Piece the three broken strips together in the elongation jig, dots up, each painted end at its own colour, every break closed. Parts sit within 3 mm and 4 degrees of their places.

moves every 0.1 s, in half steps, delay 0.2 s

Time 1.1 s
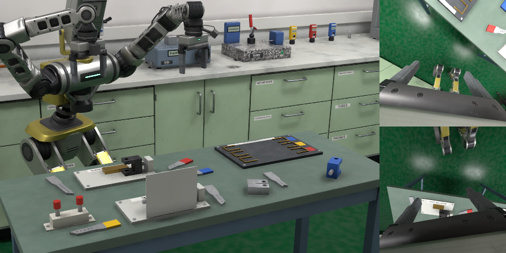C519 R420620729500600500566500575110e351584722 L508621773500600500434500425110e484583839

hold
R500496500 L500496500
R500484500e500486500 L500484500e500486500
R500470500e500468500 L500470500e500468500
R500458500e500458500 L500458500e500458500
R500450500e502456501 L500450500e499456497
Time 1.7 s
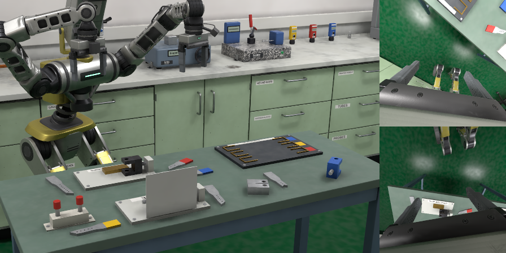C519 R420616729500600500566500575110e351581722 L508618773500600500434500425110e484580839

R500450500e502456501 L500450500e499456497
R500454500e502456501 L500454500e498456499
R500458500e500458500 L500458500e500458500
R500460500e500458500 L500460500e500460500
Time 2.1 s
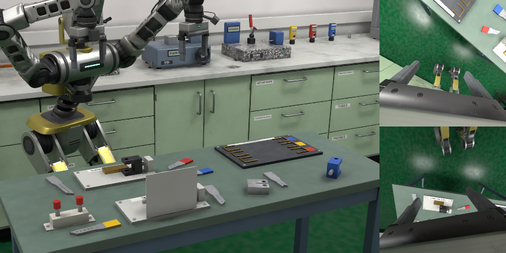C519 R420605729500600500566500575110e351571722 L508607773500600500434500425110e484571838

R500460500e500460500 L500460500e500460500
R500462500e500460500 L500462500e500460500
R500460500e500460500 L500460500e500460500
R500460500e500460500 L500460500e500460500
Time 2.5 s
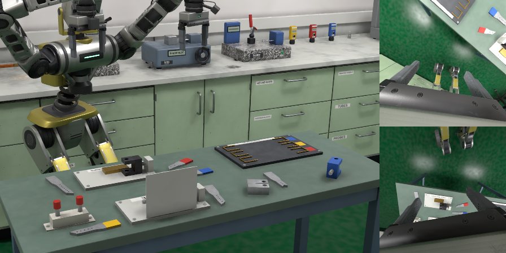C519 R420596729500600500566500575110e351562722 L508598773500600500434500425110e484562838

R500464500e498460499 L500464500e502460501
R500476500e497464497 L500474500e505462504
R500488500 L500488500
hold
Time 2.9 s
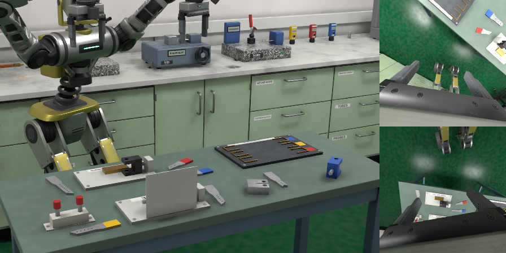C519 R420589729500600500566500575110e351554722 L508591773500600500434500425110e484553839

R500500500
hold
hold
B503500499
B511500494
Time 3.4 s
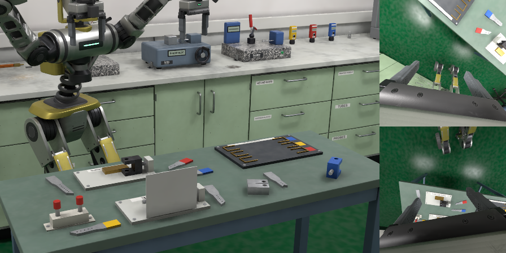C519 R420589729500600500566500575110e351554722 L508590773500600500434500425110e484553839

B524500486
B538499478
L502504494 B549499472
R501502496 B557498468
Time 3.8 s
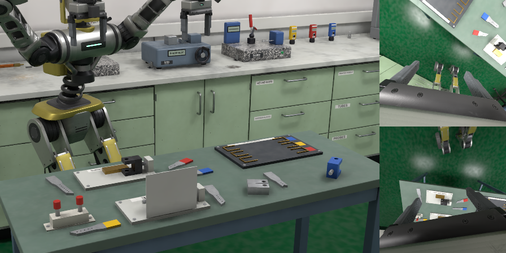C519 R423588722500600499569500573110e354553717 L512590762500600500431500427110e492553829

B561498466
B561498466
B559498467
B553498469
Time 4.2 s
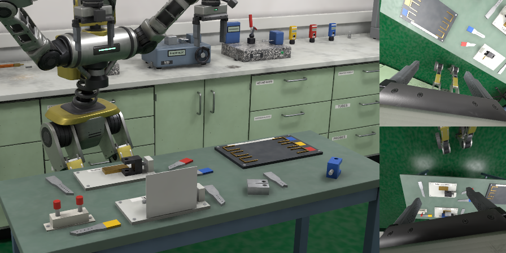C519 R432589698500600500576500565110e361554703 L525591728500600500423500436110e510553800

B544499474
B533500481
B521500488
L500496504
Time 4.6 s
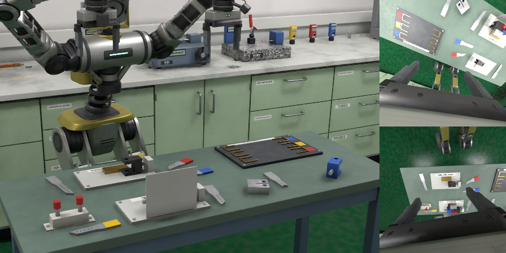C519 R436589683500600500581500559110e366554691 L531591707500600500419500441110e522553777

hold
hold
L500500500
hold
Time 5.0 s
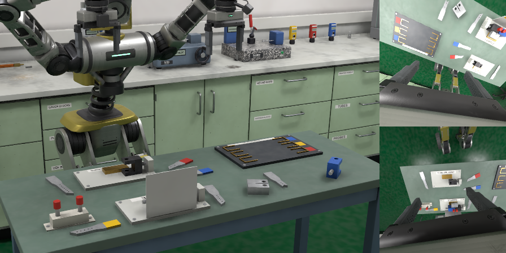C519 R435589683500600500581500559110e367554690 L531590705500600500419500442110e523553775

hold
hold
R497508497500514500489 L491516496500488500489
R493518491500530500477 L480534492500472500477
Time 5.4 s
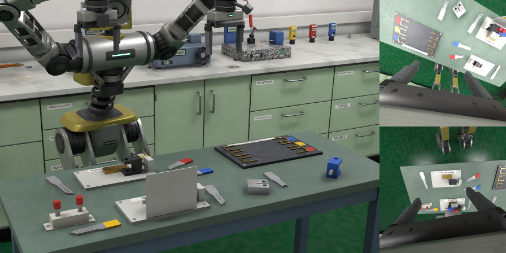C519 R436589682500600500581500559110e367554691 L531590705500600500419500442110e523553775

R487530484500548500500e484516491 L466558489500454500500
R482540480500566500489e479522487 L452578485500438500489e506508496
R480548475500580500500e476532484 L444594480500426500500e514520486
R479550472500588500489e474534483 L440602478500420500489e507522477
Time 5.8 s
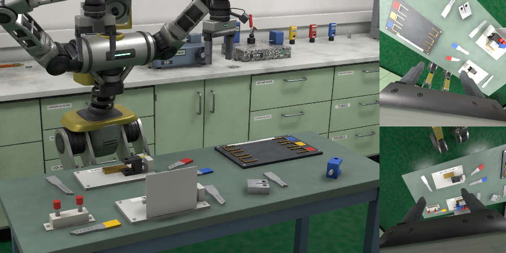C519 R433595679500600500596500527075e364557689 L524602703500600500442500419076e524553774

R477552471500590500500e475538481 L440606478500418500500e503524471
R476554473500590500489e475536486 L439608480500418500488e495522464
R478554474500590500500e475538486 L441608481497422501500e488524459
R478552474500590500488 L445608480497424501489e489532452
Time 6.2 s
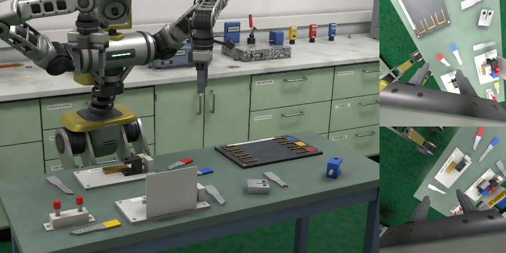C519 R428606673500600500593500462054e358564685 L511625698500600501498501400053e524558767

R476552473500590500500e478538489 L447610481500428500500e488540448
R476552473500590500500e478538489 L451612483500432500500e487546447
R477554471500590500500e480536492 L455614484500438500500e486552449
R479552472500588500500e481538493 L460614486498446499500e488560450
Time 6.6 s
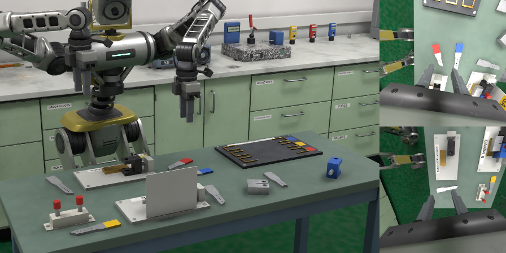C519 R423619667500600500541500409042e353572683 L498653693500600500555500416042e521567756

R478552474500588500500 L470606490498458499500e495566459
R478552474500590500500e483538495 L480594492499470502500e500566468
R478552474500590500500e483538495 L489570496499484502500e499550480
R476552473500590500500e484540496 L496546499e504534491
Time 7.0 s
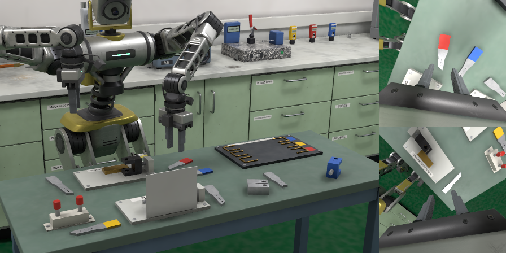C519 R419629662500600500484500401042e349580682 L492673691500600500575500434042e520581747

R478546474499582502500e486534499 L500522500e508524497
R483540478499572502500e489522500 Le510514502
R489530485500552500500
R491520490500534500500
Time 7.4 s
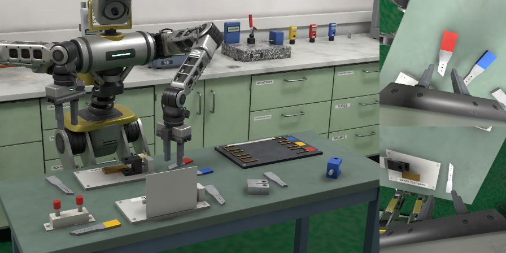C519 R414640656500600500430500429042e346587681 L492679691500600500576500435042e521586746

R495510496500518500500
hold
L500500500
hold
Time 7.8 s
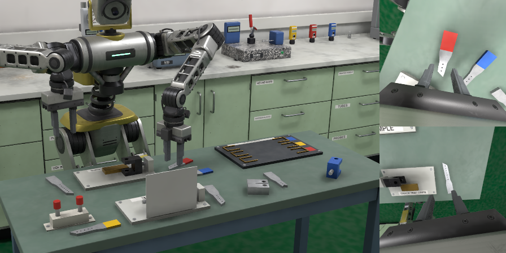C519 R413642655500600500419500441042e346589681 L492679691500600500576500435042e521586746

hold
L499510502500498500500
L500520504
L500524504
L499520502
hold
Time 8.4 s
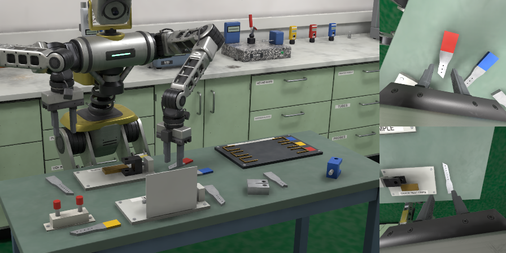C519 R413642655500600500419500441042e346589681 L492682692500600500577500436042e521588745

hold
L501500498
L501500498500500500460
L500500500500500500460
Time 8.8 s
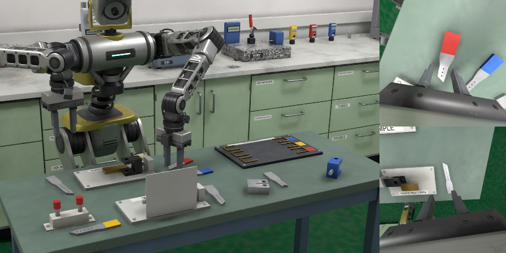C519 R413642655500600500419500441042e346589681 L492684692500600500577500436042e521589745

L500500500500500500460
hold
hold
hold
hold
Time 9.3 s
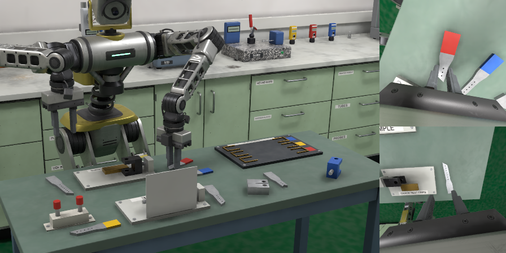C519 R413642655500600500419500441042e346589681 L492684692500600500577500436020e521589745

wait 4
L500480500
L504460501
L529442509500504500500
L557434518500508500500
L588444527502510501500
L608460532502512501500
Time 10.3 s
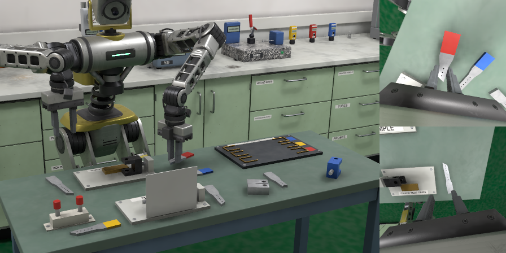C519 R413642655500600500419500441042e346589681 L496675693500600500575500434020e526583751

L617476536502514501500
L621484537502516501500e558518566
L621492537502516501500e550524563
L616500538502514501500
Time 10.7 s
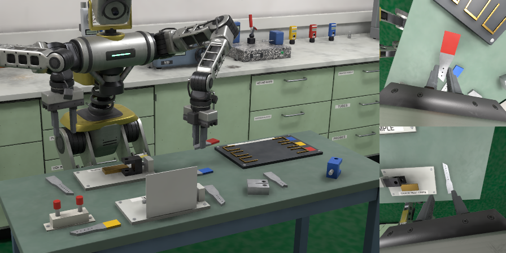C519 R413642655500600500419500441042e346589681 L519667700499600500569501427002e539583765

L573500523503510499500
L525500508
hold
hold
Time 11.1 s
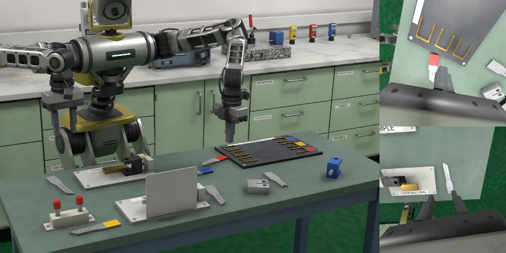C519 R413642655500600500419500441042e346589681 L539666706498600502562502421000e544586773

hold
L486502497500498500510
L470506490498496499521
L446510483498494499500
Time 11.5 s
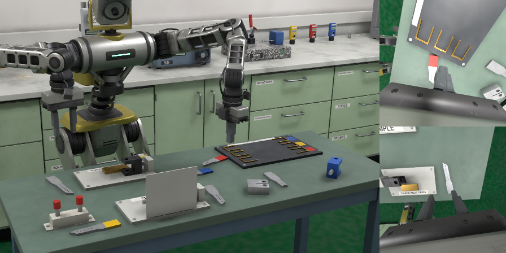C519 R413642655500600500419500441042e346589681 L538666706499600502562502422002e543586772

L433518478498492499510
L433530478498492499500
L443538482498494499511
L465538490498496499500
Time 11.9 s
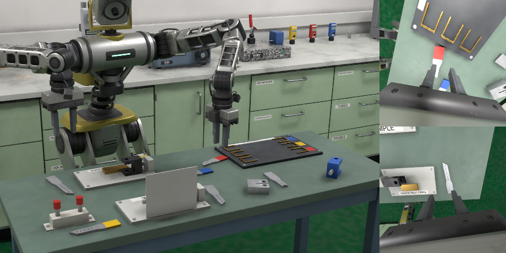C519 R413642655500600500419500441042e346589681 L527669702499600501566501425031e540586766

L484530496
L496518499
hold
L502502501
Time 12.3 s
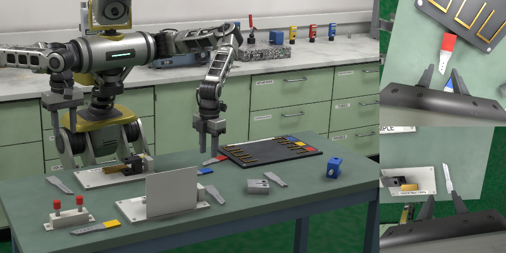C519 R413642655500600500419500441042e346589681 L520677700500600500568500426042e538589762

hold
hold
hold
hold
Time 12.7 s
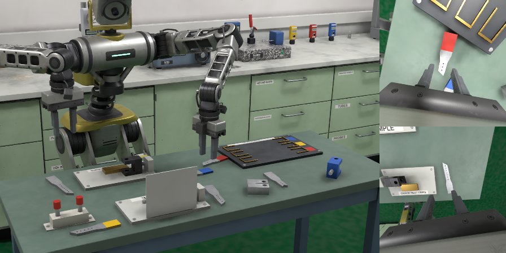C519 R413642655500600500419500441042e346589681 L520677700500600500568500426042e538589762

L500514500
L500528500503498499500
L500532500
L500526500500500500500
L499516502
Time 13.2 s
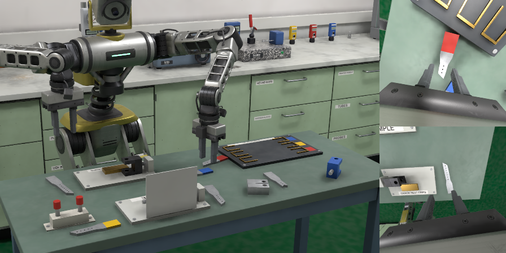C519 R413642655500600500419500441042e346589681 L520682700500600501568501427042e538592761

hold
hold
L500498500500500500460
L500498500500500500460
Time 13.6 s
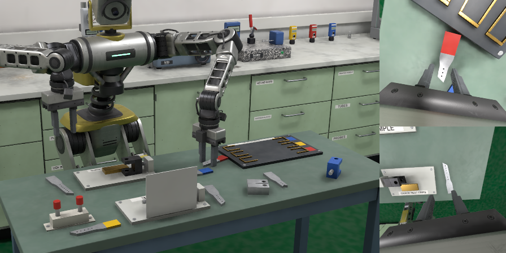C519 R413642655500600500419500441042e346589681 L520684701500600501568501427042e538593761

L500500500500500500478
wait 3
L501482498
L506460500
L527438507500504500500
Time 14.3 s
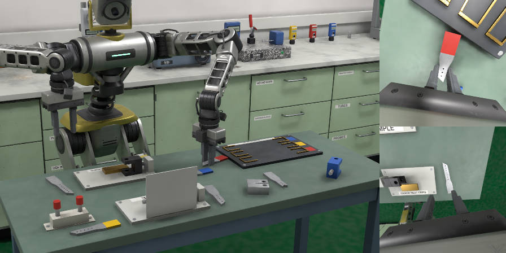C519 R413642655500600500419500441042e346589681 L520683701500600501568501427020e538593761

L554430517502508501500
L585440525502510501500
L605458533502512501500
L614476537502514501500
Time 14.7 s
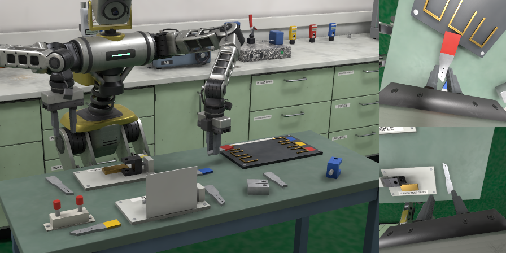C519 R413642655500600500419500441042e346589681 L528671703499600501565501424020e542587769

L619486537502514501500
L619496537504514501500
L619502537504514500500
L619510537503514499500
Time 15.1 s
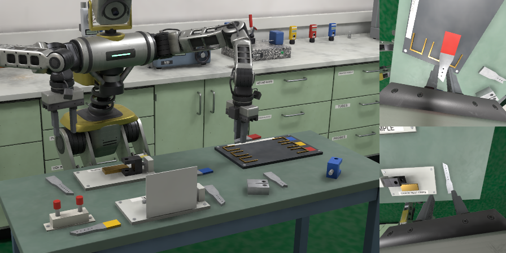C519 R413642655500600500419500441042e346589681 L554666711498600502557503418020e548590779

L615518535503514499500e501528496
L601532532503512499500e497534480
L579542523503510499500
L546544514
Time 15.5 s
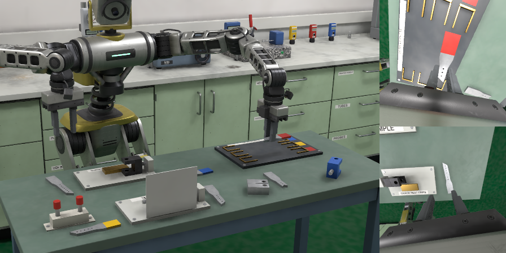C519 R413642655500600500419500441042e346589681 L579669719498600504549505413020e548597778

L517536505501504498500
L503520499
hold
L499500497
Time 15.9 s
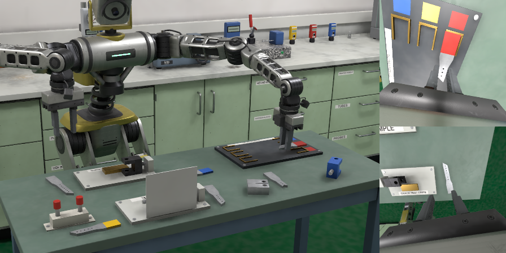C519 R413642655500600500419500441042e346589681 L588678722498600506545506411020e547604775

hold
hold
hold
hold
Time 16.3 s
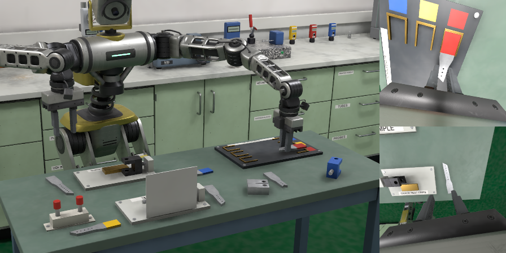C519 R413642655500600500419500441042e346589681 L587678721498600505545506411020e547604775

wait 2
L501500498
L499502497
L499504497
hold
L500504500
L500506500
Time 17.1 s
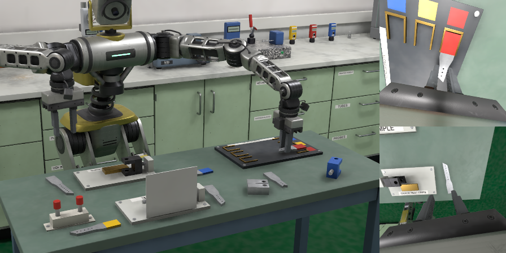C519 R413642655500600500419500441042e346589681 L587679721498600505545506411020e547605774

L503504499
L503502497
L503502499
L502502501
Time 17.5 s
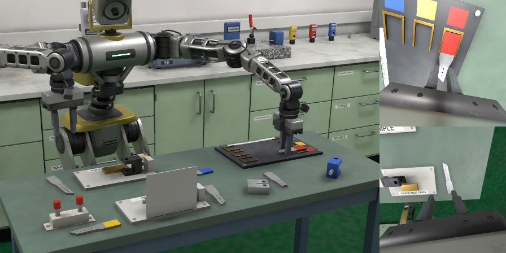C519 R413642655500600500419500441042e346589681 L588680721498600505545506411020e547606773

L501502503
hold
hold
hold
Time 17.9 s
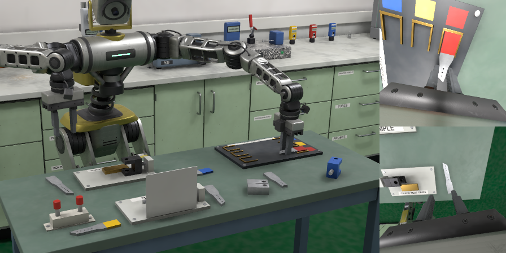C519 R413642655500600500419500441042e346589681 L588681721498600505545506411020e547606773

L500500500500500500511
hold
hold
hold
hold
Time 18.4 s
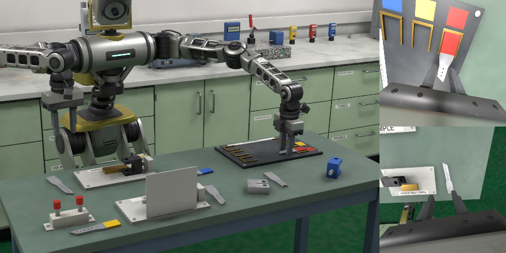C519 R413642655500600500419500441042e346589681 L588681721498600505545506411031e547606773

hold
R497514497 L500484500
R492532493e494520500 L500462500
R487554490e492532499 L497436501
R484574487e491528501 L492416503
R484592487e494528500 L483398506498500499500
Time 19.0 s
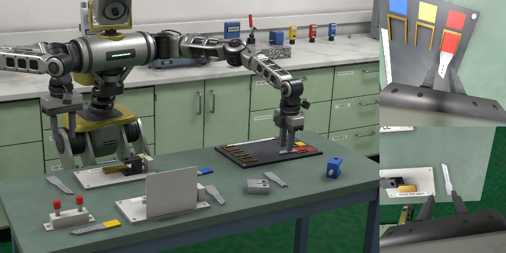C519 R411649653500600500419500441042e345593681 L588673721498600505545505411031e547601775

R485600488e500532496 L474390507496500499500
R488594491e507524492 L469400507494500498500
R493580495e507522492 L469418507494500500500
R499558497e504520495 L476442507
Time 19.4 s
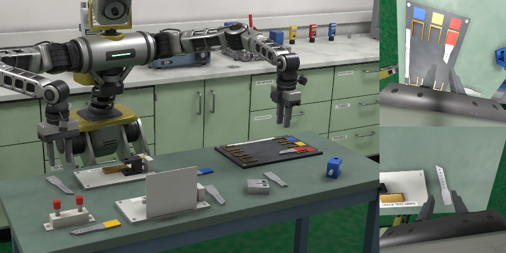C519 R408669651500600501419500441042e345598680 L583651722500600502545502411031e549588784

R500536500 L483462506498500499500
R500518500 L490482503
hold
hold
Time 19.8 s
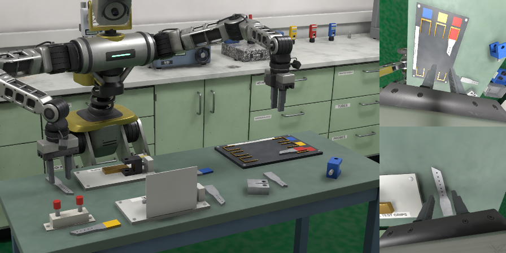C519 R408679651500600500419500441042e346601679 L579642724501600500545500411031e549583789

hold
R503512499
R503522499500498500500
R502524501
R500520500
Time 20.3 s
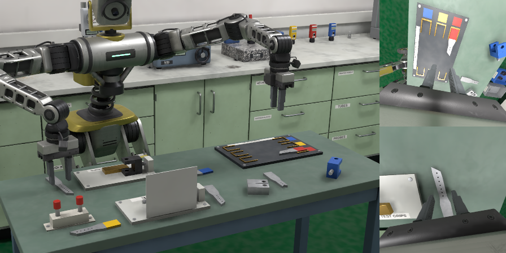C519 R408680651500600500419500441042e347601679 L579642724500600500545500411031e549583789

R500512500
hold
hold
R500500500500500500460
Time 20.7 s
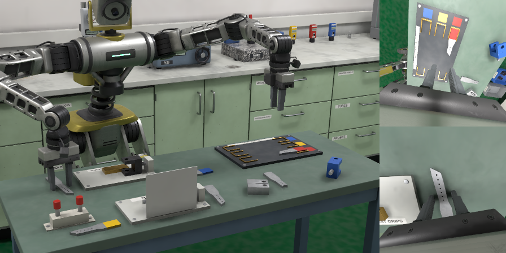C519 R409684651500600500420500440042e347602678 L579642724500600500545500411031e549583789

R500500500500500500460
R500500500500500500460
hold
hold
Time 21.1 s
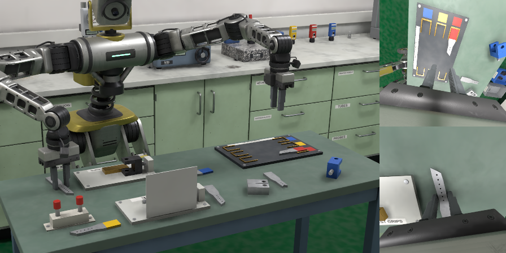C519 R409684651500600500420500440019e347602678 L579642724500600500545500411031e549583789

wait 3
R500482500
R500460500
R503430499
R506408500
R515392500500496500500
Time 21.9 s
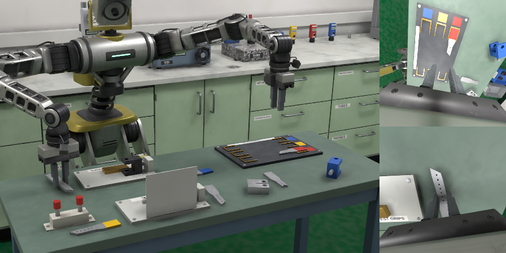C519 R408678651500600500420500440019e345601680 L579642723500600500545500411031e549583789

R531388504500490500500
R558400506499482502500e541454478
R584422505499476502500
R605450507500470500500
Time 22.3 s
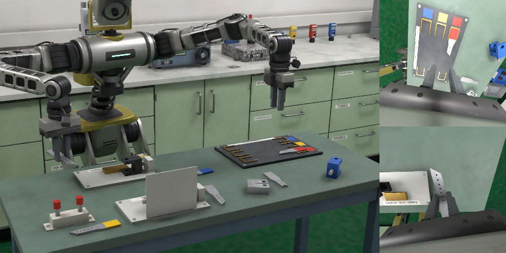C519 R413655651500600500423500436019e349595678 L579642724500600500545500411031e549583789

R617474510503466499500
R621486509500464500500
R621488509500464500500
R621488509500464500500
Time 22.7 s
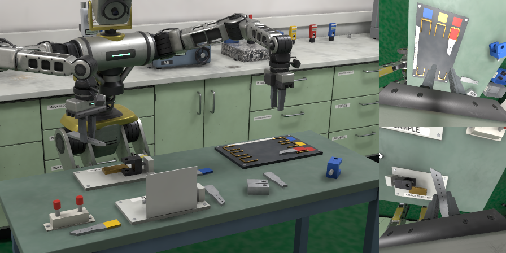C519 R436646653499600501440500420019e370587670 L579642724500600500545500411031e549583789

R618486511501466498500
R608488509499468497500e604490503
R594490507499472497500
R568492503498480499500
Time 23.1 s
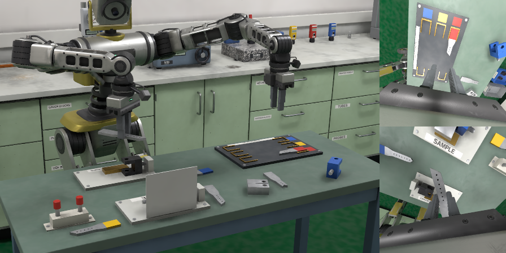C519 R463643655499600501463500407019e394585668 L579642723500600500545500411031e549583789

R542494502500488500500
R520496499500494500500
hold
hold
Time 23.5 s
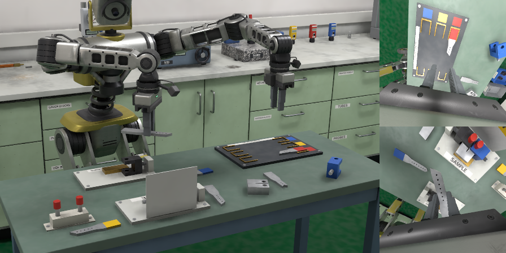C519 R476642656500600500476500403019e405585670 L579642724500600500545500411031e549583789

hold
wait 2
B500500506
B500500517
R501498503 B500500530
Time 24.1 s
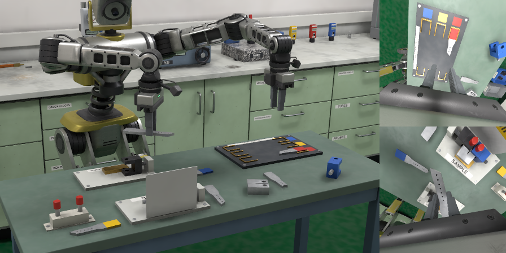C519 R476642656500600500477500403019e406585670 L579642724500600500545500411031e549583790

R503498503 L501500503 B500500541
L501500503500498500500 B500500551
L501500503 B500500560
B500500568
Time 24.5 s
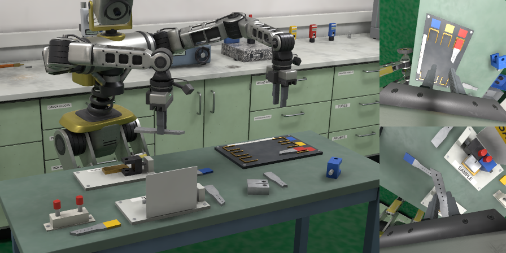C519 R489642662500600500486500401019e419585668 L584642739500600501554500416031e547583804

R502498501 B500500573
L499500502 B500500576
B500500577
R499500502 B500500576
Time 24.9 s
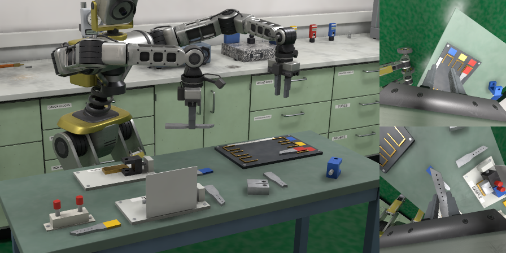C519 R513642677500600500507500400019e444585670 L590642773500600501570500429031e540583830

B500500573
B500500568
B500500561
B500500553
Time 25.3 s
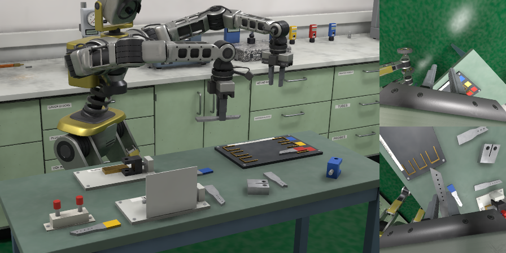C519 R534642700499600500530500405019e469585676 L587642810500600500585500447031e526583854

R499498497 B500500543
L501500498 B500500532
R499498497 B500500520
L500500496 B501500508
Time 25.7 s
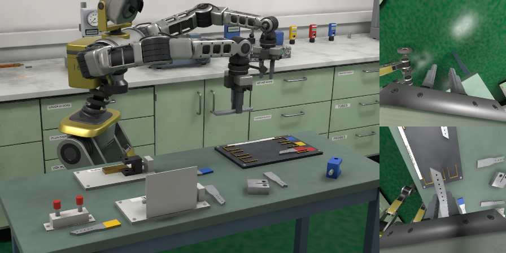C519 R545642717500600500544500410019e483585683 L581642834500600500592500460031e516583866

R499498497 B510500500
B525500498
L505502498 B539500498
B547500497
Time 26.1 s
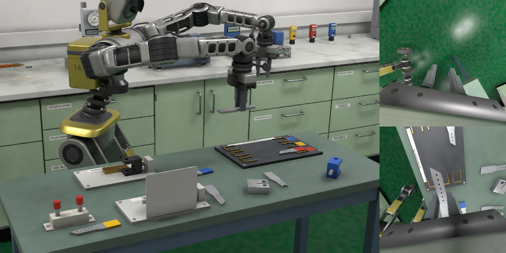C519 R549642719500600500546500411019e488585682 L582642837500600500593500462031e519583866

B545500497
B533500498
B516500500
hold
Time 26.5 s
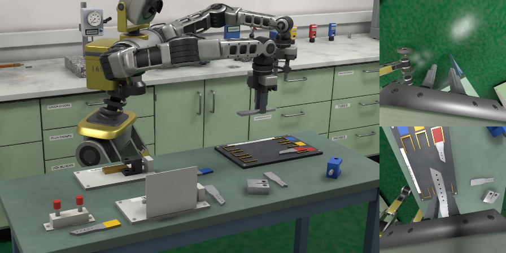C519 R568642713499600500545500411019e506585677 L602642830500600501592501461031e538583861

hold
hold
hold
hold
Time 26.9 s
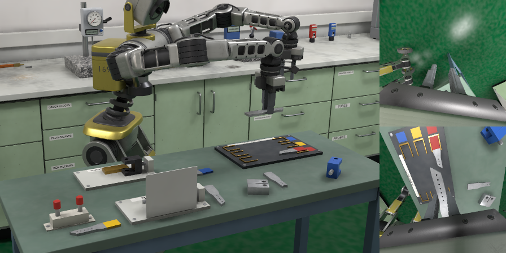C519 R569642713500600500545500411019e506585677 L604642830500600501592500462031e539583861

hold
R500514500
R498532499
R497556497501500503500
R497574497503500503500
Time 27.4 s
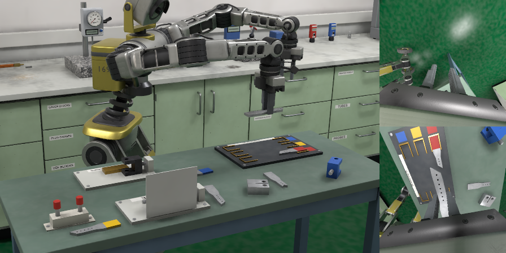C519 R569644713500600500545500411019e507586677 L604642830500600501592500462031e539583861

R497592497
R496600494504502501500
R495594496504502501500
R497578497503500503500
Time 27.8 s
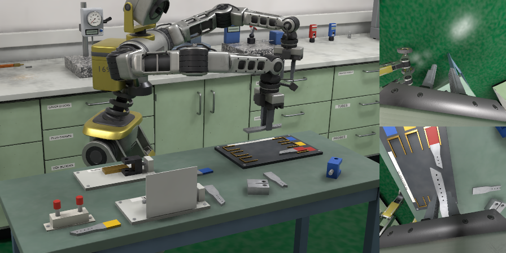C519 R569662712498600502545502411019e508596676 L604642830500600501592500462031e539583861

R498556499
R499534497
R498516499
R500504500
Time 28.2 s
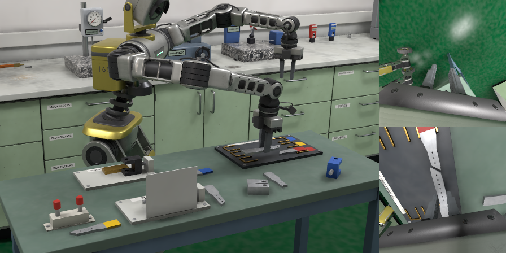C519 R568677711496600504545505411019e509603676 L604642830500600501592500462031e539583861

hold
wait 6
R499498502
R499500504
R499502504
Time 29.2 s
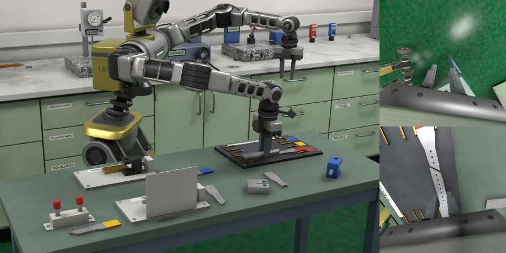C519 R568679711496600504545505411019e509603676 L604642830500600501592500462031e539583861

R499506502
R502506501
R504504501
hold
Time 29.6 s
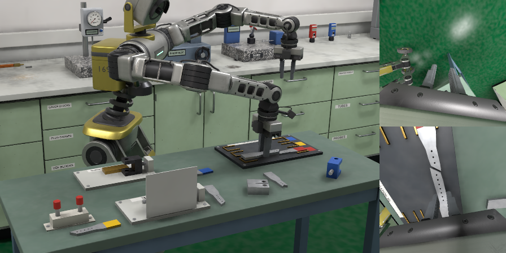C519 R568680712496600504544505411019e509604677 L604642830500600501592500462031e539583861

R502502501
R501502498
R500502496
R499500497
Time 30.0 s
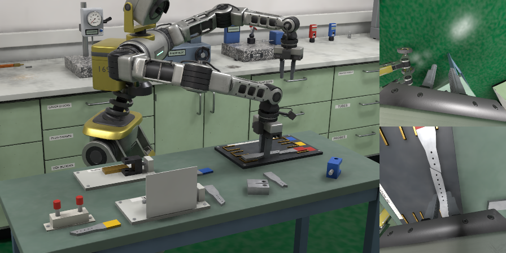C519 R568681712496600504545505411019e510605677 L604642830500600501592500462031e539583861

R500502500
R501502503
hold
hold
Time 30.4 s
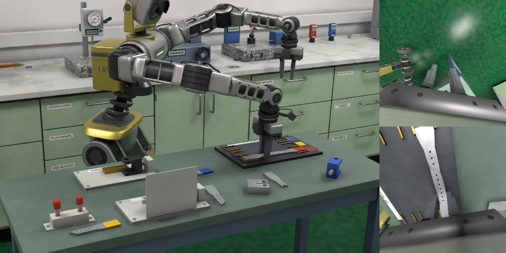C519 R568681712496600504544505411019e510605677 L604642830500600501592500462031e539583861

R499500502500500500511
hold
hold
hold
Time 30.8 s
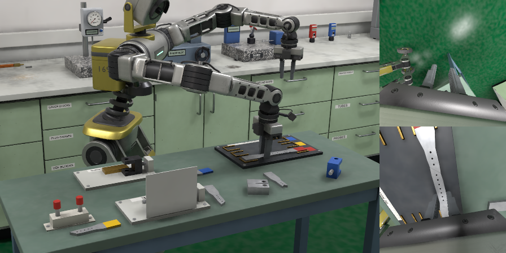C519 R568681712497600504544505411030e510605677 L604642830500600501592500462031e539583861

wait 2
R501484498
R502466494500506500503
R504450474500526500500
R505446448500548500500e481468477
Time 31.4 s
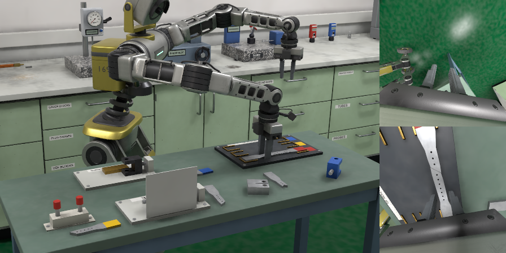C519 R569679712497600504544505410030e509603677 L604642830500600501592500462031e539583861

R511456425498568499500e477468476
R512470415498580499504e477482476
R512482410498584499500
R511488408496584500500
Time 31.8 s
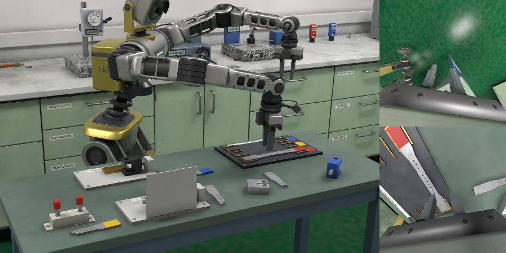C519 R570669699499600504505504400038e505598672 L604642830500600501592500462031e539583861

R510494409496584500500
R512496410497584501505
R510500409497584501500
R511508414497580501500
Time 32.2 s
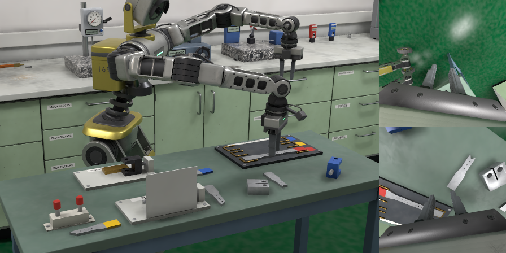C519 R573666680501600502445502417043e502598669 L604642830500600501592500462031e539583861

R508534432497562501500
R505558455497542501500
R502556479497522501500
R500540494
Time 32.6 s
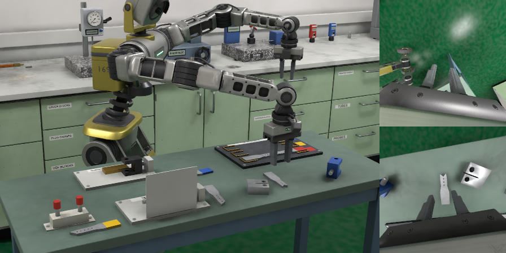C519 R575671663500600501410500456042e505604671 L604642830500600501592500462031e539583861

R502522501
hold
hold
R500500500
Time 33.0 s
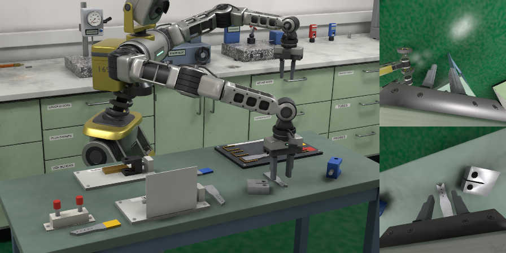C519 R575679661500600500408500462042e506607672 L604642830500600501592500462031e539583861

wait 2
R500512500
R500522500
R499524502
R499520502
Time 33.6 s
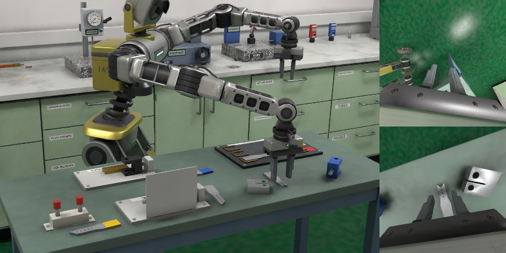C519 R575680661500600500408500462042e506608673 L604642830500600501592500462031e539583861

R500512500
hold
hold
R500500500500500500460
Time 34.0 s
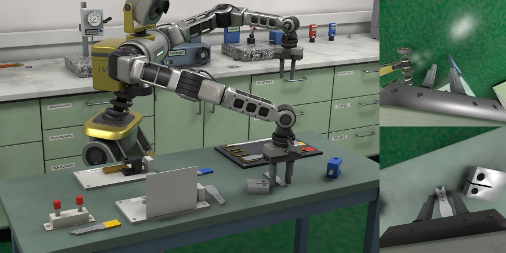C519 R575684661500600500408500461042e507610673 L604642830500600501592500462031e539583861

R500500500500500500460
R500500500500500500465
hold
hold
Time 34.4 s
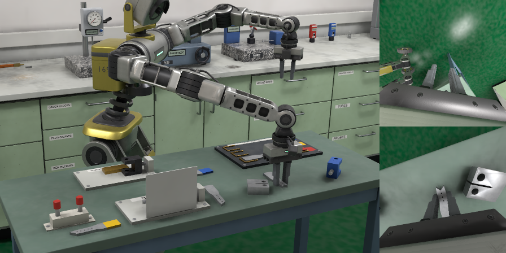C519 R575684661500600500408500461019e507610673 L604642830500600501592500462031e539583861

hold
R500482500
R498464506500496500500
R495442524500484500500
R489434549502470501500
R482440579501454503500e481448484
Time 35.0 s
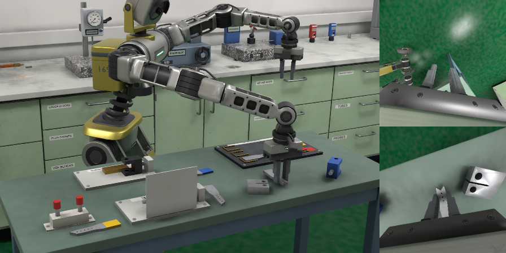C519 R575679663500600500409500459019e505605671 L604642830500600501592500462031e539583861

R475458600499440502500e487452490
R471474611499432502500e494466498
R471484616499430502500
R471492616499428502500
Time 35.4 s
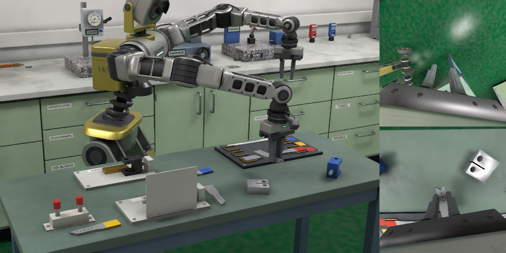C519 R571668681500600499431499428019e502595668 L604642830500600501592500462031e539583861

R473496616499428502500
R473500616499430502500
R473504616499430502500
R471512616500430500500
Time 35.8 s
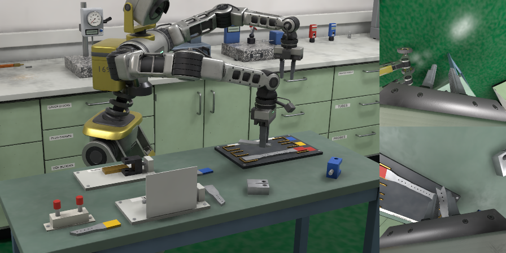C519 R564666706500600497478497403019e505593673 L604642830500600501592500462031e539583861

R473520612498432499500
R478532594498442499500
R483542575500456500500
R490542541500474500500
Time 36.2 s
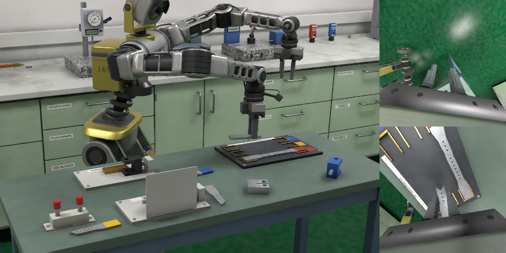C519 R558670730502600495529495404019e512595682 L604642830500600501592500462031e539583861

R496534516
R499518502
R500506500
R500500500
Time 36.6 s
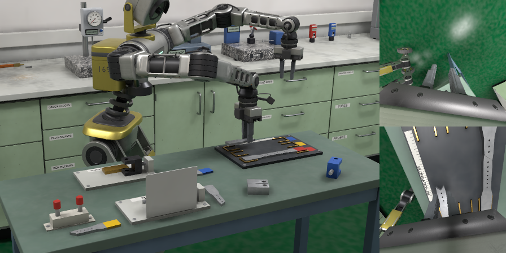C519 R556678738503600496544495410019e514599686 L604642830500600501592500462031e539583861

hold
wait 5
R501502498
R501506498
R498508499
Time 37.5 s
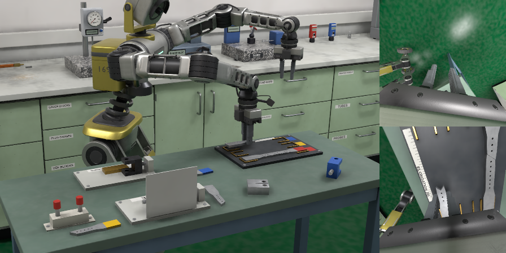C519 R556679738503600496544495410019e514599686 L604642830500600501592500462031e539583861

R497506501
R497504503
R497502503
R497502501
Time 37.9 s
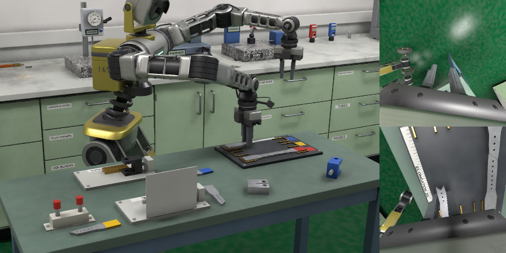C519 R556680738503600496544495410019e515600686 L604642830500600501592500462031e539583861

R496504499
R499504497
Re501496503
R501500498
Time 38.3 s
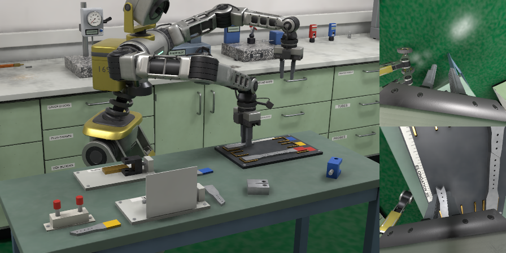C519 R556681738503600496544495410019e515600686 L604642830500600501592500462031e539583861

hold
hold
R500500500500500500511
hold
hold
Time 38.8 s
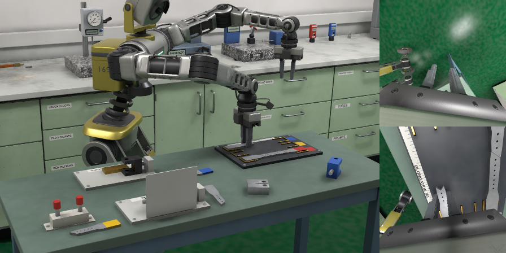C519 R556681738503600496544495410019e515600686 L604642830500600501592500462031e539583861

hold
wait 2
R500484500
R497466497500498500503
R483450478500498500503
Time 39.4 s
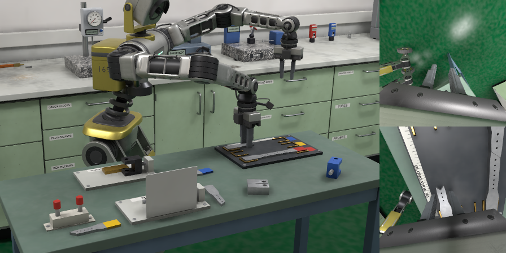C519 R556679738503600496544495410030e514599686 L604642830500600501592500462031e539583861

R466446456501498503500
R447458434
R432478417502498501503
R426492410502496501500e417488415
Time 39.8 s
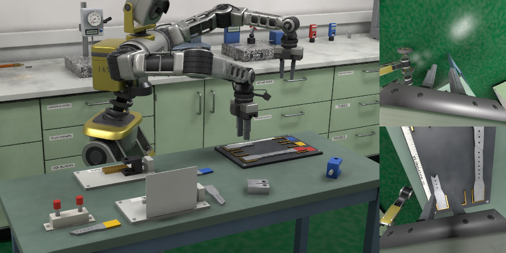C519 R549670729502600496545496411033e507593675 L604642830500600501592500462031e539583861

R424498410501496503500e411496421
R424502410501496503500e403500429
R425506408501496503504
R426506410501496503500
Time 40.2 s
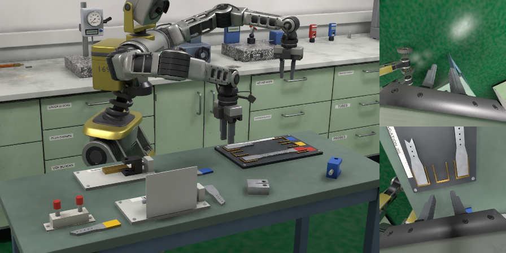C519 R533669709502600498548497412036e487592658 L604642830500600501592500462031e539583861

R426508410501496503500
R426512410501496503500
R428516411
R435522420501498503500
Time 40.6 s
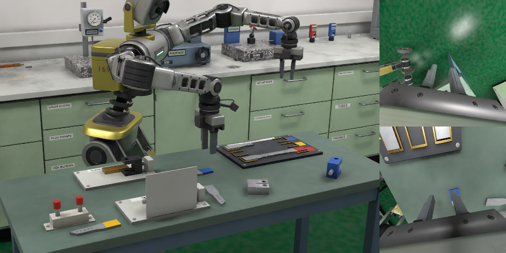C519 R515671687501600499551499414040e461597647 L604642830500600501592500462031e539583861

R448528436501498503500
R466532461
R484528481
R496518494
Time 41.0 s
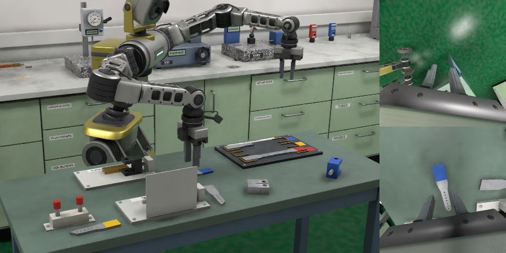C519 R505676676500600500552500414040e442604646 L604642830500600501592500462031e539583861

R501508498500500500500
hold
hold
hold
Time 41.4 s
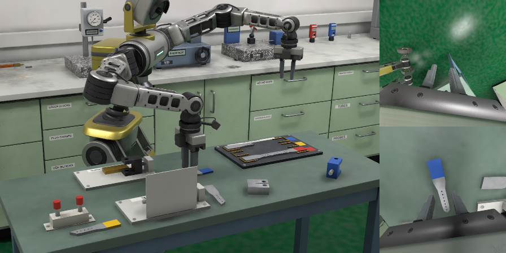C519 R505679675500600500552500414040e442605646 L604642830500600501592500462031e539583861

R500510500
R500522500
R500524500500498500500
R502520501
hold
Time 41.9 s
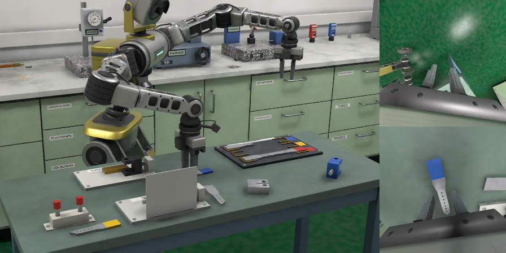C519 R505682675499600500552500415040e443605646 L604642830500600501592500462031e539583861

R500504500
hold
R500500500500500500460
hold
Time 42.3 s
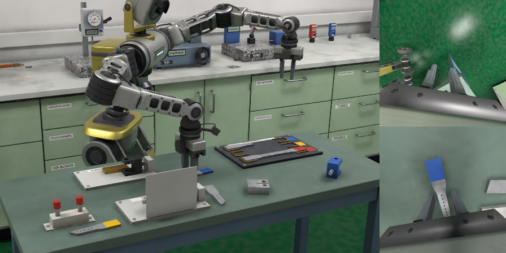C519 R505684675500600500553500415040e443605646 L604642830500600501592500462031e539583861

hold
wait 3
R502480501
R505460504
R525442525501502498500
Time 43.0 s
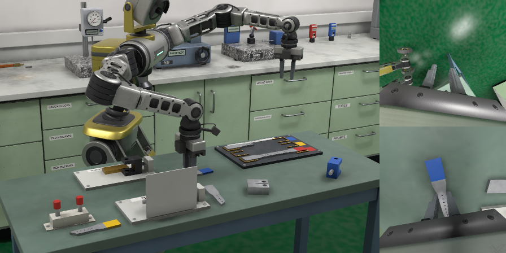C519 R505684675499600500553501415019e443605646 L604642830500600501592500462031e539583861

R546436546
R568444568498502499500
R581460582498504499500
R587476589
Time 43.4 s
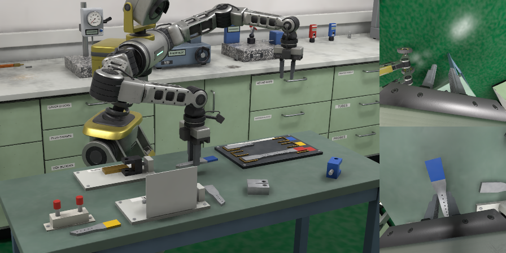C519 R512671682500600500552500414019e455600646 L604642830500600501592500462031e539583861

R589484591499504497500e629468543
R589490591e624474556
R589492589499502497500e614484565
R589498589501504498500e605496572
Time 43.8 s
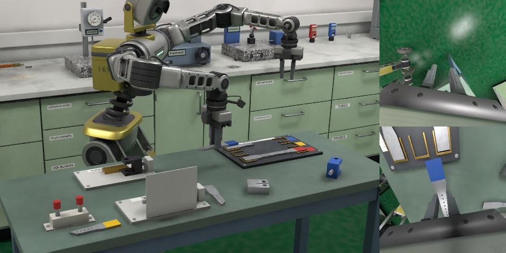C519 R531667701500600498549498413019e483593655 L604642830500600501592500462031e539583861

R589500589499504497500e599500582
R589504589e589502589
R589506589499502497500
R590510587499504497500
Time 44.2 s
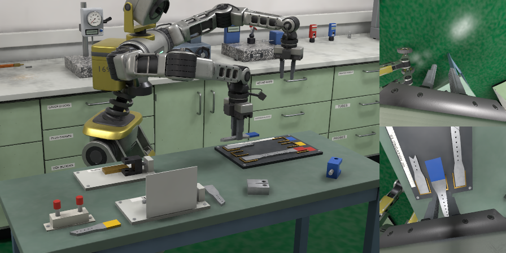C519 R550666721501600497547497412019e505593673 L604642830500600501592500462031e539583861

R589518585499504497500
R579530577
R564540562500502496500
R540540535
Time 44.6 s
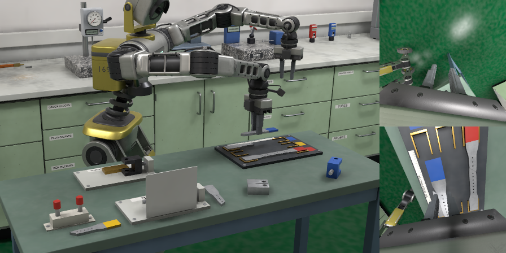C519 R570671743501600497545496411019e519599696 L604642830500600501592500462031e539583861

R518534509
R506522496
R501508496500500500500
R501500498
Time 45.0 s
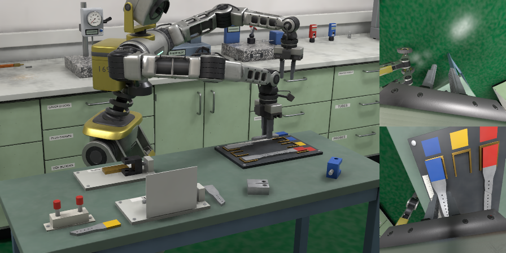C519 R575678748502600496544496410019e521605704 L604642830500600501592500462031e539583861

hold
hold
hold
hold
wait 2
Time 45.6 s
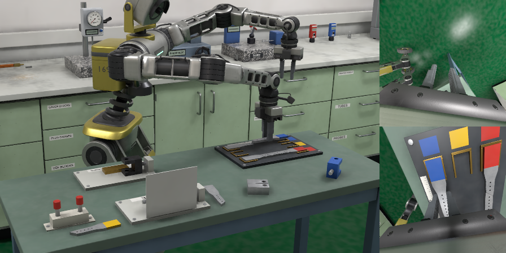C519 R576679747502600496544496410019e521605704 L604642830500600501592500462031e539583861

R500502500
R498506499
R496506499
R496502499
R498502499
hold
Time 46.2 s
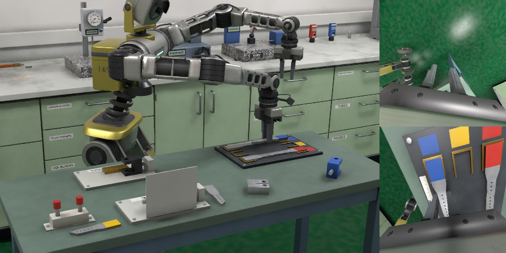C519 R575680747502600496544496410019e521605703 L604642830500600501592500462031e539583861

R499502502
R499502504
hold
R497504501
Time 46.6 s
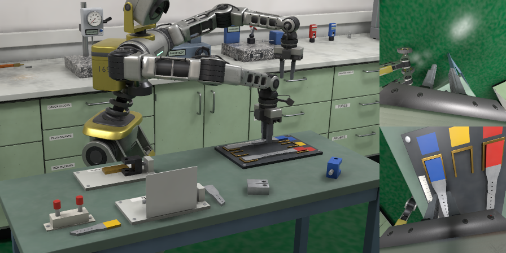C519 R575680747503600496544496410019e521605703 L604642830500600501592500462031e539583861

hold
R499500497
hold
hold
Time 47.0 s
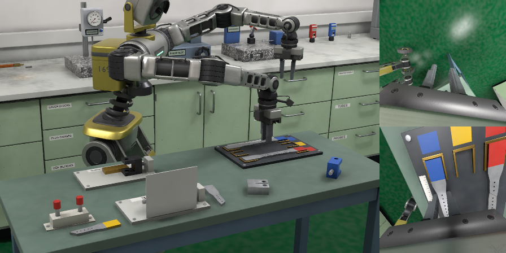C519 R575681747502600497544496410019e521606703 L604642830500600501592500462031e539583861

hold
R500500500500500500510
hold
hold
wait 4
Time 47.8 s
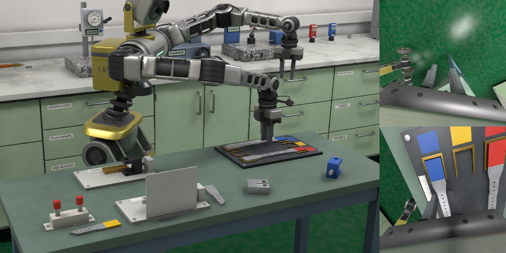C519 R575681747502600497544496410029e521606703 L604642830500600501592500462031e539583861

hold
R499482497
R497460492500502500503
R485444466500514500500
R471440437500528500500
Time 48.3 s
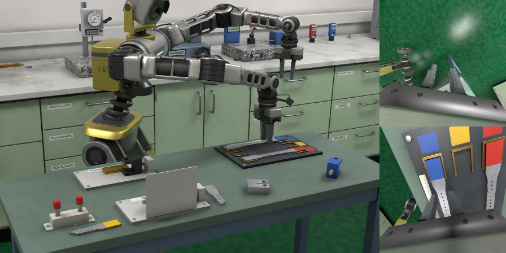C519 R574677746502600497543496410033e521604702 L604642830500600501592500462031e539583861

R461448409500540500500
R454462393502546501503
R449474385501550503500e439470405
R447480384501550503500
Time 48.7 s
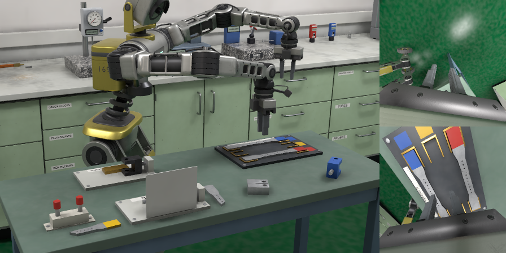C519 R567666728502600497518496402035e513595684 L604642830500600501592500462031e539583861

R447486384502550501500
R448490382502550501504
R448492382499552502500
R450492383499552502500
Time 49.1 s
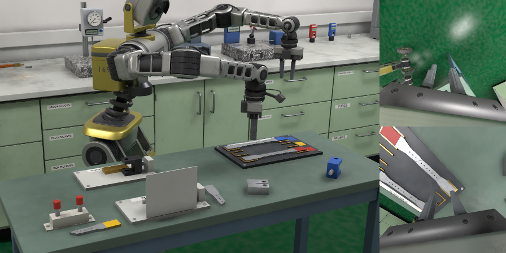C519 R555663703500600498480498402039e497592665 L604642830500600501592500462031e539583861

R450496383502550501500e417498450
R448496382502550501500e416502456
R447498384500550500500
R449500385500550500503
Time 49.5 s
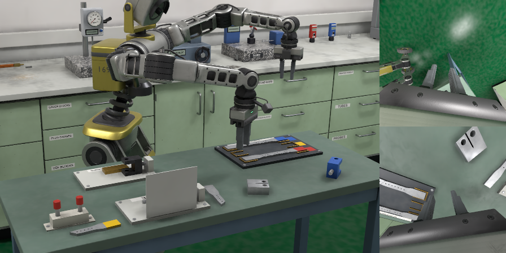C519 R544661677499600499444499417039e478592653 L604642830500600501592500462031e539583861

R450502383500550500500
R450504383500550500500
R449512385500550500500
R453526391500548500500
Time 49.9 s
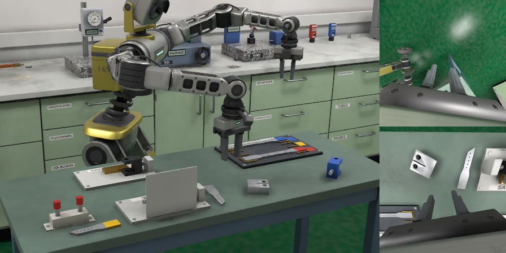C519 R533662652500600500417500444042e462596647 L604642830500600501592500462031e539583861

R468554425500534500500
R483574461498516499500e498512499
R495568485
R500546496
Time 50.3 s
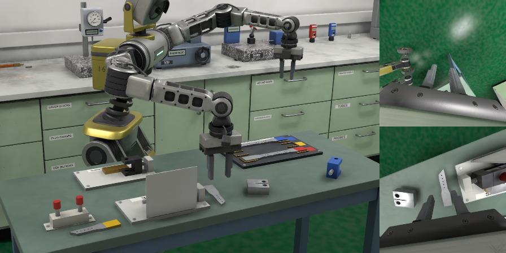C519 R526672635500600501406500467042e456600646 L604642830500600501592500462031e539583861

R499524502500500500500
R499508502
hold
R500500500
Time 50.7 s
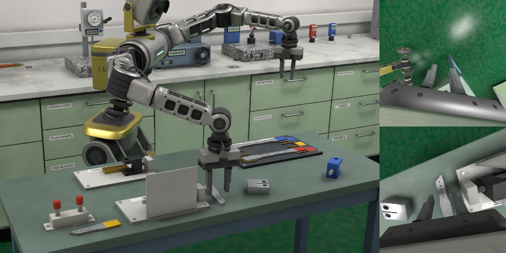C519 R525679635500600500406500467042e458601646 L604642830500600501592500462031e539583861

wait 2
R502512501
R502522501
R500524500
R500518500
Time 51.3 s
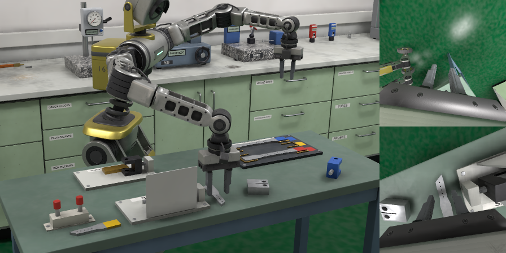C519 R526681635500600500406500467042e459602646 L604642830500600501592500462031e539583861

R500510500
hold
hold
R500500500500500500460
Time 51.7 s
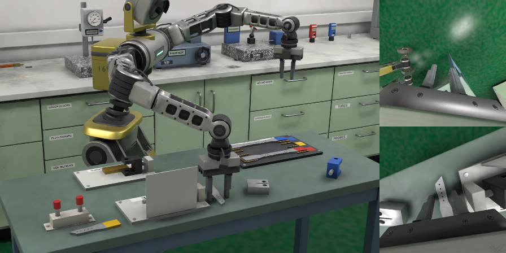C519 R526684635500600500406500467042e459603646 L604642830500600501592500462031e539583861

R500500500500500500460
R500500500500500500465
hold
hold
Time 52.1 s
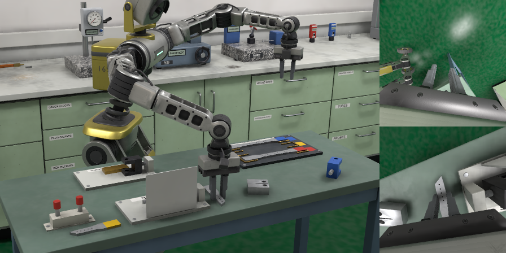C519 R526684635500600500406500467019e459603646 L604642830500600501592500462031e539583861

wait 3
R500482500
R500458500
R502424501
R504400506500498500500
R513394531500484500500
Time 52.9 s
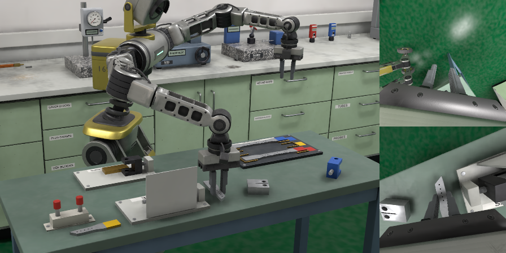C519 R526675635500600500406500467019e457601646 L604642830500600501592500462031e539583861

R524404559502468501500e509472504
R538432588502452501500e527470507
R547462609501442498500e546474510
R550486619501436498500e553478513
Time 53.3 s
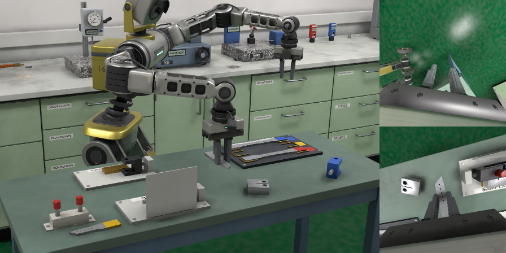C519 R530655646500600500415500447019e458596647 L604642830500600501592500462031e539583861

R550498619503436499500
R550504619504436500500
R550506619503436499500
R549508621503436499500
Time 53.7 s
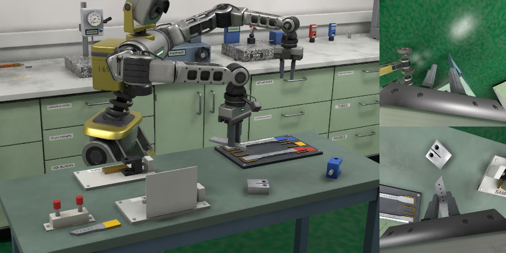C519 R541654672501600501449502414019e472592651 L604642830500600501592500462031e539583861

R549512621503436499500e586492545
R550518619504438500500e588494554
R548524616504438500500
R546536613503440499500
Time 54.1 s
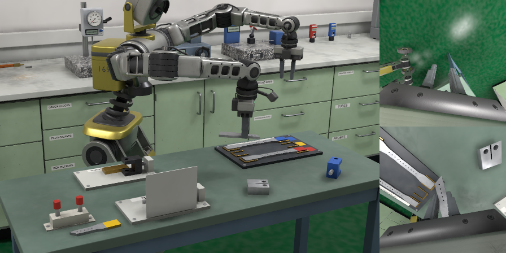C519 R552657698500600503495503400019e491590660 L604642830500600501592500462031e539583861

R542550605503444499500
R535564585502454501500
R526572560500466500500
R514562529501482498500
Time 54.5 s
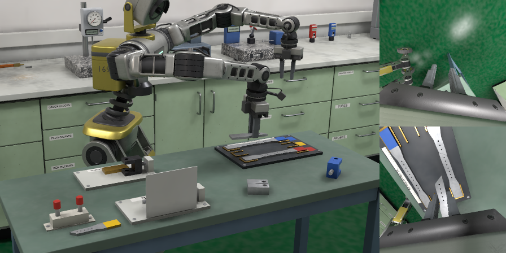C519 R561668721498600505536505407019e507596675 L604642830500600501592500462031e539583861

R505544509
R501522498500500500500
R498508499
hold
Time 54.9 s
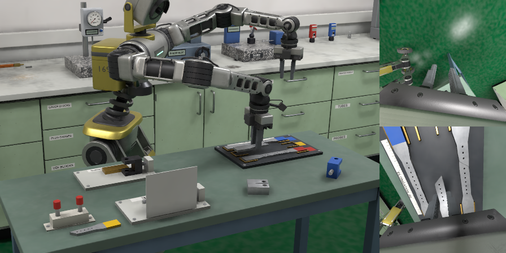C519 R563678725498600505544505410019e510602679 L604642830500600501592500462031e539583861

hold
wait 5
R500502500
R500506500
R500508500
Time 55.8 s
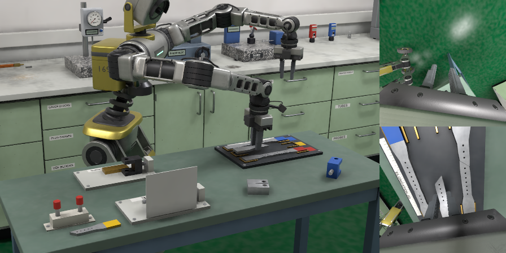C519 R563678725498600505544505410019e510602679 L604642830500600501592500462031e539583861

R498506499
R499504497
R500502496
R500502496
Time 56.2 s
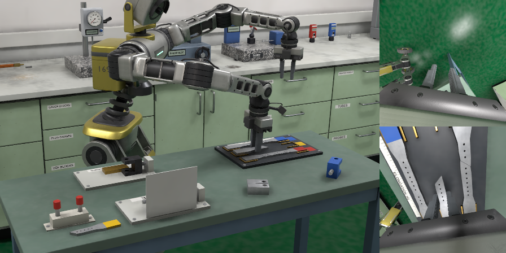C519 R562680725498600505544505410019e510603679 L604642830500600501592500462031e539583861

R499502497
R498502499
R498502499
hold
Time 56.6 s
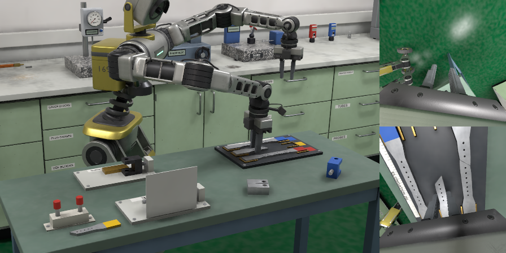C519 R562681725498600505544505410019e510603678 L604642830500600501592500462031e539583861

hold
R500500500500500500511
hold
hold
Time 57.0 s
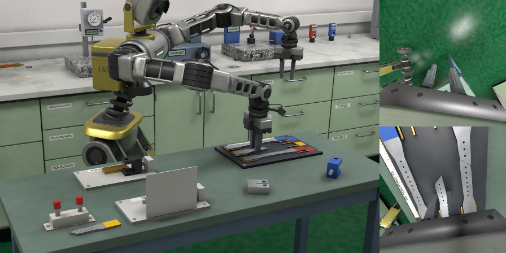C519 R562681725498600505544505410030e510603678 L604642830500600501592500462031e539583861

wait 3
R500482500
R496458499
R489428489
R478408474e469446468
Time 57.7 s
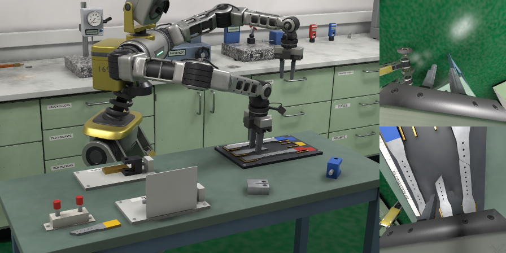C519 R562677724498600505544505410030e510601677 L604642830500600501592500462031e539583861

R460404454
R443412437499498502503
R432426423
R426440415500498500500
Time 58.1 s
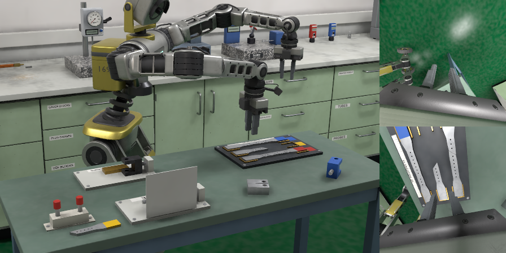C519 R554657715498600504544505410033e500591668 L604642830500600501592500462031e539583861

R420452408
R417460407497498501500
R417466405e392508453
R417472405499498502503e388512462
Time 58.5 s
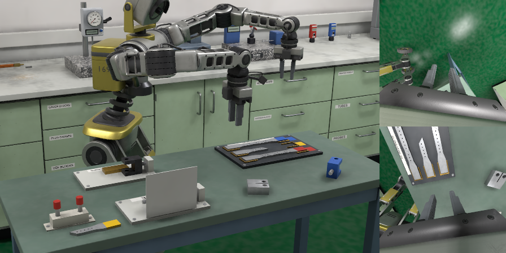C519 R537646696499600504545504411033e478589653 L604642830500600501592500462031e539583861

R416478404
R414480401497498501500
R414484401
R414486401
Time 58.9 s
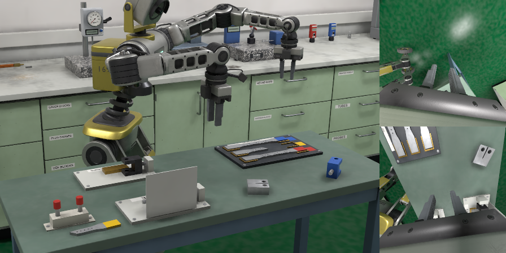C519 R519640675499600503546503411036e453594646 L604642830500600501592500462031e539583861

R414488401
R413492399498498499500
R413494399
R413494399
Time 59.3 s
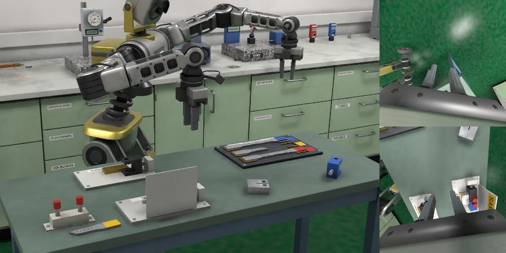C519 R501637654500600503547503412036e433605647 L604642830500600501592500462031e539583861

R413496399
R413498399497498501500e451512519
R413498399e456500519
R411500398e464490516
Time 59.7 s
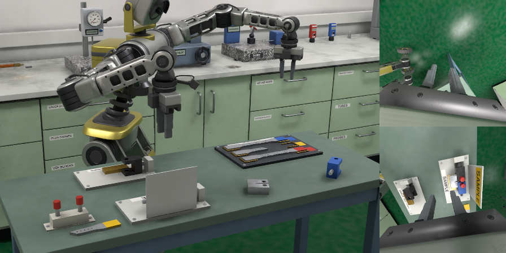C519 R482636633500600502548502412036e420611652 L604642830500600501592500462031e539583861

R413506399497498501500e466478515
R413512401e472464510
R414522401e481456510 Le500500500
R418536403497498501500e494464504
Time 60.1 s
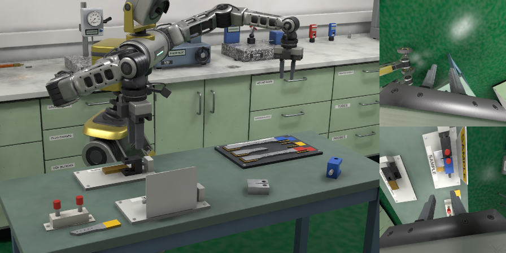C519 R464637611500600502549502413036e413607655 L604642830500600501592500462031e539583861

R424556410
R431576419
R442598434496500500500
R457610451
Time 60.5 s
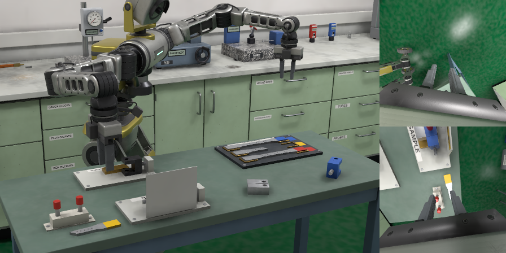C519 R448649593500600502550502413036e413603655 L604642830500600501592500462031e539583861

R472610467
R482602480
R491578490
R495548496
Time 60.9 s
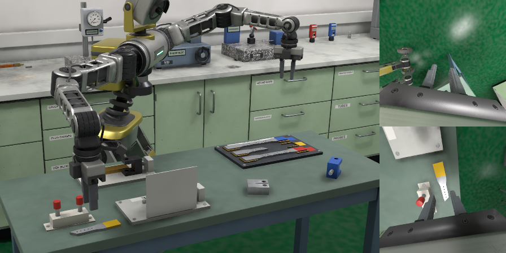C519 R441672585500600501550500413036e418605652 L604642830500600501592500462031e539583861

R498524499
R500508500
hold
hold
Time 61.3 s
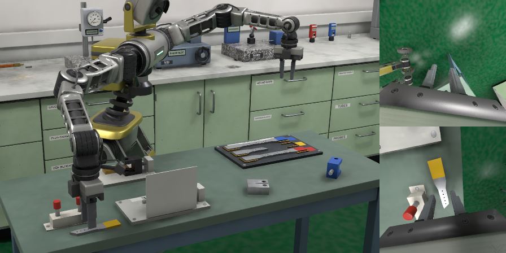C519 R440679585500600500550500413036e420605651 L604642830500600501592500462031e539583861

hold
R501512498
R503522499500498500500
R502524501
R500518500
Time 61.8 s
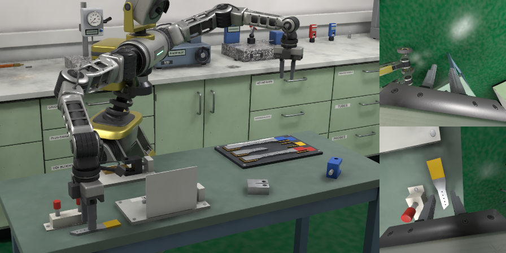C519 R441681585500600500550500414036e421606651 L604642830500600501592500462031e539583861

R500510500
R500504500
hold
R500500500500500500464
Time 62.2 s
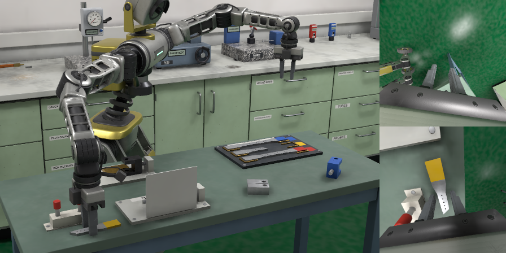C519 R441684585500600500550500414036e422606651 L604642830500600501592500462031e539583861

hold
hold
hold
hold
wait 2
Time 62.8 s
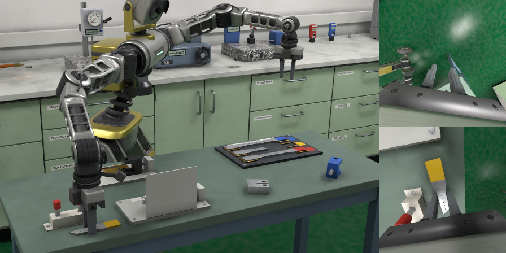C519 R441684585500600500550500414019e422606650 L604642830500600501592500462031e539583861

hold
R500480500
R500458500e481500510
R501426503e475500509
R503398503
R506382507
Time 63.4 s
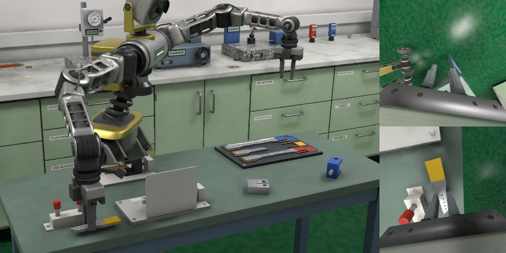C519 R441678585500600500551500414019e419606652 L604642830500600501592500462031e539583861

R512378513
R526382526
R541396542
R562436566502502501500e487502506
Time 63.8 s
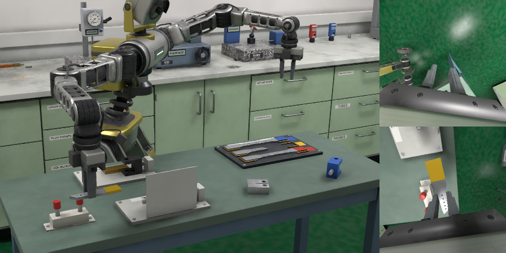C519 R443652587500600500550500414019e415602654 L604642830500600501592500462031e539583861

R581478584
R590498592
R591500596
R591502596
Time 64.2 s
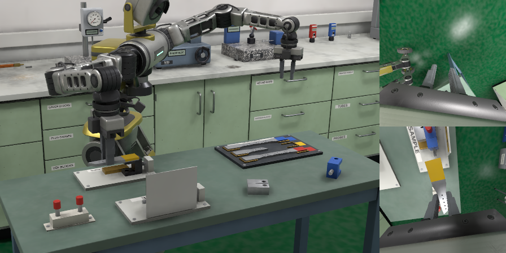C519 R459641604499600500550500413019e412602655 L604642830500600501592500462031e539583861

R593502595505502498500e520506488
R593500595e533510481
R593500595
R591500596
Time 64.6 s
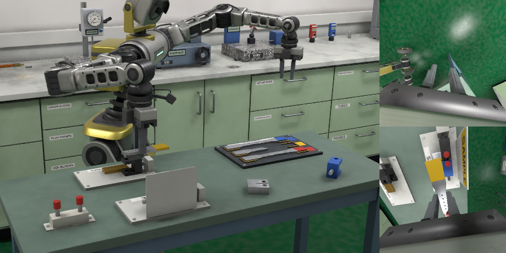C519 R476641622499600501549501413019e415603653 L604642830500600501592500462031e539583861

R591500596503502499500
R592500595
R592500595
R590502594
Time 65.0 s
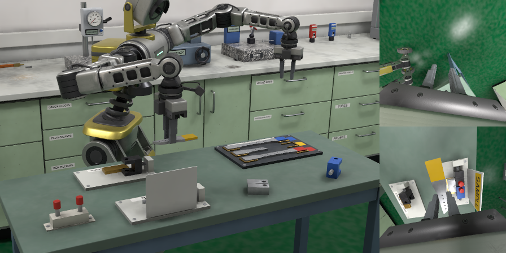C519 R496641643499600501548502412019e429603648 L604642830500600501592500462031e539583861

R588502593502502501500
R588502593
R590504594503502499500e611500503 Le500500500
R590506594e611498514
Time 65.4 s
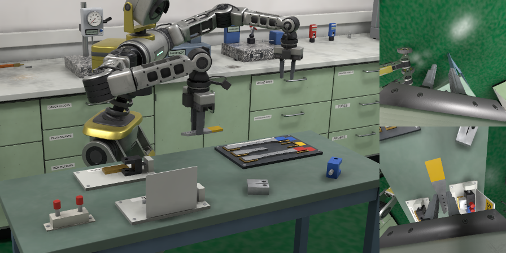C519 R517642666498600502547503412019e451605646 L604642830500600501592500462031e539583861

R588506593e611500523
R588510593e611504534
R588514593503502499500e609502541
R589518591
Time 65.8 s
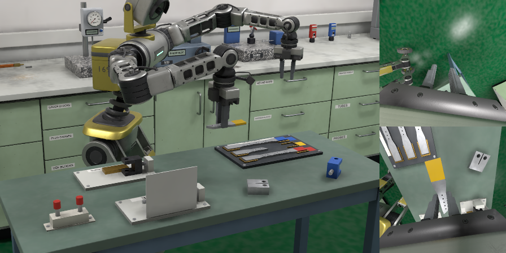C519 R534643684499600503547503412019e476605651 L604642830500600501592500462031e539583861

R589518591
R587524590
R585528590501502498500
R586536588
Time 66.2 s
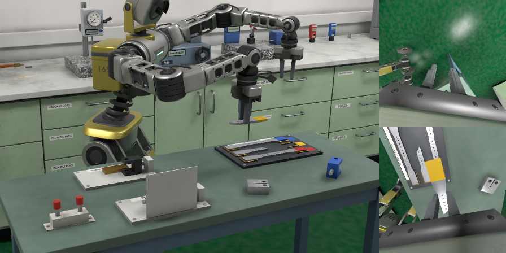C519 R553647704499600504546504411019e498606664 L604642830500600501592500462031e539583861

R584544587
R578558580503500499500
R571570571
R554582554
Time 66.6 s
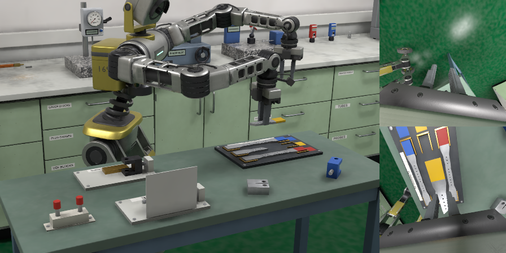C519 R571656724498600504545505411019e514609684 L604642830500600501592500462031e539583861

R537584536
R520570514
R508548501
R501524496
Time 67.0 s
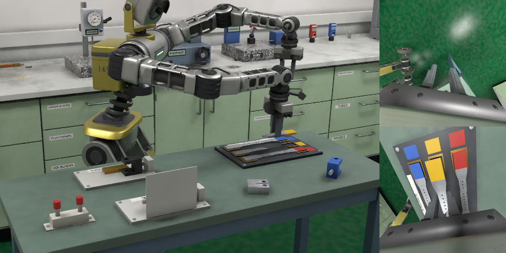C519 R581674735498600505545505411019e519617698 L604642830500600501592500462031e539583861

hold
hold
hold
hold
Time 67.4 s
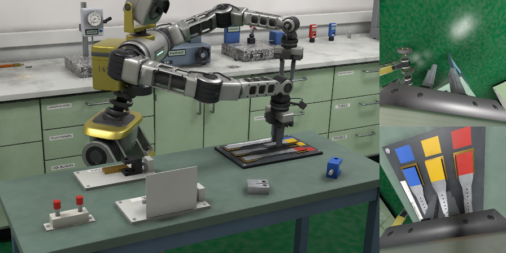C519 R582678734499600505545505411019e519618698 L604642830500600501592500462031e539583861

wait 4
R500504500
R498508499
R496506499
R496502499
R498502499
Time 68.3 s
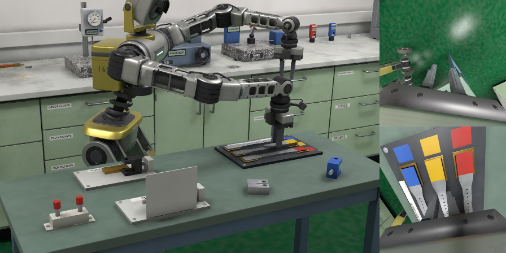C519 R582680734499600505545505411019e518619698 L604642830500600501592500462031e539583861

hold
R503502499
R503502497
hold
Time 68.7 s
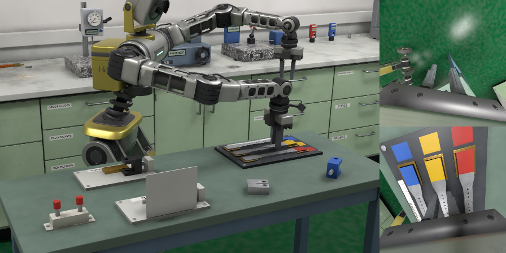C519 R581680734499600505545505411019e518619698 L604642830500600501592500462031e539583861

R500500500
R498502499
hold
hold
R498502499500502500510
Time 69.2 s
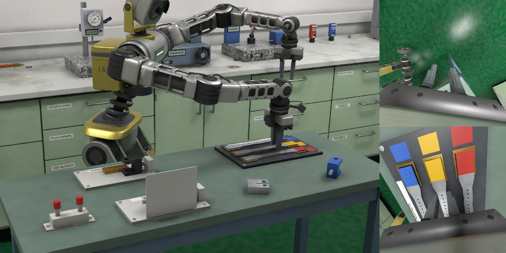C519 R581681734499600505545505411019e518619698 L604642830500600501592500462031e539583861

hold
R498502499500500500500
hold
hold
hold
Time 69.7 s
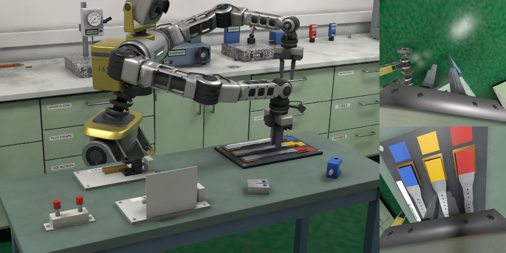C519 R581681734499600505544505410029e518619698 L604642830500600501592500462031e539583861

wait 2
R500482500
R497464497500500500515
R481448484
R461442469498500499523
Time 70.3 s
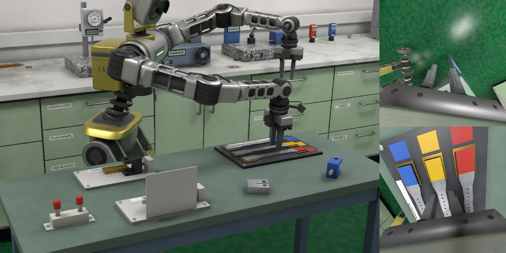C519 R581678734499600505544505410029e518618696 L604642830500600501592500462031e539583861

R439440452
R423448439497500501500
R415456432496500500500
R414462434
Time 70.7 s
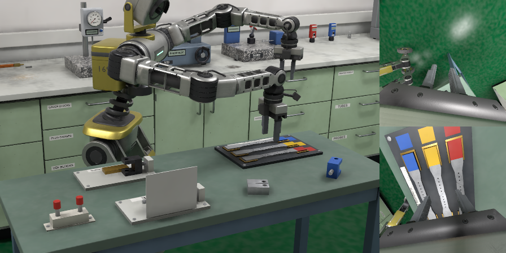C519 R571666726500600504544503410060e511613679 L604642830500600501592500462031e539583861

R421470438497500501500
R433476446497500501500
R451484461497500501500
R468490477
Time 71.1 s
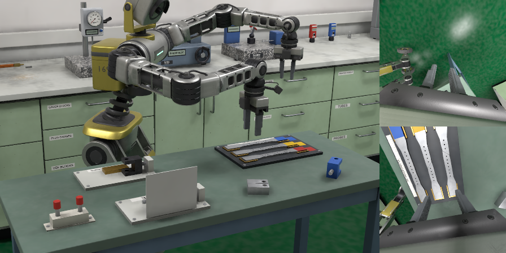C519 R554659712501600501544501410060e497610664 L604642830500600501592500462031e539583861

R485496490
R495498496
hold
hold
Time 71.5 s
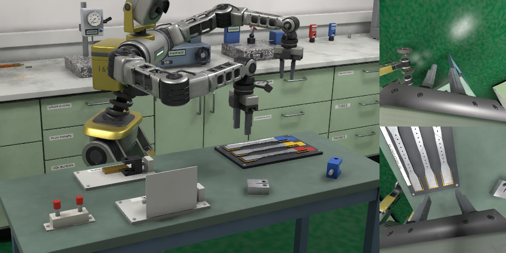C519 R548657707500600500544500410060e493609660 L604642830500600501592500462031e539583861

hold
hold
hold
hold
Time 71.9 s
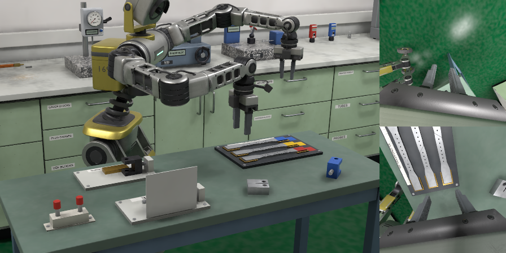C519 R548657707500600500544500410060e493609661 L604642830500600501592500462031e539583861

hold
hold
hold
hold
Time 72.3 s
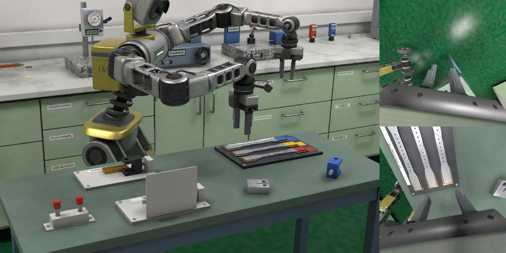C519 R548657707500600500544500410060e493609661 L604642830500600501592500462031e539583861

done
